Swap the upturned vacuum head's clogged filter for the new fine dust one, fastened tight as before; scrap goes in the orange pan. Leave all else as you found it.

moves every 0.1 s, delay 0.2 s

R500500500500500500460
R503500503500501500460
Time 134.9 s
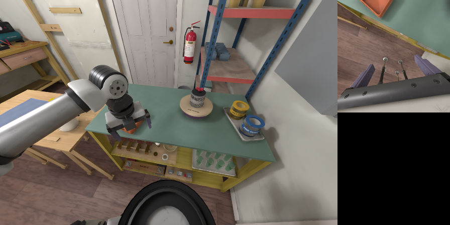C544 R466589318502600509589494546110e415548239

R508500509500503500460
R516499517500505500500
R523499524499507501462
R530499531499509501500
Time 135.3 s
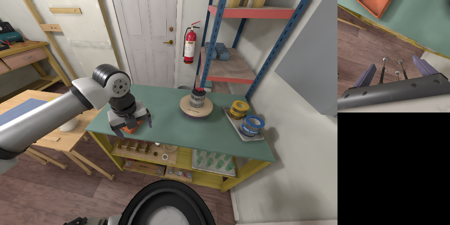C544 R468589320502600509590494544094e415547242

R535499537499510501500
R538498540499511500500e511499567
R539498541499512500500e514508570
R539499541500512500500e519506565
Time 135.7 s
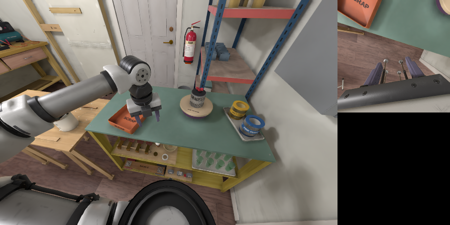C544 R480588333502600507595496532064e417541261

R538499541500512501500e525498558
R539498540500512501500e529495553
R539498540500512501500e532497551
R538498541500511501500
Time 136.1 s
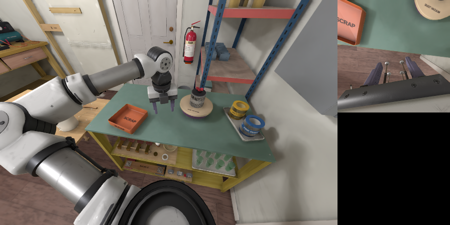C544 R495588350502600505599497516064e424543287

R538498541499511501500
R538499541499511500500
R538499541500512500500
R538499541500512500500
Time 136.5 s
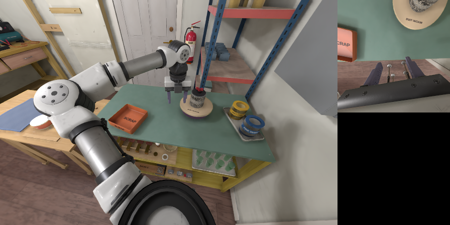C544 R511587366502600503600498500064e438542307

R538498541500512501500
R538498542500512501500
R538498542500512501500
R538499542500511501500
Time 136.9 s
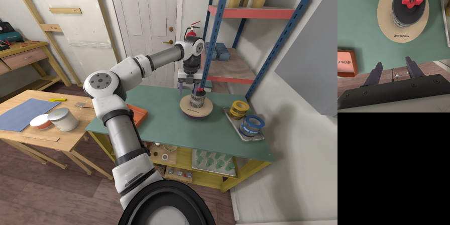C544 R526587383501600501599499484064e455543322

R538500541500511501500
R535502539500511500500
R531505536500510500500
R522509526500507500500
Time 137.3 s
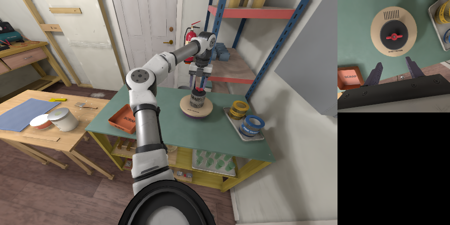C544 R541586399500600500595500468064e478546333

R512513514
R502511506501501500500
hold
hold
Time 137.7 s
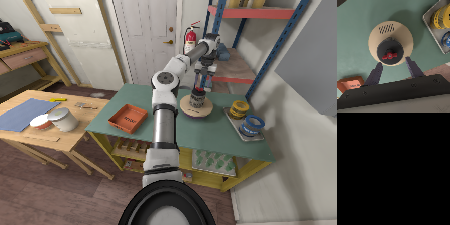C544 R549590408500600499592500461064e497550337

R500500500500500500500
hold
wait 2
R498503504
R496506507500499500500
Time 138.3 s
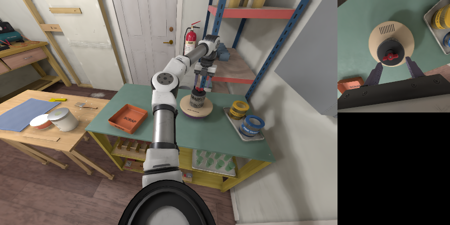C544 R549590408500600500592500460064e496550337

R496514507
R498519504
R499519501
R499514500500500500472
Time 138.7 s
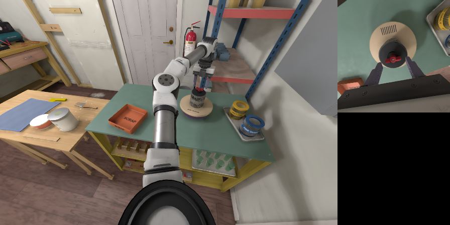C544 R548594410500600500592500461064e497552338

R500509500
hold
hold
R500500500
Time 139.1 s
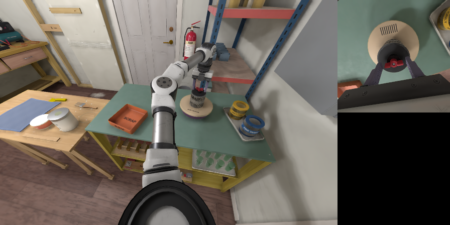C544 R548599411500600500592500461058e495554338

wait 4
R500506500
R500510500500499500500
R500511500500496500500
R500512500500491500500
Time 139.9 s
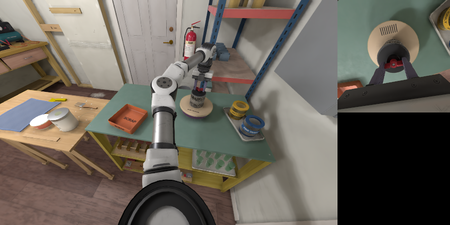C544 R548600411500600500592500461046e495555338

R500512500500484500500
R500512500500480500500
R500512500500485500500
hold
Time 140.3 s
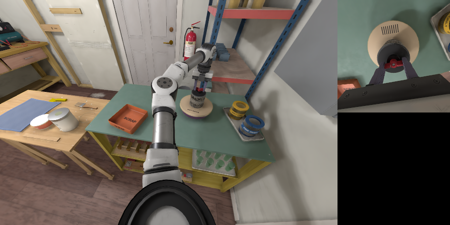C544 R548600411500600500595500470046e496555339

hold
R500512500500484500500
R500512500500469500500
R500512500499455500500
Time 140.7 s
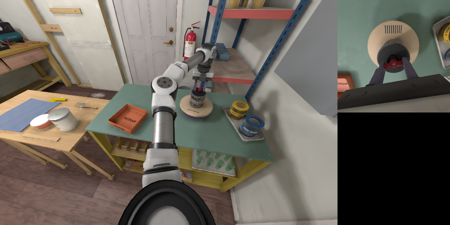C544 R548600411500600500598500482046e496555339

R501511500499452500500
R501506500499461500500
R501501500499475500515
R500500500499487500500
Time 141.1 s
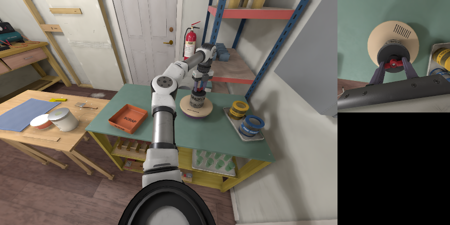C544 R548600411500600501594500533046e496554339

R500500500499494500500
hold
hold
hold
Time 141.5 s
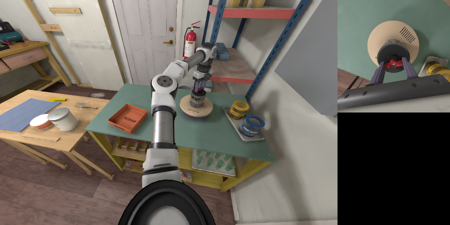C544 R548599411500600501584500554047e495553338

hold
hold
R504495492
R506489485
R500489484
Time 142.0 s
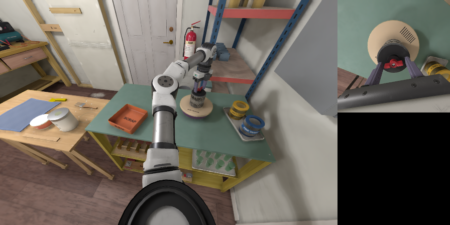C544 R548599411500600500584500555061e496553338

R490494491
R484499506500501500500
R483499519500502500500
R481500521500503500500
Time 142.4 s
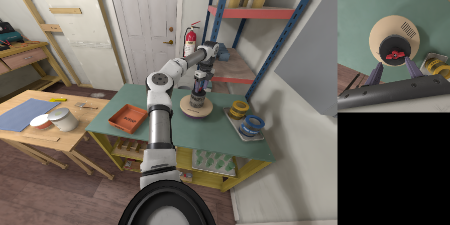C544 R548596406500600500584500555061e491550337

R478500514500503500500
R477501503500503500500
R479500493500503500500
R486499483500503500500e471491493
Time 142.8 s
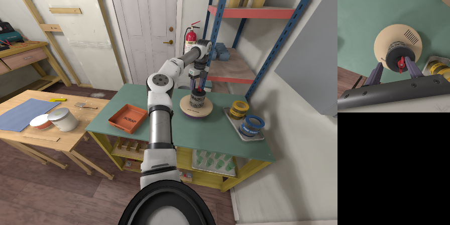C544 R540596412500600500586500551061e491551337

R494499477500503500500
R506499475500503500500
R515499478500503500500
R521500487500503500500
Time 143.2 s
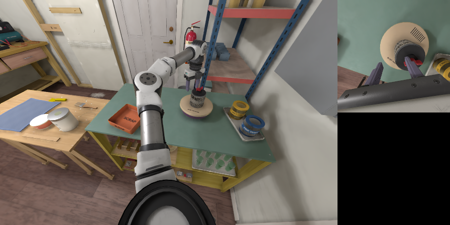C544 R535596407500600500588500548061e481549335

R522500497500503500500
R520500508499504500500
R515500517499504500500
R506501524500504500500
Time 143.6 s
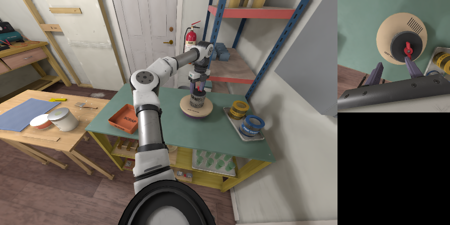C544 R541595401500600501589500545060e481548335

R496501527501503500500
R486501524501503500500
R480500518500503500500
R477500507500503500500
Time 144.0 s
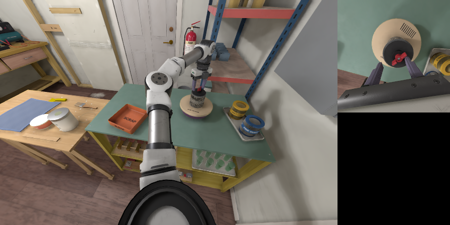C544 R544595409500600500592500540061e492550337

R479500496500503500500
R484499485501503500500
R491499478
R501499475500503500500
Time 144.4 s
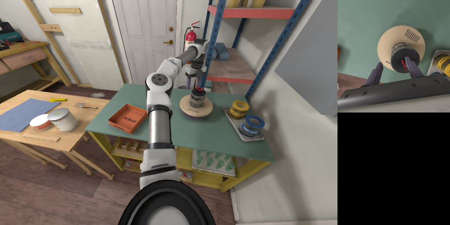C544 R537595413500600500593500536061e490551337

R510499476499503500500
R518499483499504500500
R522500492500503500500
R521500505500503500500
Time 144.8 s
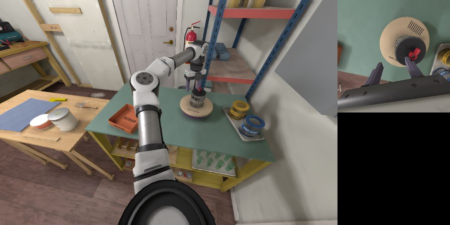C544 R536595404500600500595500532061e480548334

R517501515500503500500
R510501523500504500500
R501501527500504500500
R490500526500503500500
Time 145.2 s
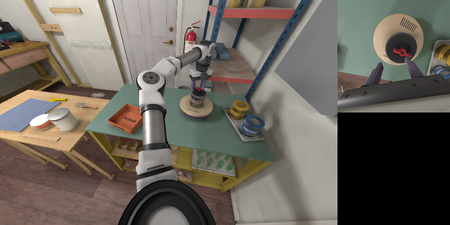C544 R543595405500600500596500528061e487549336

R482500521500503500500
R479500510501503500500
R479500499501503500500
R482499488500503500500
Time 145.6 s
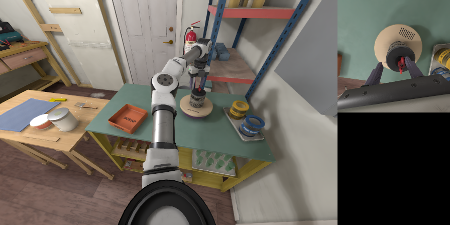C544 R541595414500600499597500523061e496552338

R487499480500502500500
R497499475500503500500
R506499474500503500500
R516499481500503500500
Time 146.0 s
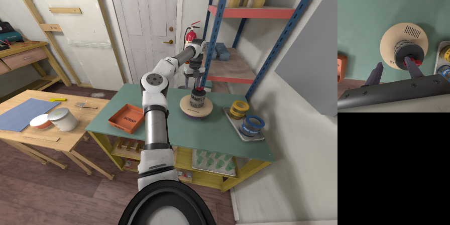C544 R535595411500600500598500519061e486550336

R520500490499503500500
R521501502499503500500
R518501513500503500500
R512500522500503500500
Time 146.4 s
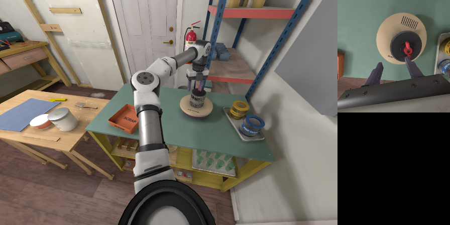C544 R539595403500600500599500515061e482548335

R504500527500504500500
R493500526500503500500
R486501521501503500500
R481500512501503500500
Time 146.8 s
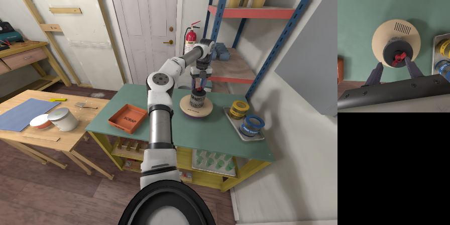C544 R544595411500600499599500511061e494551337

R479499502501503500500
R481499491500503500500
R486499482500503500500
R495500476500503500500
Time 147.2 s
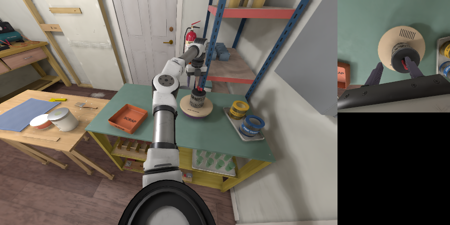C544 R537595416500600500600500506061e495552338

R503500475500503500500
R513499480500503500500
R518499488500503500500
R521500499499503500500
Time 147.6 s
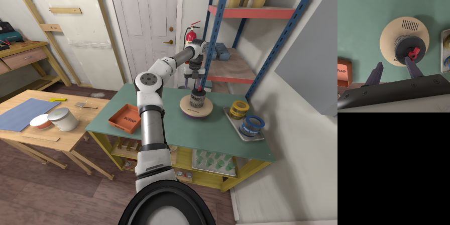C544 R535595408500600500600500502061e482550335

R521501507499503500500
R519503509
R516504507
R512506508
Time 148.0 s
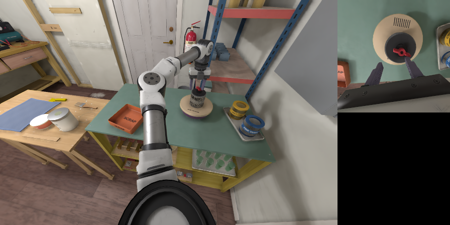C544 R542595406500600500600500498061e487550336

R509507511500500500473
R504507509
hold
R500501501
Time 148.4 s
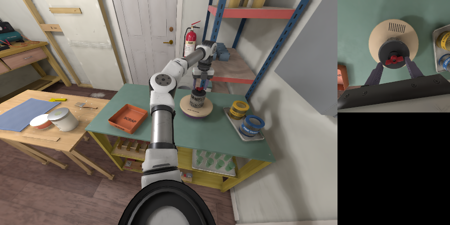C544 R548597410500600499600500497061e495552338

hold
hold
hold
hold
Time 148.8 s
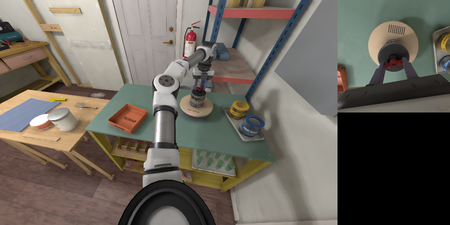C544 R548598411500600499600500497046e497553338

hold
R500498500501496500500
R500496500501492500500
R500497500500493500500
R500499500
R500501500500499500500
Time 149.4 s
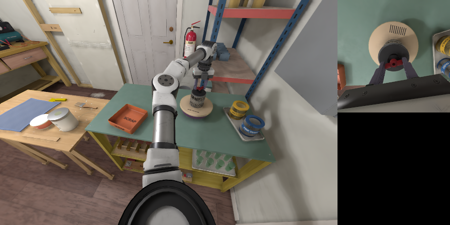C544 R548597411500600500600500504046e496552338

R500500500
hold
hold
R500494500
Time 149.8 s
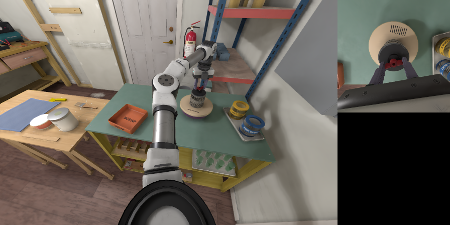C544 R548597411500600500600500506046e497552338

R500488497
R501484485500501500500
R501487469500502500500
R502496455499503500500
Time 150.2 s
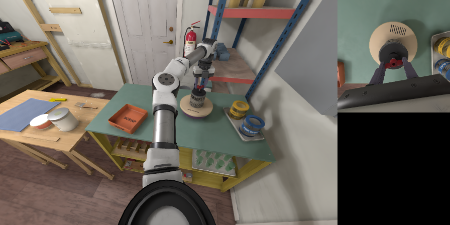C544 R548594410500600500600500506046e497551337

R502507448499503500500
R503517446
R503523447499502499500
R503530451499503499500
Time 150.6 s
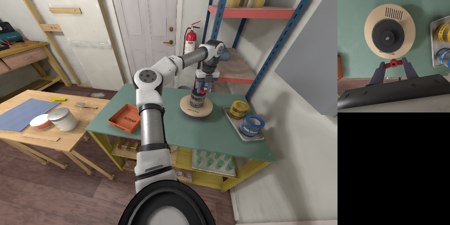C544 R549594393500600501600500502046e483546335

R503537455
R502543462499502500500
R502548468
R501552476499501500500
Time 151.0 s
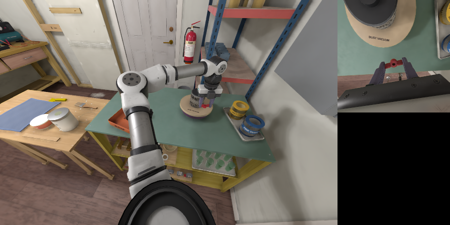C544 R550606374500600500600500499046e471548332

R501553482500501500500
R501552488
R501550492
R501542495
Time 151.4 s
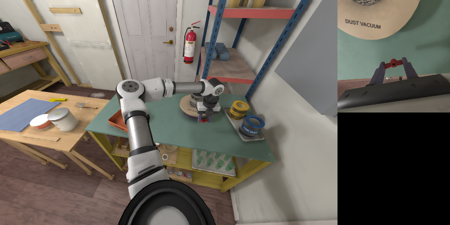C544 R551627365500600500600500498046e468555332

R500533498
R500520499
R500512500
R500506500
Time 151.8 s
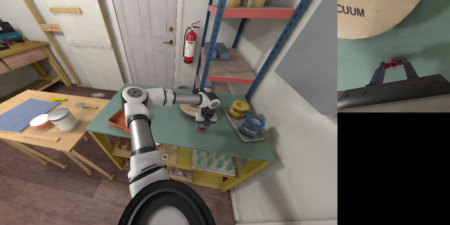C544 R551643363500600500600500497046e468563334

R500505500
R500503500
hold
hold
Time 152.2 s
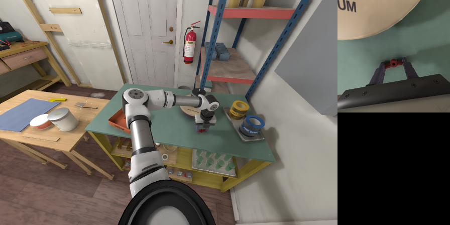C544 R551646363500600500600500498046e468565335

R500502500
R500504500
R500500500
hold
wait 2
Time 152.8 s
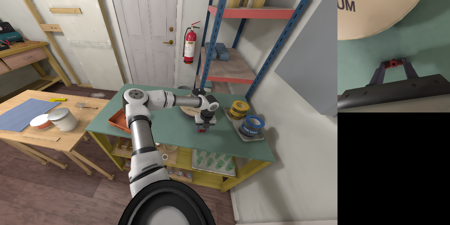C544 R551646363500600500600500498046e469565335

hold
hold
R500500500500500500514
hold
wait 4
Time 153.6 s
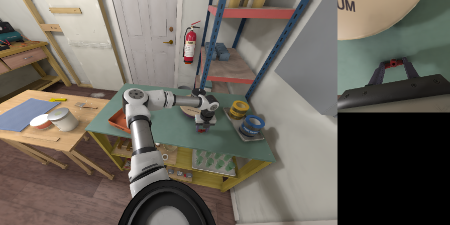C544 R551646363500600500600500498056e469565335

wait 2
R500494500
R500487501
R500475501
R500465503501501499500
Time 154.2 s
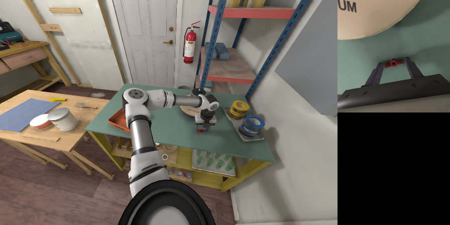C544 R551644363500600500600500498060e468565335

R500455508503502499500
R499450515507502499500
R498450524511503498500
R498454530514504497500
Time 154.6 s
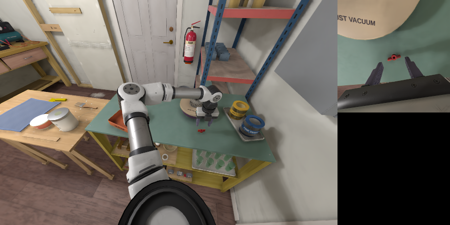C544 R551630365501600503600499496060e467558333

R498461535516505497500
R499467537517505497503
R499472539518505497500
R499474539519506497500
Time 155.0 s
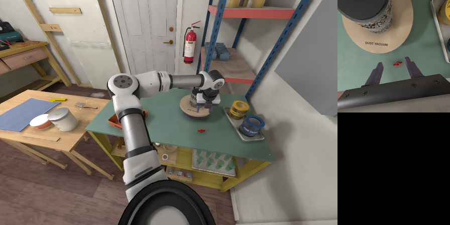C544 R550612377505597522599497490060e465549329

R498474539519506497500
R498474538518506497500
R499474538518505496500e491504497
R499474538519505496500e490516501
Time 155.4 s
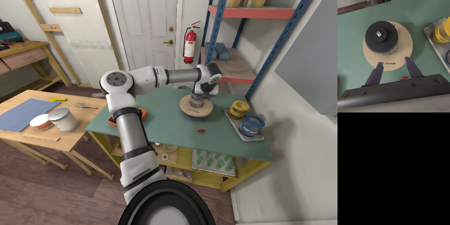C544 R549601393511589545598498481060e462545327

R499477538519505496500e491518502
R498482535517505497500
R499494524512504498500
R500505511506502499500
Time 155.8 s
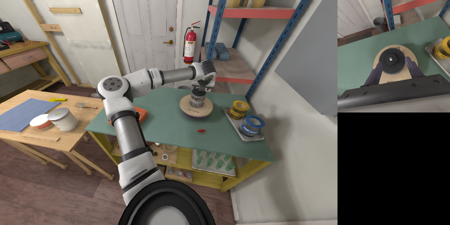C544 R549592408519574565596499474063e459549326

R500508503
hold
hold
hold
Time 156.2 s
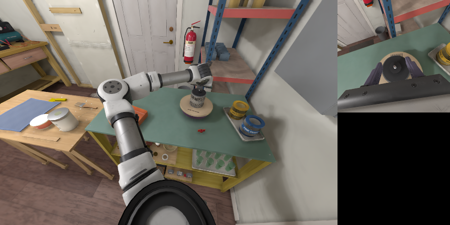C544 R548592412521569570596500471063e458552327

hold
R500504500
R499508501501500500500
R499513501
R499516500
R500515500
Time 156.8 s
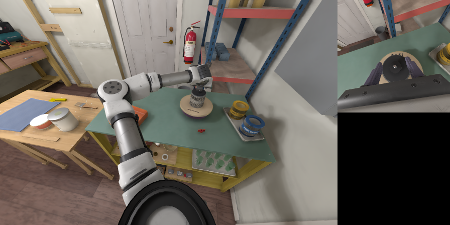C544 R548594413521568570596500471063e457552327

R500512500500500500462
R500507500
hold
R500501500
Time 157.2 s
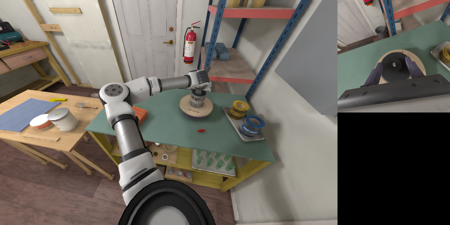C544 R548599413521568570596500471063e457555327

hold
hold
hold
hold
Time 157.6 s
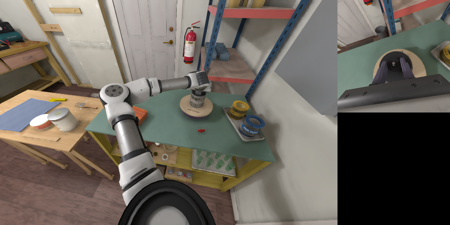C544 R548600413521568570596500471036e457556328

R500494500
R500488500
R500479500
R498476499
R488477492500498500500
R475483484500496500500
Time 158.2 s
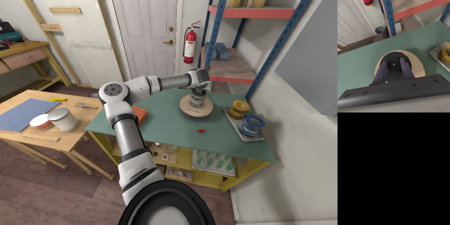C544 R548596413521568570596500471036e457554327

R463495475500494500500
R457506470500493500500
R456517468500492500500e464499471
R457522469500492500500e466502471
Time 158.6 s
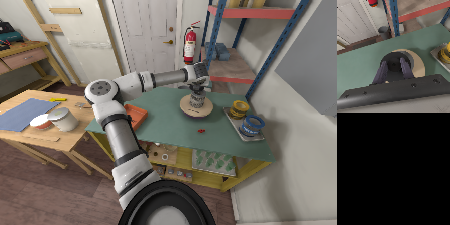C544 R540589407518568571597500475036e450550321

R459529471499493500500e469508473
R462535474499494500500e472514476
R468542477499494500500e476520481
R473546480500495500500e481524485
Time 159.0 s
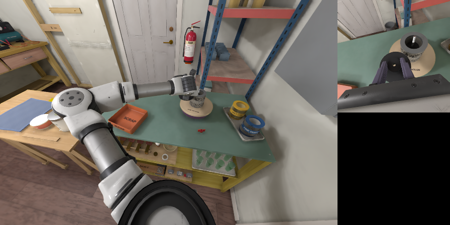C544 R522597394511567573599500486036e436551310

R479550484500496500500e485529490
R483552488500497500500e488532493
R489554491e494534498
R492553494500498500500e495536499
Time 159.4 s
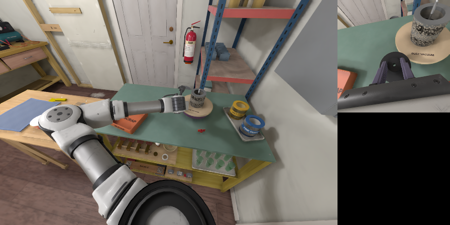C544 R511615386506568574600500492036e428560303

R496546497e498532502
R498536499
R500524499
R500514499
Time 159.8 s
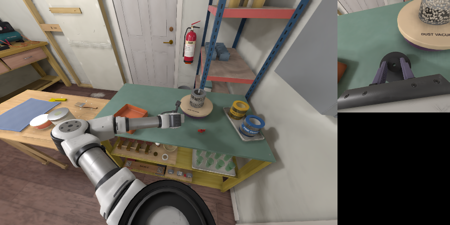C544 R507636383504567574600500495036e426574303

R500507500
R500505500
R500503500
hold
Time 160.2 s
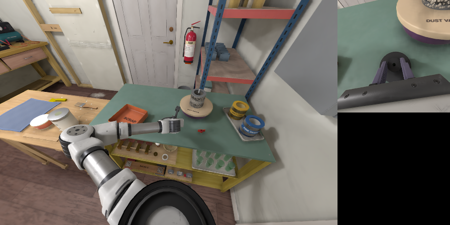C544 R507644383504568574600500495036e426580303

hold
R500501500499500499515
hold
hold
hold
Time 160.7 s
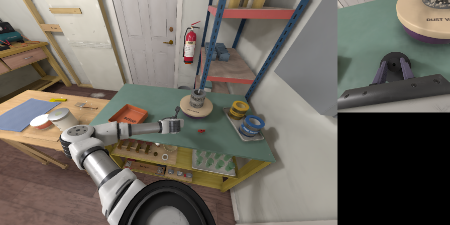C544 R507644383504568574600500495036e426580303

R500500500
R500499500500500500500
hold
hold
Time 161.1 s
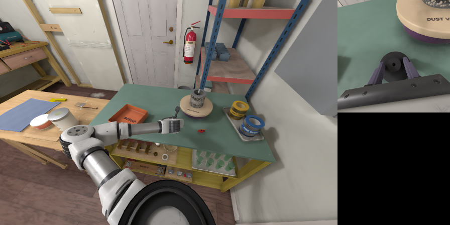C544 R507644383504568573600500495051e426580303

hold
R500493500
R500484500e499485500
R501469501
R504458503500501500500
R508449506e505465503
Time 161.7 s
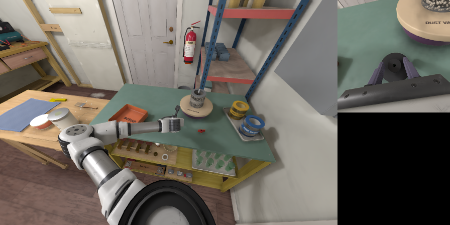C544 R507641383504568573600500495051e426578303

R512446509500502500500e507462504
R519446514500503500500e513464509
R524449518500504500540e517470513
R531454522500505500540e521475518
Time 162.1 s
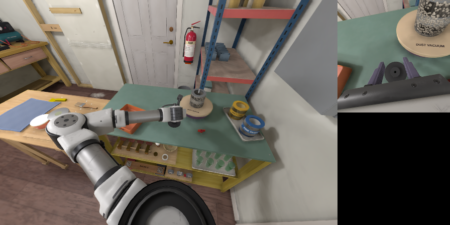C544 R510622385505568573600500494051e428564304

R535459526500506500540e526479522
R540466529500507500540
R542470531501507500540
R544474532501507500539
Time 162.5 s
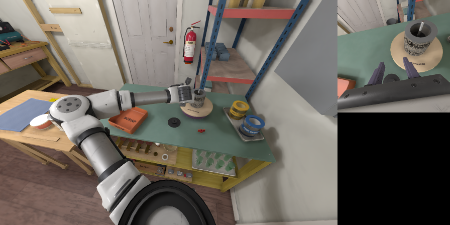C544 R522603394510568573599500487056e436554310

R544479532501508500500
R541494528500507500500
R533511523500505500500
R520519515500503500500
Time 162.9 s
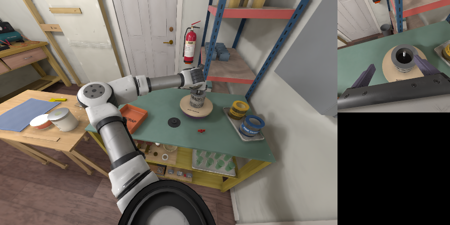C544 R539592407517568571597500477110e450551321

R508518507
R501511501
hold
hold
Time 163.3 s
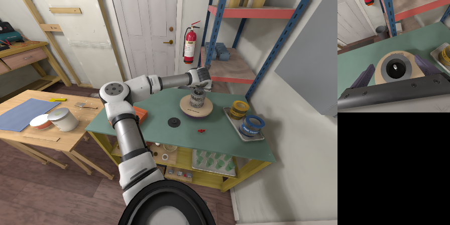C544 R548597413521568570596500472110e457555328

hold
hold
R500504500
R500509500
R501515500
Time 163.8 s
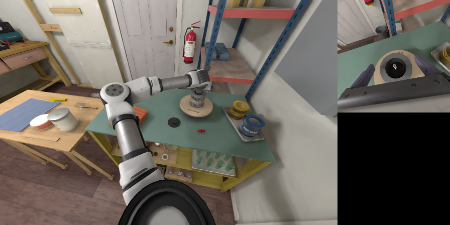C544 R548598413521568570596500472110e457555328

R501518500
R500520500e499507501
R500520500
R500516500
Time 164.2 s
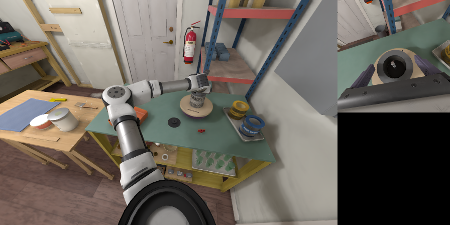C544 R548604413521568570596500472110e457558328

R500513499500500500480
R500507500
R500503500
hold
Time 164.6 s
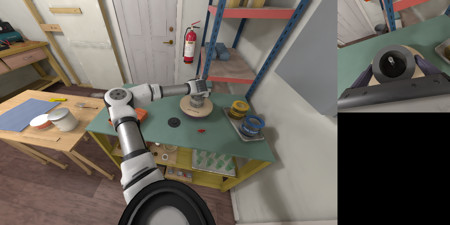C544 R548611413521568570596500472110e457561329

hold
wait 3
R500496500500500500490
R500491500
R500487500
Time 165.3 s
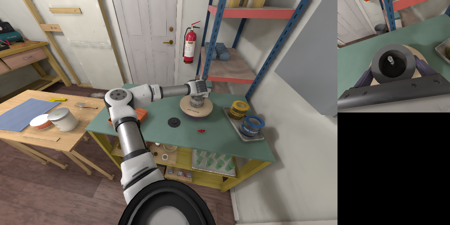C544 R548611413521568570596500472097e457561329

R500483500
R500485499
R499488498
R499492498
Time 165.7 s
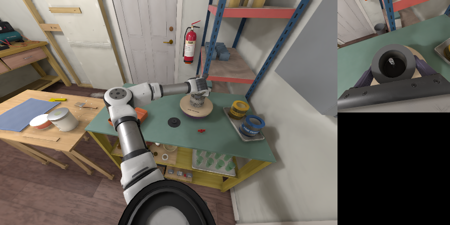C545 R548609413520569570596500472097e457560328

hold
hold
hold
R500492499
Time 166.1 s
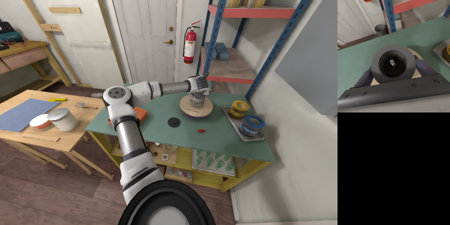C545 R548607413521568570596500472097e457559328

R500488499
R499483499
R499480499
R499479499502500500500
R499479499
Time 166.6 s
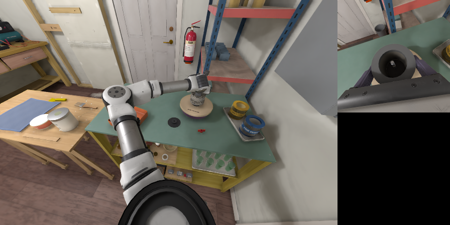C545 R548604413520569570596500472097e457558328

R499479499
R499479499
R499479499
R499477499
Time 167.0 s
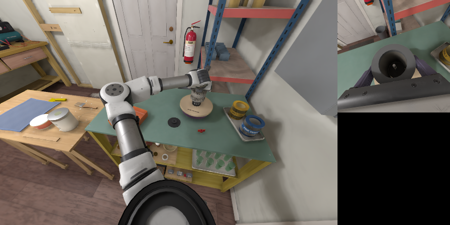C545 R548597413521568570596500472097e457555327

R500471498
R498463500e502480494
R489456498500498500500e498479491
R475460496500495500500e487493490
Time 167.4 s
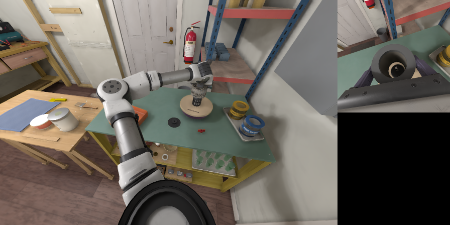C544 R548588413520567571596500472097e458550326

R459479492500493500500e475504486
R448500490500491500500
R443514488500489500500
R443516487500489500500
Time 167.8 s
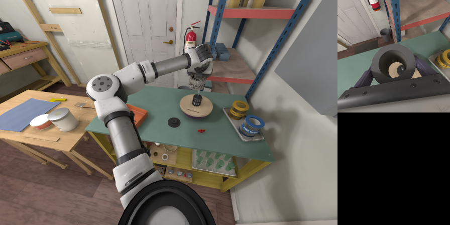C544 R539574411517568572597500477097e453546322

R443517488500489500500
R443517488500490500500
R443517488500489500500
R443517487500489500500
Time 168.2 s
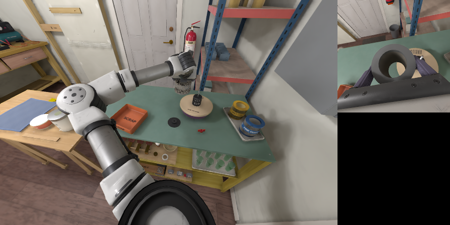C544 R517579406506567574600500492097e439549312

R443516488500489500500
R443516488500490500500
R443516487500490500500e478507467
R443516487500489500500e480506467
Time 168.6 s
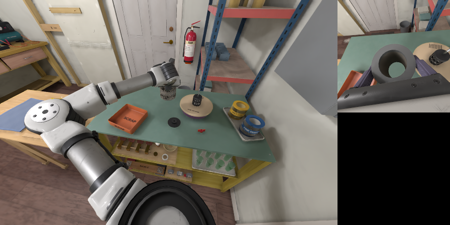C544 R494586401495567574600500507097e428552300

R444516487500489500500e483507469
R444516488500489500500e484509469
R443517487500489500500
R443516487500489500500
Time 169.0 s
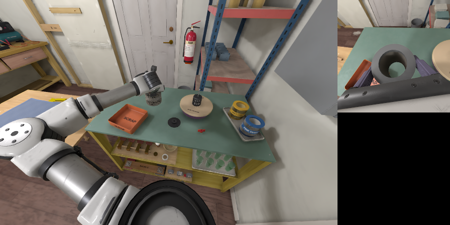C544 R471593396485567572598500521097e419556286

R444516487500490500500
R444516488500490500500
R449518488500490500500
R457520490500491500500e495508482
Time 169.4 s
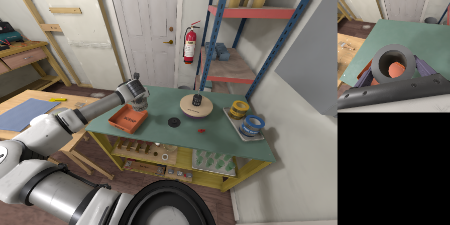C544 R448600390474567569594500535097e414561274

R473519493e497506488
R487515497500498500500e498507494
R498509499
hold
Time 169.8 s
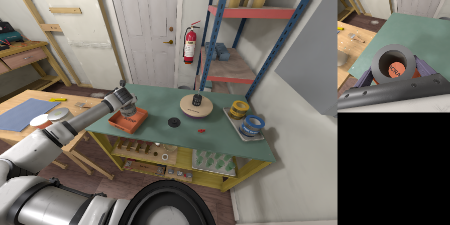C544 R431608386467568566589500545097e412565266

hold
hold
hold
hold
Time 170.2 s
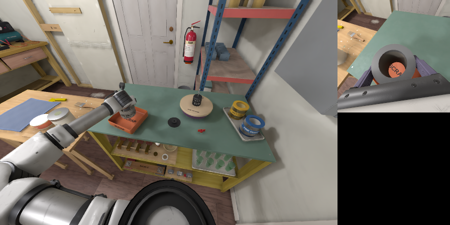C544 R430611386467568566589500546097e411566266

R500505500
R500512500
R500523500
R501529500
R501531499
R501527499
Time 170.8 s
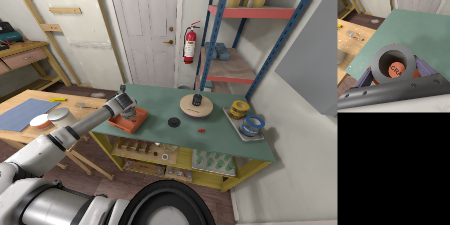C544 R430615386467568566589500546097e411569266

R500519499
R500512499e500503503
R500506500e501500502
R500504500
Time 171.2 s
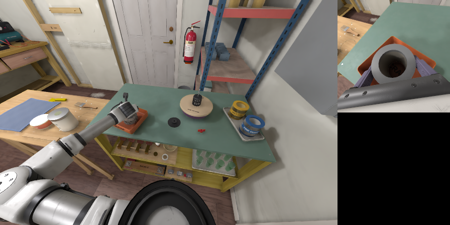C544 R430627386466568566589500546097e411577267

hold
R500502499
hold
hold
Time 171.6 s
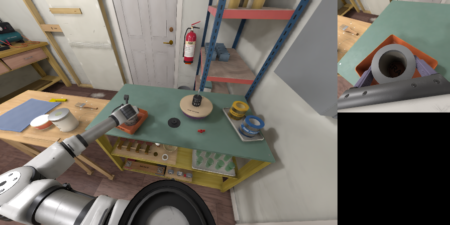C544 R430629386466568566589500546097e411578267

R500502500500500500513
R500501500
hold
hold
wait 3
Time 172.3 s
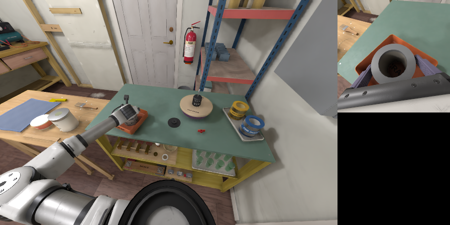C544 R430629386466568566589500546110e411578267

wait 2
R500493500
R500486500
R500475500
R504470499
R519470498500503500500
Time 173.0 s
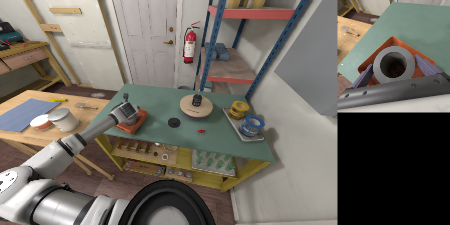C544 R430626386466568566589500546110e411576267

R536478496500507500500e502484505
R550488495500510500500
R556495493500511500500
R560498493500512500500
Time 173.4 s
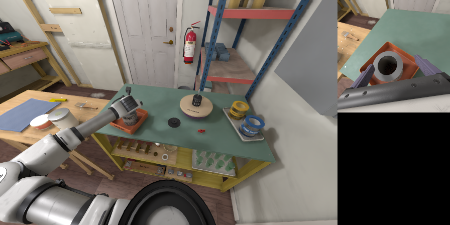C544 R440615385470567568592500540110e411570268

R560498493500512500500e505497519
R560498493500511500500e507497524
R559499493499511500500e508498526
R560499493500512499500e511498528
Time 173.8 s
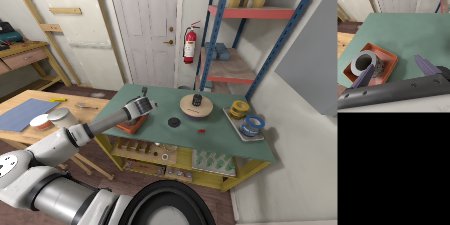C544 R464614383481567571597500525110e413568274

R559499493500512500500
R559498492500512500500
R559498492500512500500
R559499492500511500500e520499536
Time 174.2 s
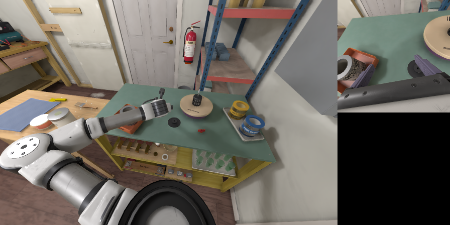C544 R487613380493568573600500510110e417567285

R560499492500511500500e522497537
R560499492500512500500e525499537
R559498492500512500500e527500536
R559498492500512499500e530499535
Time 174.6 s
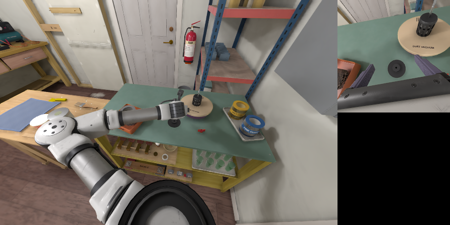C544 R511612377504568574600500494110e424567299

R559499492500511499500
R559498492500512500500
R559498492500512500500
R559498492500512500500e539499530
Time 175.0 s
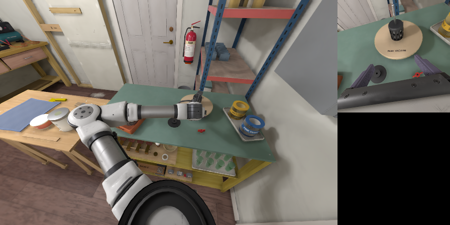C544 R535612375516567572598500478110e436566313

R559499491500511500500e539497528
R559499491500511500500
R559499491500512499500
R559498492500512499500
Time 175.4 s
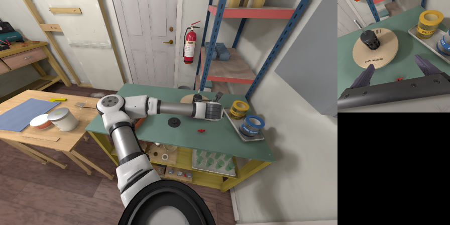C544 R559611372527568569593501463110e451566326

R559498492500512500500
R559498491500512500500e545499516
R559498491500512500500e545498513
R558498491500511500500e546498510
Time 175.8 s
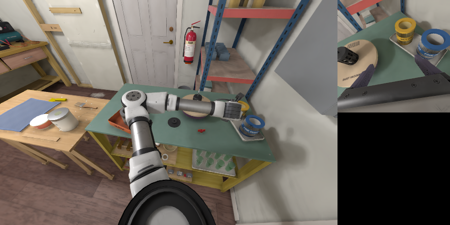C544 R583611369538568563586500448110e468567335

R558499491500511500500e546501508
R558498491500512499500e543503506
R557498491500512499500e542504504
R553503492500511499500e540506502
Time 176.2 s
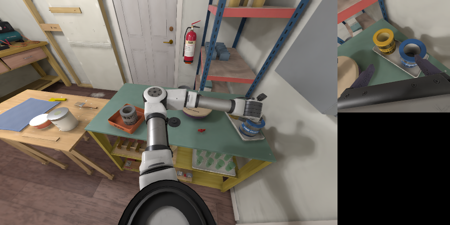C544 R607609366547568556576500436110e487566339

R546507493500509500500
R529511495
R513513498500502500500
R502509500500501499500
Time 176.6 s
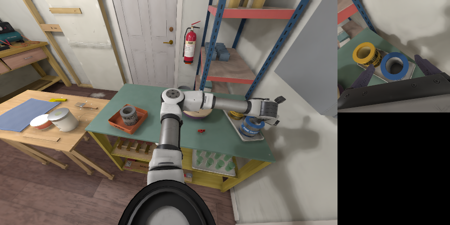C544 R627612363555568549567500425110e503569341

hold
hold
hold
hold
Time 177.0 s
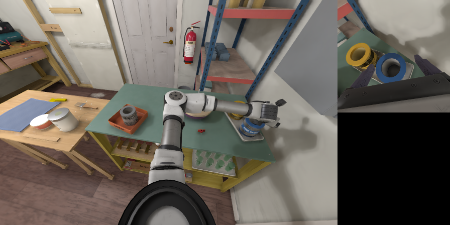C544 R629615362556568548566500425110e506571341

R498502505
R497506509
R497514510
R498520508
R499523504
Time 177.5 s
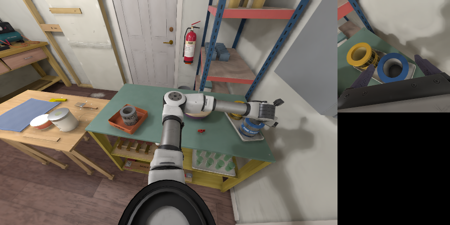C544 R628616365556568548566500425110e505572341

R499523502
R500520500
R500515500501500500479
R500509500
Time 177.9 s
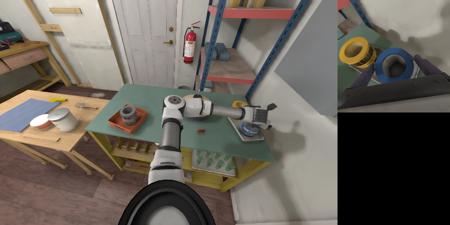C544 R627625366556568548566500425110e505577341

hold
hold
R500500500
hold
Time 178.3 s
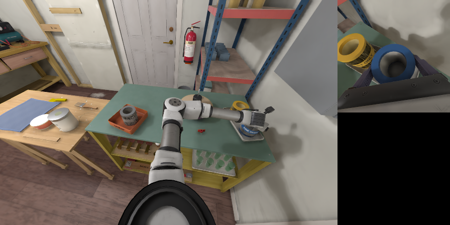C544 R627629366556567549566500425096e505580341

hold
R500500500500500500493
R500500500500500500504
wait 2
R500493500e500491501
R500485500
R499471500
R498459501
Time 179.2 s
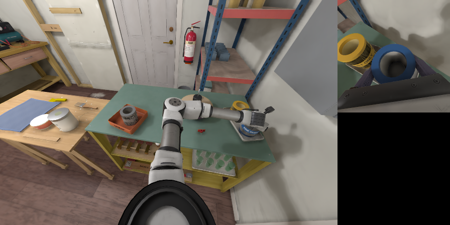C544 R627627366556567549566500425096e505578341

R494450504500499500500
R490446507500498500500
R482445512500496500500
R475449516500494500500
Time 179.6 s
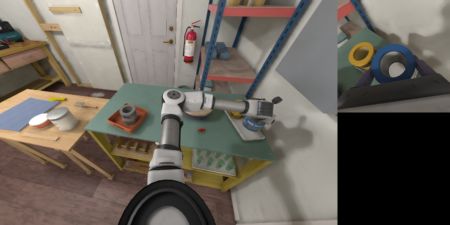C544 R626612367555568549566500425096e504568341

R466456521500493500500e473473496
R460463525500492500500e470479496
R455471529500491500500e467484495
R452479531500490500500
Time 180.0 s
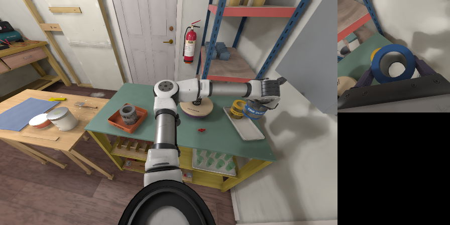C544 R617592372552568552571500430096e496558339

R450484533501489500500
R449487532501489500500
R448489532500489500500
R448489532500489500500
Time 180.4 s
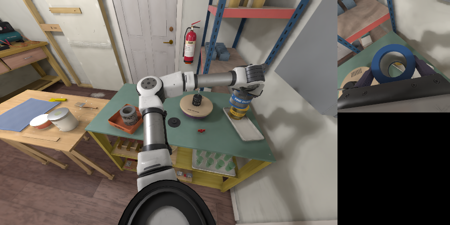C544 R598583384544568559580500440096e483554337

R448488532500489500500
R448489532500489500500
R448489532500489500500
R449489532500489500500
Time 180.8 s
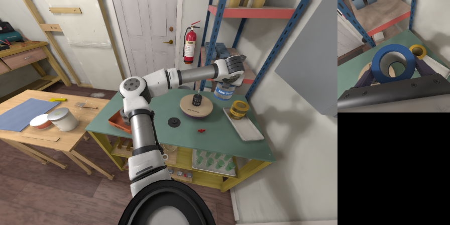C544 R577579397535567565588500453096e471553333

R452492529500490500500
R457497526500491500500
R471506517501494500500
R486511509
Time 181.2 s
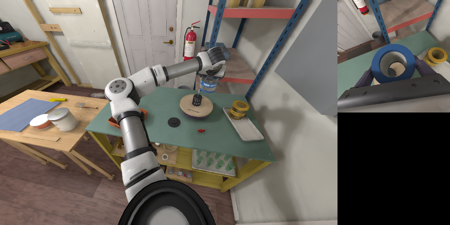C544 R556575409525568569594500466096e462552329

R497509502500499500500
hold
R501500499
hold
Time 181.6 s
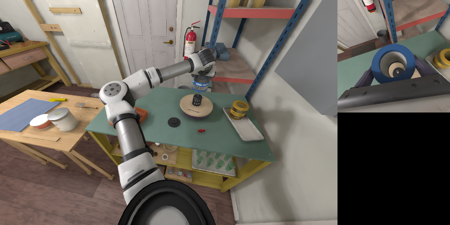C544 R548578413521567571596500471096e458554328

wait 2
R500506499
R500514499
R499526499
R499532499
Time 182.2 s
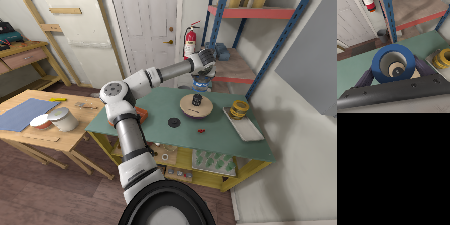C544 R548579413521568571596500471096e458554328

R500531498
R500525499
R500518499
R500515500
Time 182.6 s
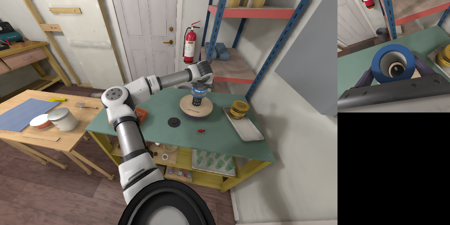C544 R548590413521568571596500472096e457560328

R500515500
R500518500
R500523499e498508500
R500525500
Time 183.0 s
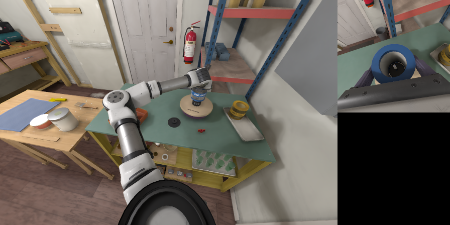C544 R548597413521567571596500472096e456563329

R500525500
R500524500
R500521499
R500518499
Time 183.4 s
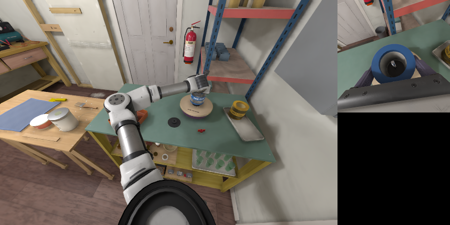C544 R548604413521567571596500472096e456567329

R500515499
R500513500
R500509500
hold
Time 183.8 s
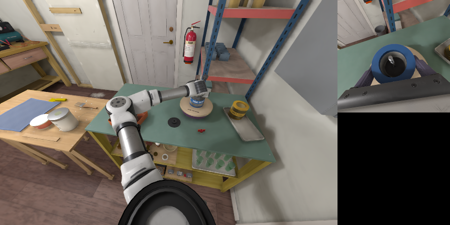C544 R548610413521567571596500472096e456570329

R500509499
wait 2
R500505500499500500514
R500502500
R500501500
hold
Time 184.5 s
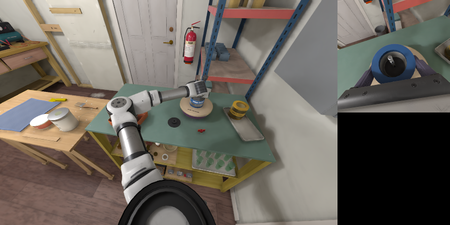C544 R548611413521566572596500472096e456571330

hold
hold
hold
hold
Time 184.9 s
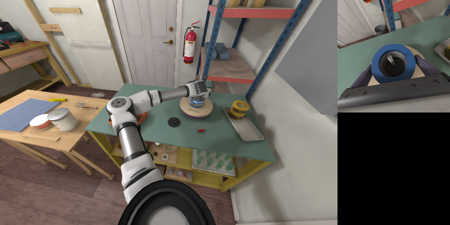C544 R548611413521567571596500472110e456571329

R500494500
R500486500
R500476500
R499469499
R491464494499499501500
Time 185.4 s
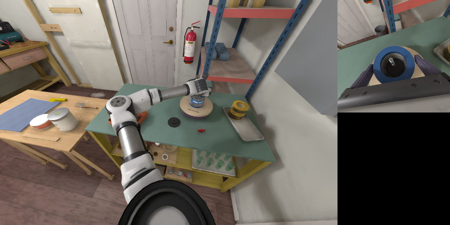C544 R548607413521567571596500472110e456569329

R480465487499497501500
R468480478498495500500e476482482
R459499472498493500460
R455512469497493501460
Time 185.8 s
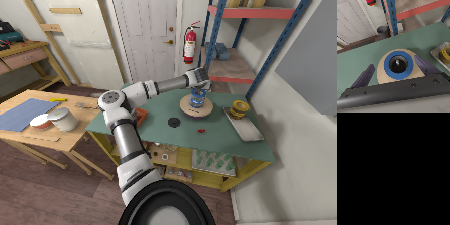C544 R543594409519568571597500474110e454562327

R455518468497493501460
R457523469497493500500
R460530471497493500460
R464536475498494501471
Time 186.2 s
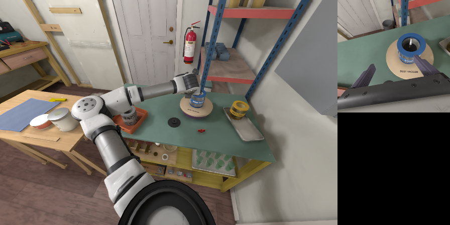C544 R526598397512570570599500483098e440561317

R468542478498495501500
R475547482498495500500
R481550486498496500500e488524487
R488548491e494522493
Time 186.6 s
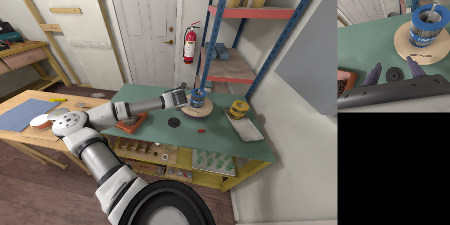C544 R512613387506572569600500491062e429567306

R493543494
R497533497
R499522499
R500512500
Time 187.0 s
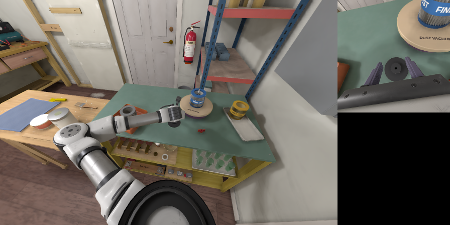C544 R507632383504573568600500494062e426577302

R500505500
hold
hold
hold
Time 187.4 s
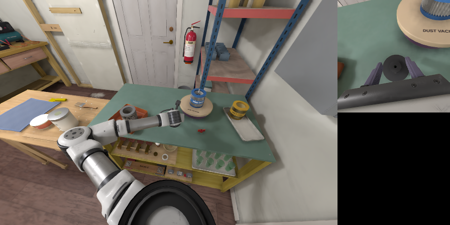C544 R507636383504573568600500494062e426581302

R500503500
R500507500
R500513500
R500516500
R500515500
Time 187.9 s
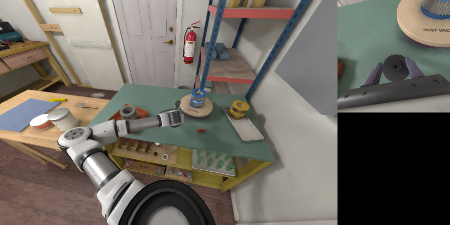C544 R507637383504573568600500494062e426582302

R500511500500499500462
R500506500
R500503500
hold
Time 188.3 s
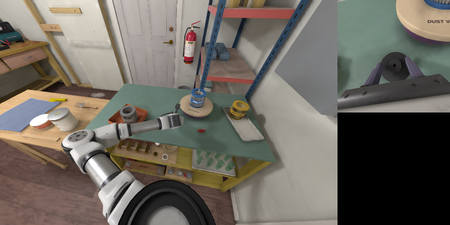C544 R507643383504573568600500494062e426586302

R500501500
hold
hold
hold
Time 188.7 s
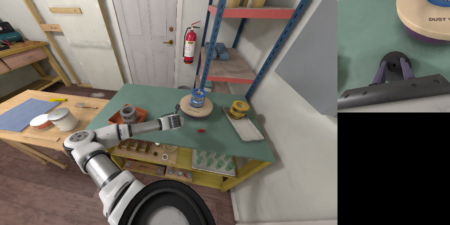C544 R507644383503573568600500495036e426586302

hold
R500494500e500493501
R500486500
R501474501
R502464502500501500500
R504455503
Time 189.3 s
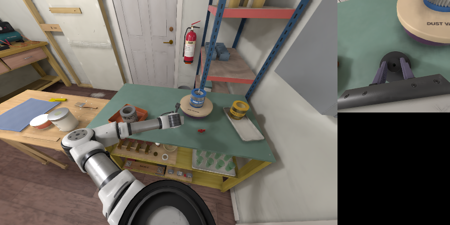C544 R507640383503573568600500495036e426584302

R507450505500501500500
R511448508500502500500e507465508
R515449511500503500500
R520452514500503500500
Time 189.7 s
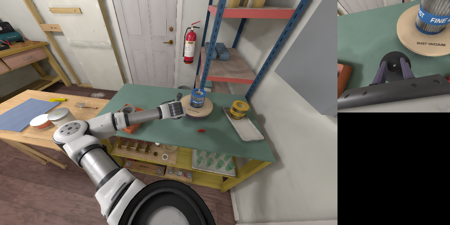C544 R509622385505573568600500494036e426575303

R524456517500504500500
R529460521500505500500
R533464524500506500500
R537469526501506500500
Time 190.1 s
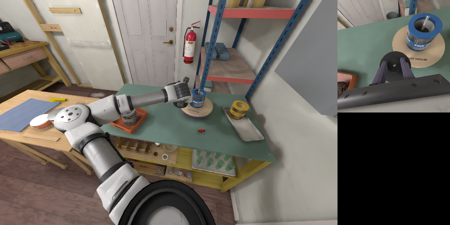C544 R518603391508574567599500489036e432563309

R540475527501506500500
R541480529501506500500
R542485529500507500500
R539493527500507500500
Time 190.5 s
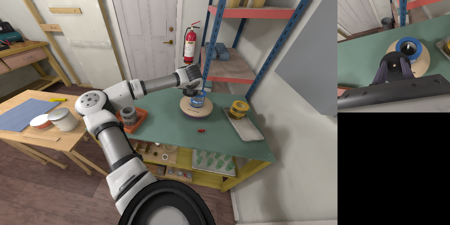C544 R533591401513573567598500480036e444557319

R533500523501506500500
R521508515
R509511507
R502508501
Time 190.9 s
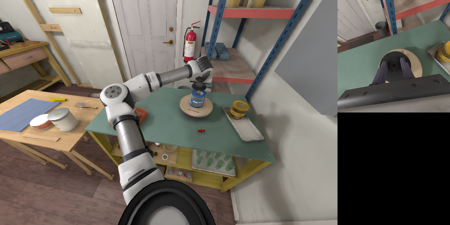C544 R547589412519573565596500472036e457557328

hold
hold
hold
hold
R499501500
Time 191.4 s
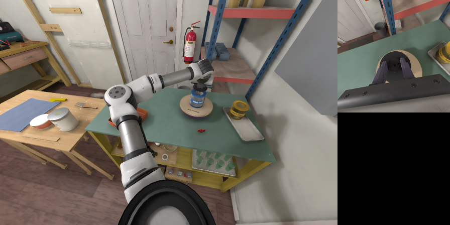C544 R548592412519573566596500472036e459558329

R499503501
R499504501
R499505501
R500505500
R500506500
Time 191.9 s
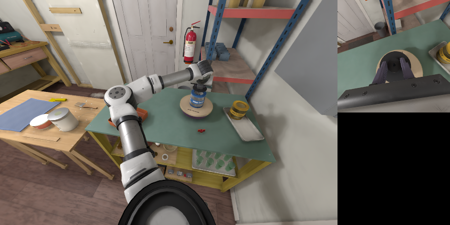C544 R548593413519573566596500472036e459559329

R500506500
R500506500
R500505500
R500506499
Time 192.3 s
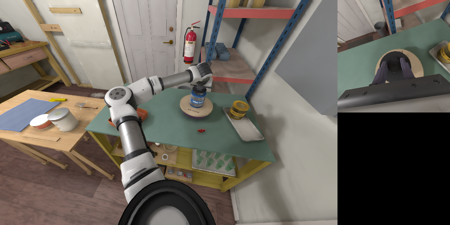C544 R548595413519573566596500472036e459560330

R500506499
R500506500
R500506500
R500506500
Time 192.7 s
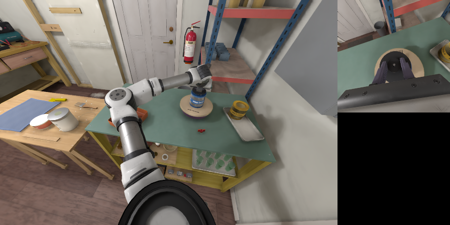C544 R548597413519573566596500472036e459561330

R500506500
R500505500
R500504500
R500502500
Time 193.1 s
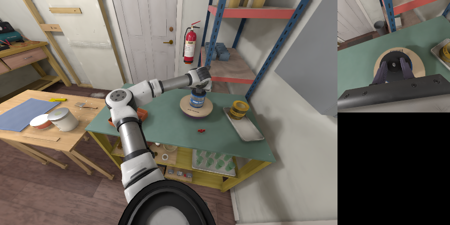C544 R548600413519573566596500472036e458562330

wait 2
R500501500500500500515
hold
R501500500
hold
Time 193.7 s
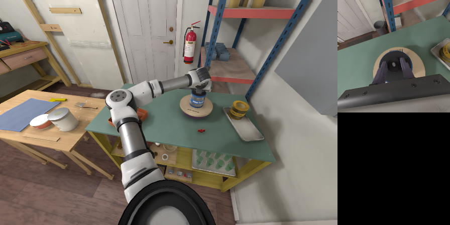C544 R548600413519573566596500472036e458563330

hold
hold
hold
hold
R500494500
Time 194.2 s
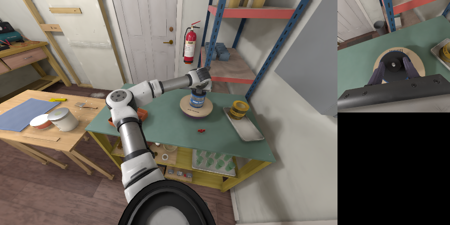C544 R548600413519573566596500472051e459563330

R500487499
R500476497499500500500
R499470493496499501500
R500479481491497502500
R501495469486496502500
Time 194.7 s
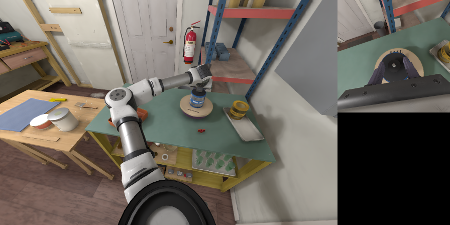C544 R548596412519573565596500472051e459561330

R502513461483495503500
R502522460482494503500
R502528458482494504500
R502529458482494504511
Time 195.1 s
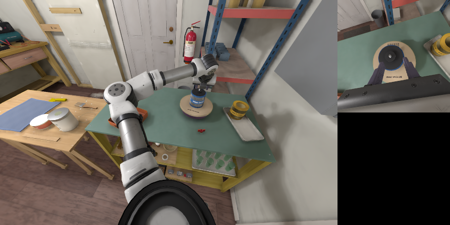C544 R549592402515583553597498477051e461555329

R502528458482494503500
R502528458481494503500
R502532459482494503500
R502537460483495503500
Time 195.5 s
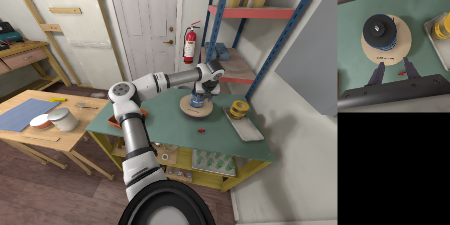C544 R550603385507594532599498486051e463557331

R502543465485495503500
R501546471487496502500
R502546479491497502500
R501543487494498501500
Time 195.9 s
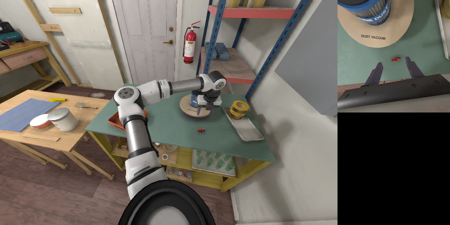C544 R551617369502599510600499494062e465563333

R501532494
R500521498
R500509499
hold
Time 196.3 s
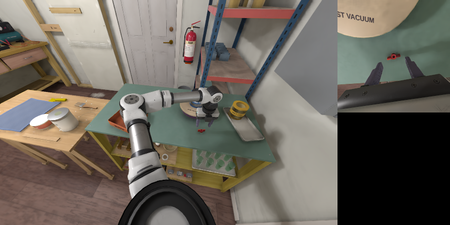C544 R551634363500600501600500497062e466571334

hold
R500500501
hold
R500500500
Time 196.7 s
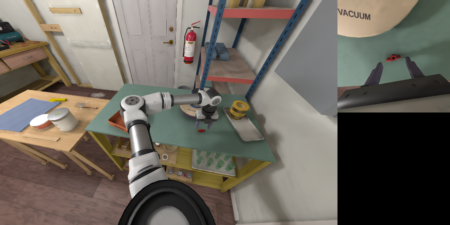C544 R551637363500600501600500497062e466572334

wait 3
R500504500499496500500
R500509500499493500500
R500516499500493500500
R500520499
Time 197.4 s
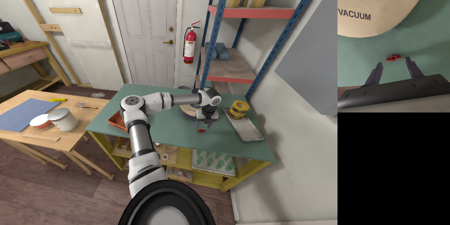C544 R551637363500600500600500499062e466573334

R500519499500499500500
R500514500500499500473
R500508500
R500504500
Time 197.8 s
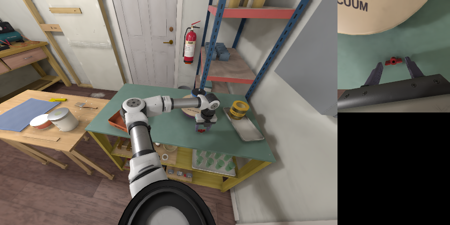C544 R551644363500600500600500505062e466576334

hold
hold
hold
hold
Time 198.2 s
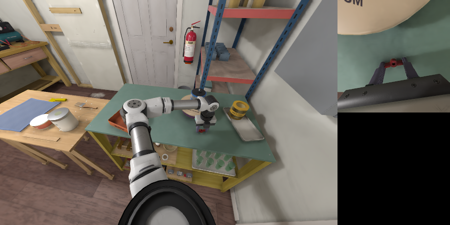C544 R551646363500600500600500506046e466577334

hold
R500494500
R500486501
R500472502500499500500
R499462504500498500500
R499453508500495500500
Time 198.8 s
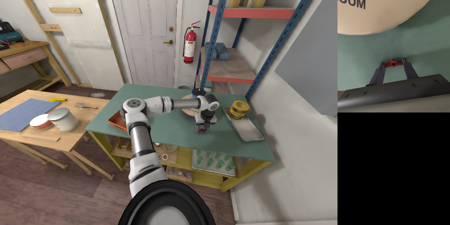C544 R551644363500600501600500506046e466576334

R499449512500492500500
R499449517499488500500
R498452522499485500500e510478501
R498458526500483500500e510483501
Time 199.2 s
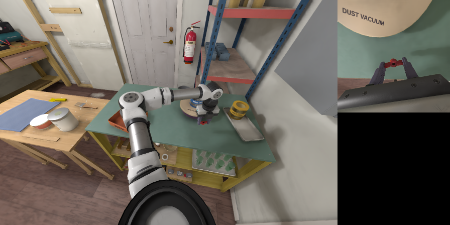C544 R551626366500600501599500512046e466567334

R499464527500482501500
R499470527500482501500
R498473528500481500500
R498477528501481500500
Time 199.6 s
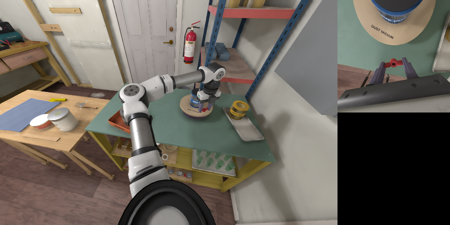C544 R550609375500600500594500534046e470559334

R498479528501481500500
R499482528500481500500
R498484529500481500500
R498485529500481501500
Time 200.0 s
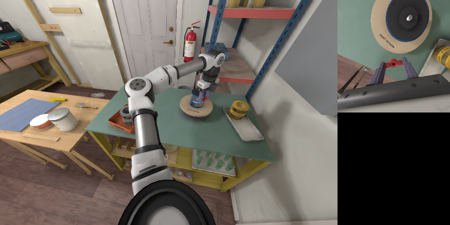C544 R549599386500600500582500557046e476554335

R498485529500481501500
R499484528500481500500
R499485528501481500500
R498488529501481500500
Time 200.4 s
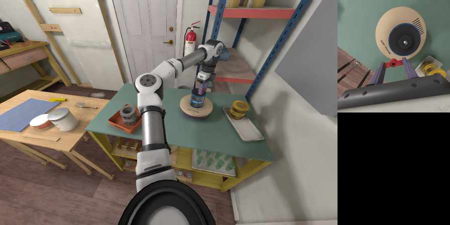C544 R548592397500600499564501577046e485551336

R498493527501482501500
R499502519500487500500
R500509510500494500500
R499508503500498500500
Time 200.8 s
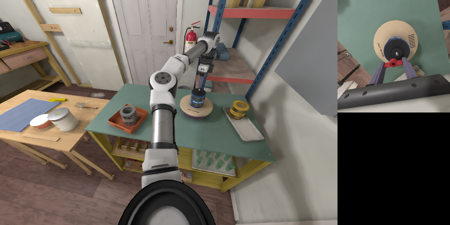C544 R548587408500600500542500591046e497549337

R500504501
R500500500
hold
hold
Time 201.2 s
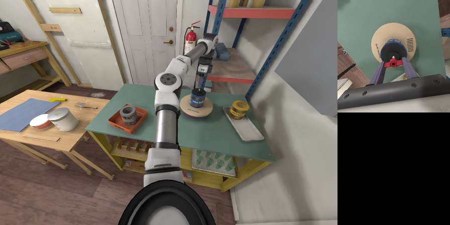C544 R547590411500600500536500593046e499551337

hold
R501506499
R502512498
R502516499
R501515500
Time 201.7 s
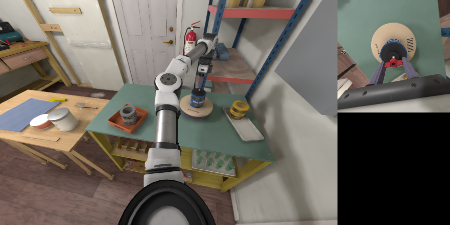C544 R548590411500600500536500593046e499551338

R501512500
R500510500
R500508500
R499507500
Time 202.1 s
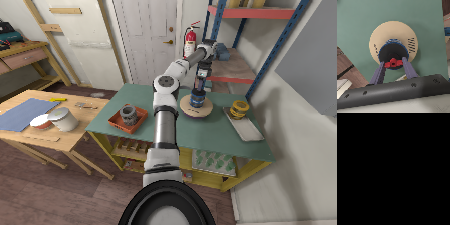C544 R548596411500600500536500593046e497554338

R500504500
hold
hold
R500504500500519500500
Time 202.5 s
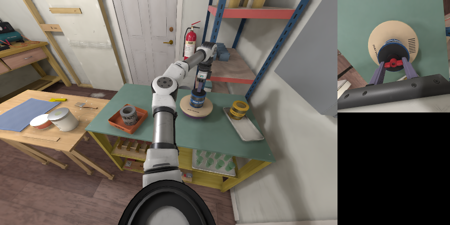C544 R548598411500600501536500593046e496555339

R500504500500539500500
R500504500500551500500
R500503500500550500500
R500502500500538500500
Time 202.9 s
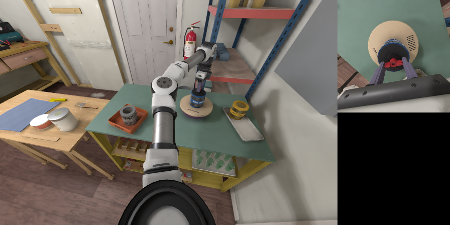C544 R548598411500600500557500582046e496555339

R500501500500524500515
R500500500500512500500
R500500500500506500500
hold
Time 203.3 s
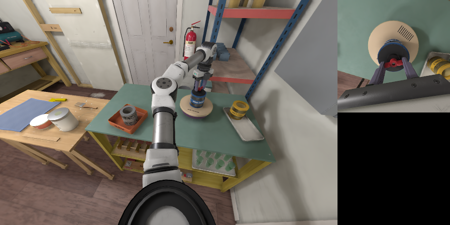C544 R548598411500600500591500542046e496555339

hold
hold
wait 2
R496495509
R491491516
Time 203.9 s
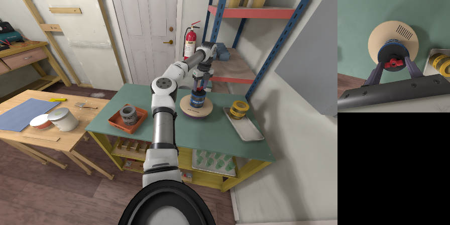C544 R548598410500600500593500537061e496555339

R487491511
R487495498501499500500
R495497484501496500500
R505499475500492500500
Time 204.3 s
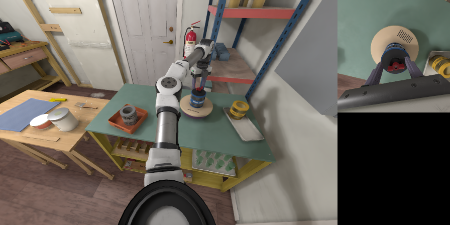C544 R545595414500600500593500537061e499555338

R508500472499489500500
R502500472499489500500
R493500477500489500500
R486500484500489500500
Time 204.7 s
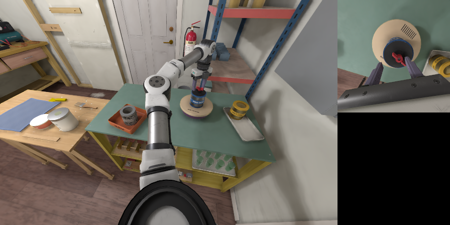C544 R545595406500600501589500546061e489553337

R482500495499489500500
R480500504499489500500
R482500513499489500500
R487500518500489500500
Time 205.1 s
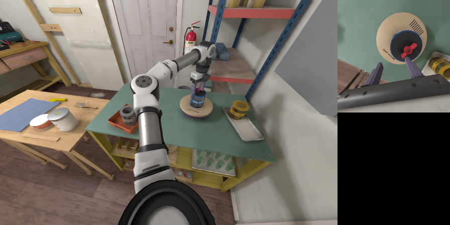C544 R541595400500600501581500559061e479552335

R496501521500489500500
R506501519500489500500
R516501513500489500500
R521501506500488500500
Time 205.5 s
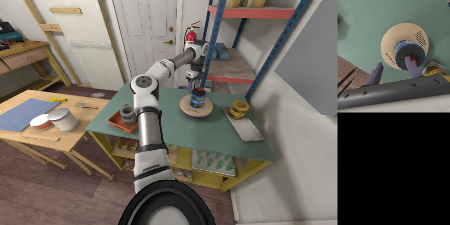C544 R536595406500600500571500570061e481552336

R526501497500489500500
R526500489500489500500
R523500481501489500500
R516500477500489500500
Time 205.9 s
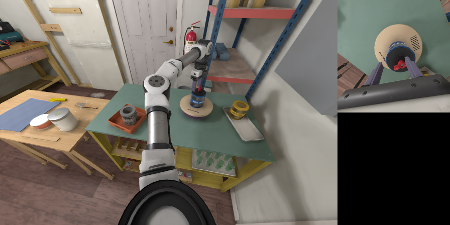C544 R543595409500600500559500581060e490553337

R505499477500489500500
R496499480500490500500e480499497
R488499485500490500500
R481500492499489500500
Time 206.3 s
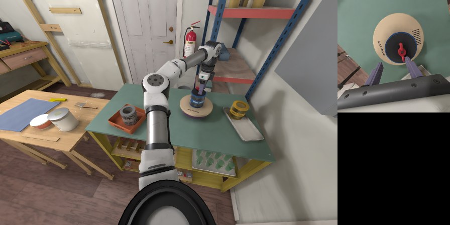C544 R549595401499600500546500589061e488551337

R478500502499488500500
R480500509499489500500
R486500516500489500500
R494501519500489500500
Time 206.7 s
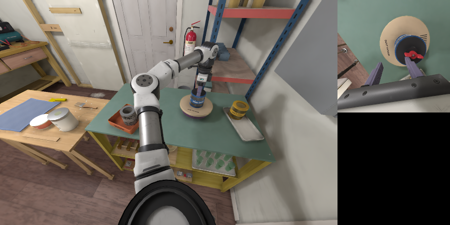C544 R544595398500600500532500595061e480551335

R506501519500489500500
R513501517500489500500
R513501511500493500500
hold
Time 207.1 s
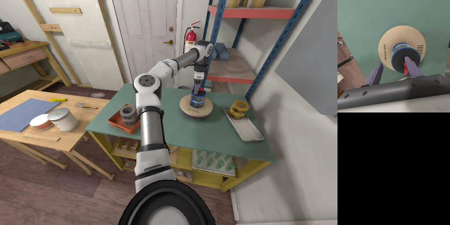C544 R541595404500600500517500599060e483551336

hold
hold
R501502506
R504504511
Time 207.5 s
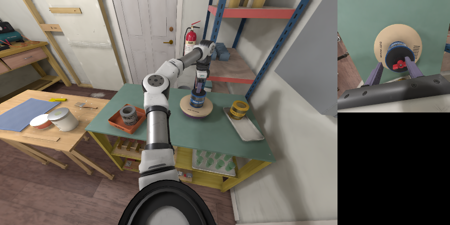C544 R544595407500600500511500599061e489552337

R510507511
R513508507500500500473
R510506503
R504503501
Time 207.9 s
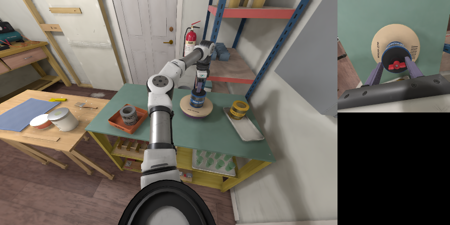C544 R545597410500600500511500599061e493553338

hold
hold
hold
hold
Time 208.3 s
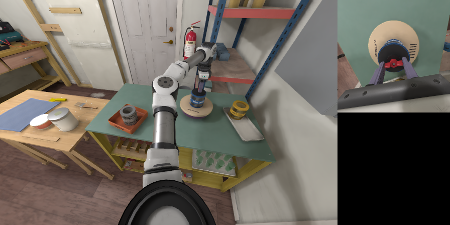C544 R548598411500600500511500599046e497554338

hold
R500500500501521500500
R500500500501543500500
R500500500501555500500
R500500501501555500500
R500500501501555500500
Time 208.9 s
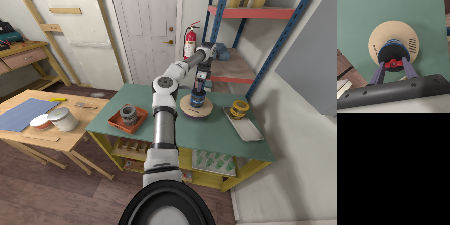C544 R548598411500600499546501589046e496554338

R500500501501555499500
R500500501501556499500
R500500501501556499500
R500501501501556499500
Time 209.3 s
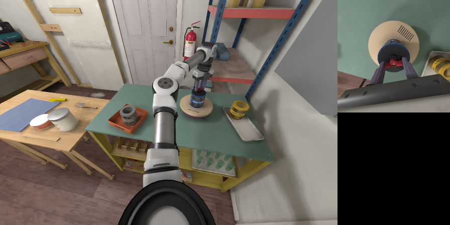C544 R548598411499600499594501533046e497555339

R500502501501555498500
R501503501501555498500
R501504501501555498500
R501505501500556498500
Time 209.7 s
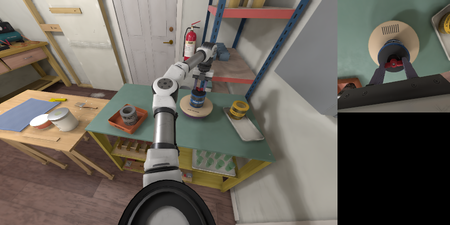C544 R548599411499600500591501459046e497556339

R501505501500556498500
R501506501500556498500
R501507501500553498500
R501509500499542498500
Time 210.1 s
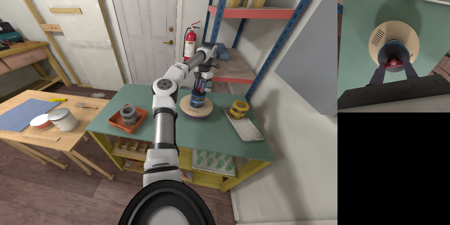C544 R548599411499600500537501407046e497557339

R501511500499531499500
R501512500499528499500
R501512500499532499500
R501512500499536499500
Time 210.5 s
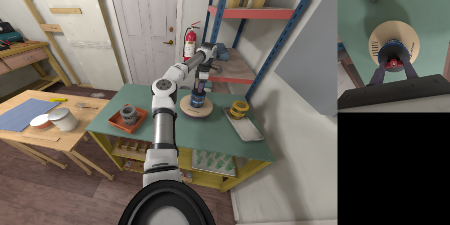C544 R548599411499600501483501401046e496557339

R501512500499537499500
R501512500499536499500
R501512500499536499500
R501512500499537500500
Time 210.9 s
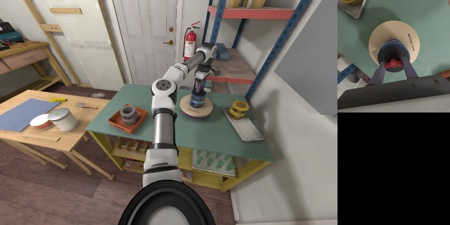C544 R548599411500600501439501421046e496558340

R501512500499537500500
R501512500499537500500
R500512500499536500500
R500512500499537500500
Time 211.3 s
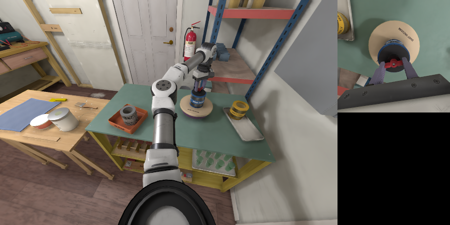C544 R548599411500600501408500460046e496558340

R501512500499535500500
R500502501500490500500
hold
hold
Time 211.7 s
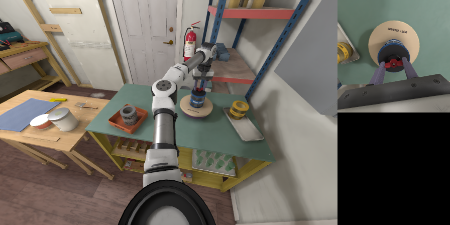C544 R548599411500600500400500503046e496558340

hold
hold
R500507501
R500512501500500500500
R500513501499506500500
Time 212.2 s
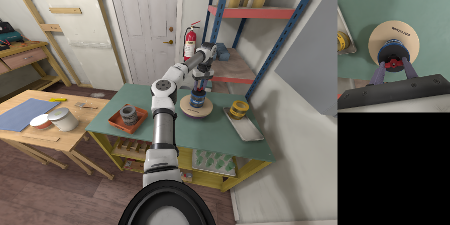C544 R548599411500600501402500481046e496558339

R500513501499513500500
R500513501499517500500
R500513501500517500500
R500513501500512500500
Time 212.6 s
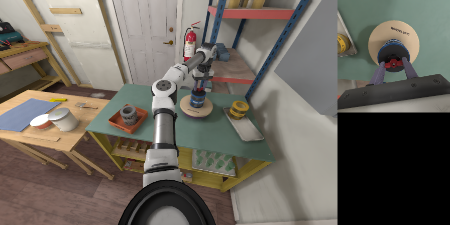C544 R548599411500600501401500488046e496558340

hold
hold
hold
R500513501499505500500
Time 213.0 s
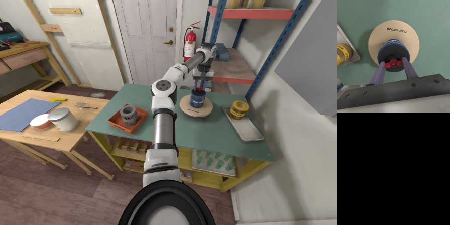C544 R548599411500600501400500503046e496558340

R500513501499508500500
R500513501499508500500
hold
hold
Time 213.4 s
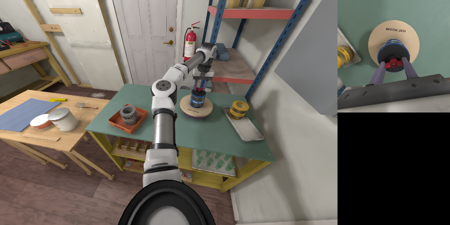C544 R548599411500600501400500509046e496558340

R500507501499502500514
R500503501
R500502501
hold
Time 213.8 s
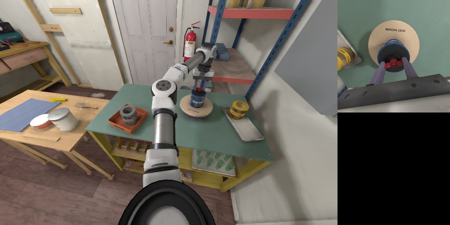C544 R548599411500600501401500510046e496558339

hold
hold
hold
R500500500
hold
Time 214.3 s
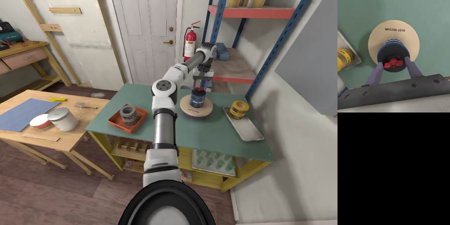C544 R548599411500600500401500512060e496558339

hold
R500495500
R500488500
R500475499
R499466496
R496460487
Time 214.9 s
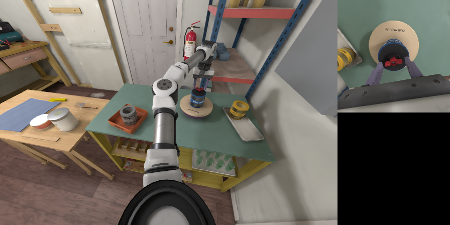C544 R548596411500600500401500512060e497557339

R492461476
R489469467
R489480465
R491490472
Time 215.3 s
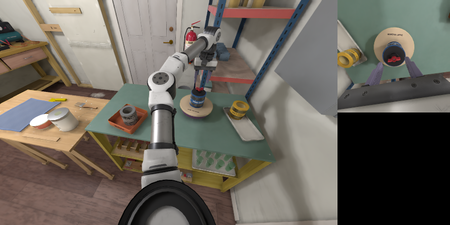C544 R546581405500600500401500512060e494550337

R494495482
R497499491
hold
R500500499
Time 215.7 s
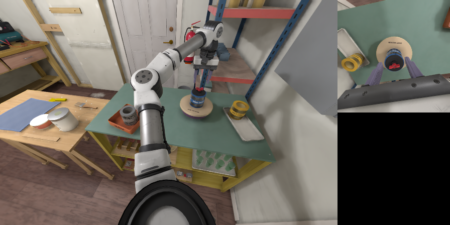C544 R543577395500600501401500512060e483546334

hold
hold
hold
hold
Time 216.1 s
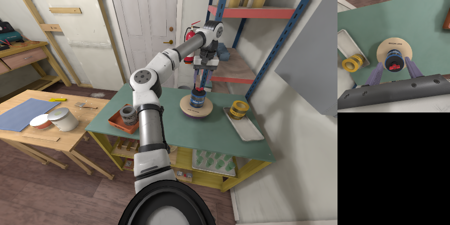C544 R543576394500600500401500512060e482546334

hold
hold
hold
hold
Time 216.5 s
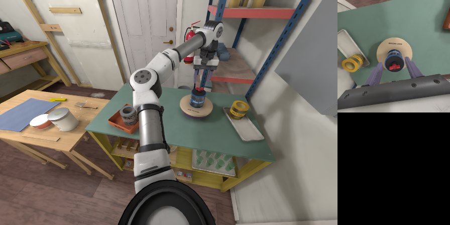C544 R543576394500600500401500512060e482546334

done
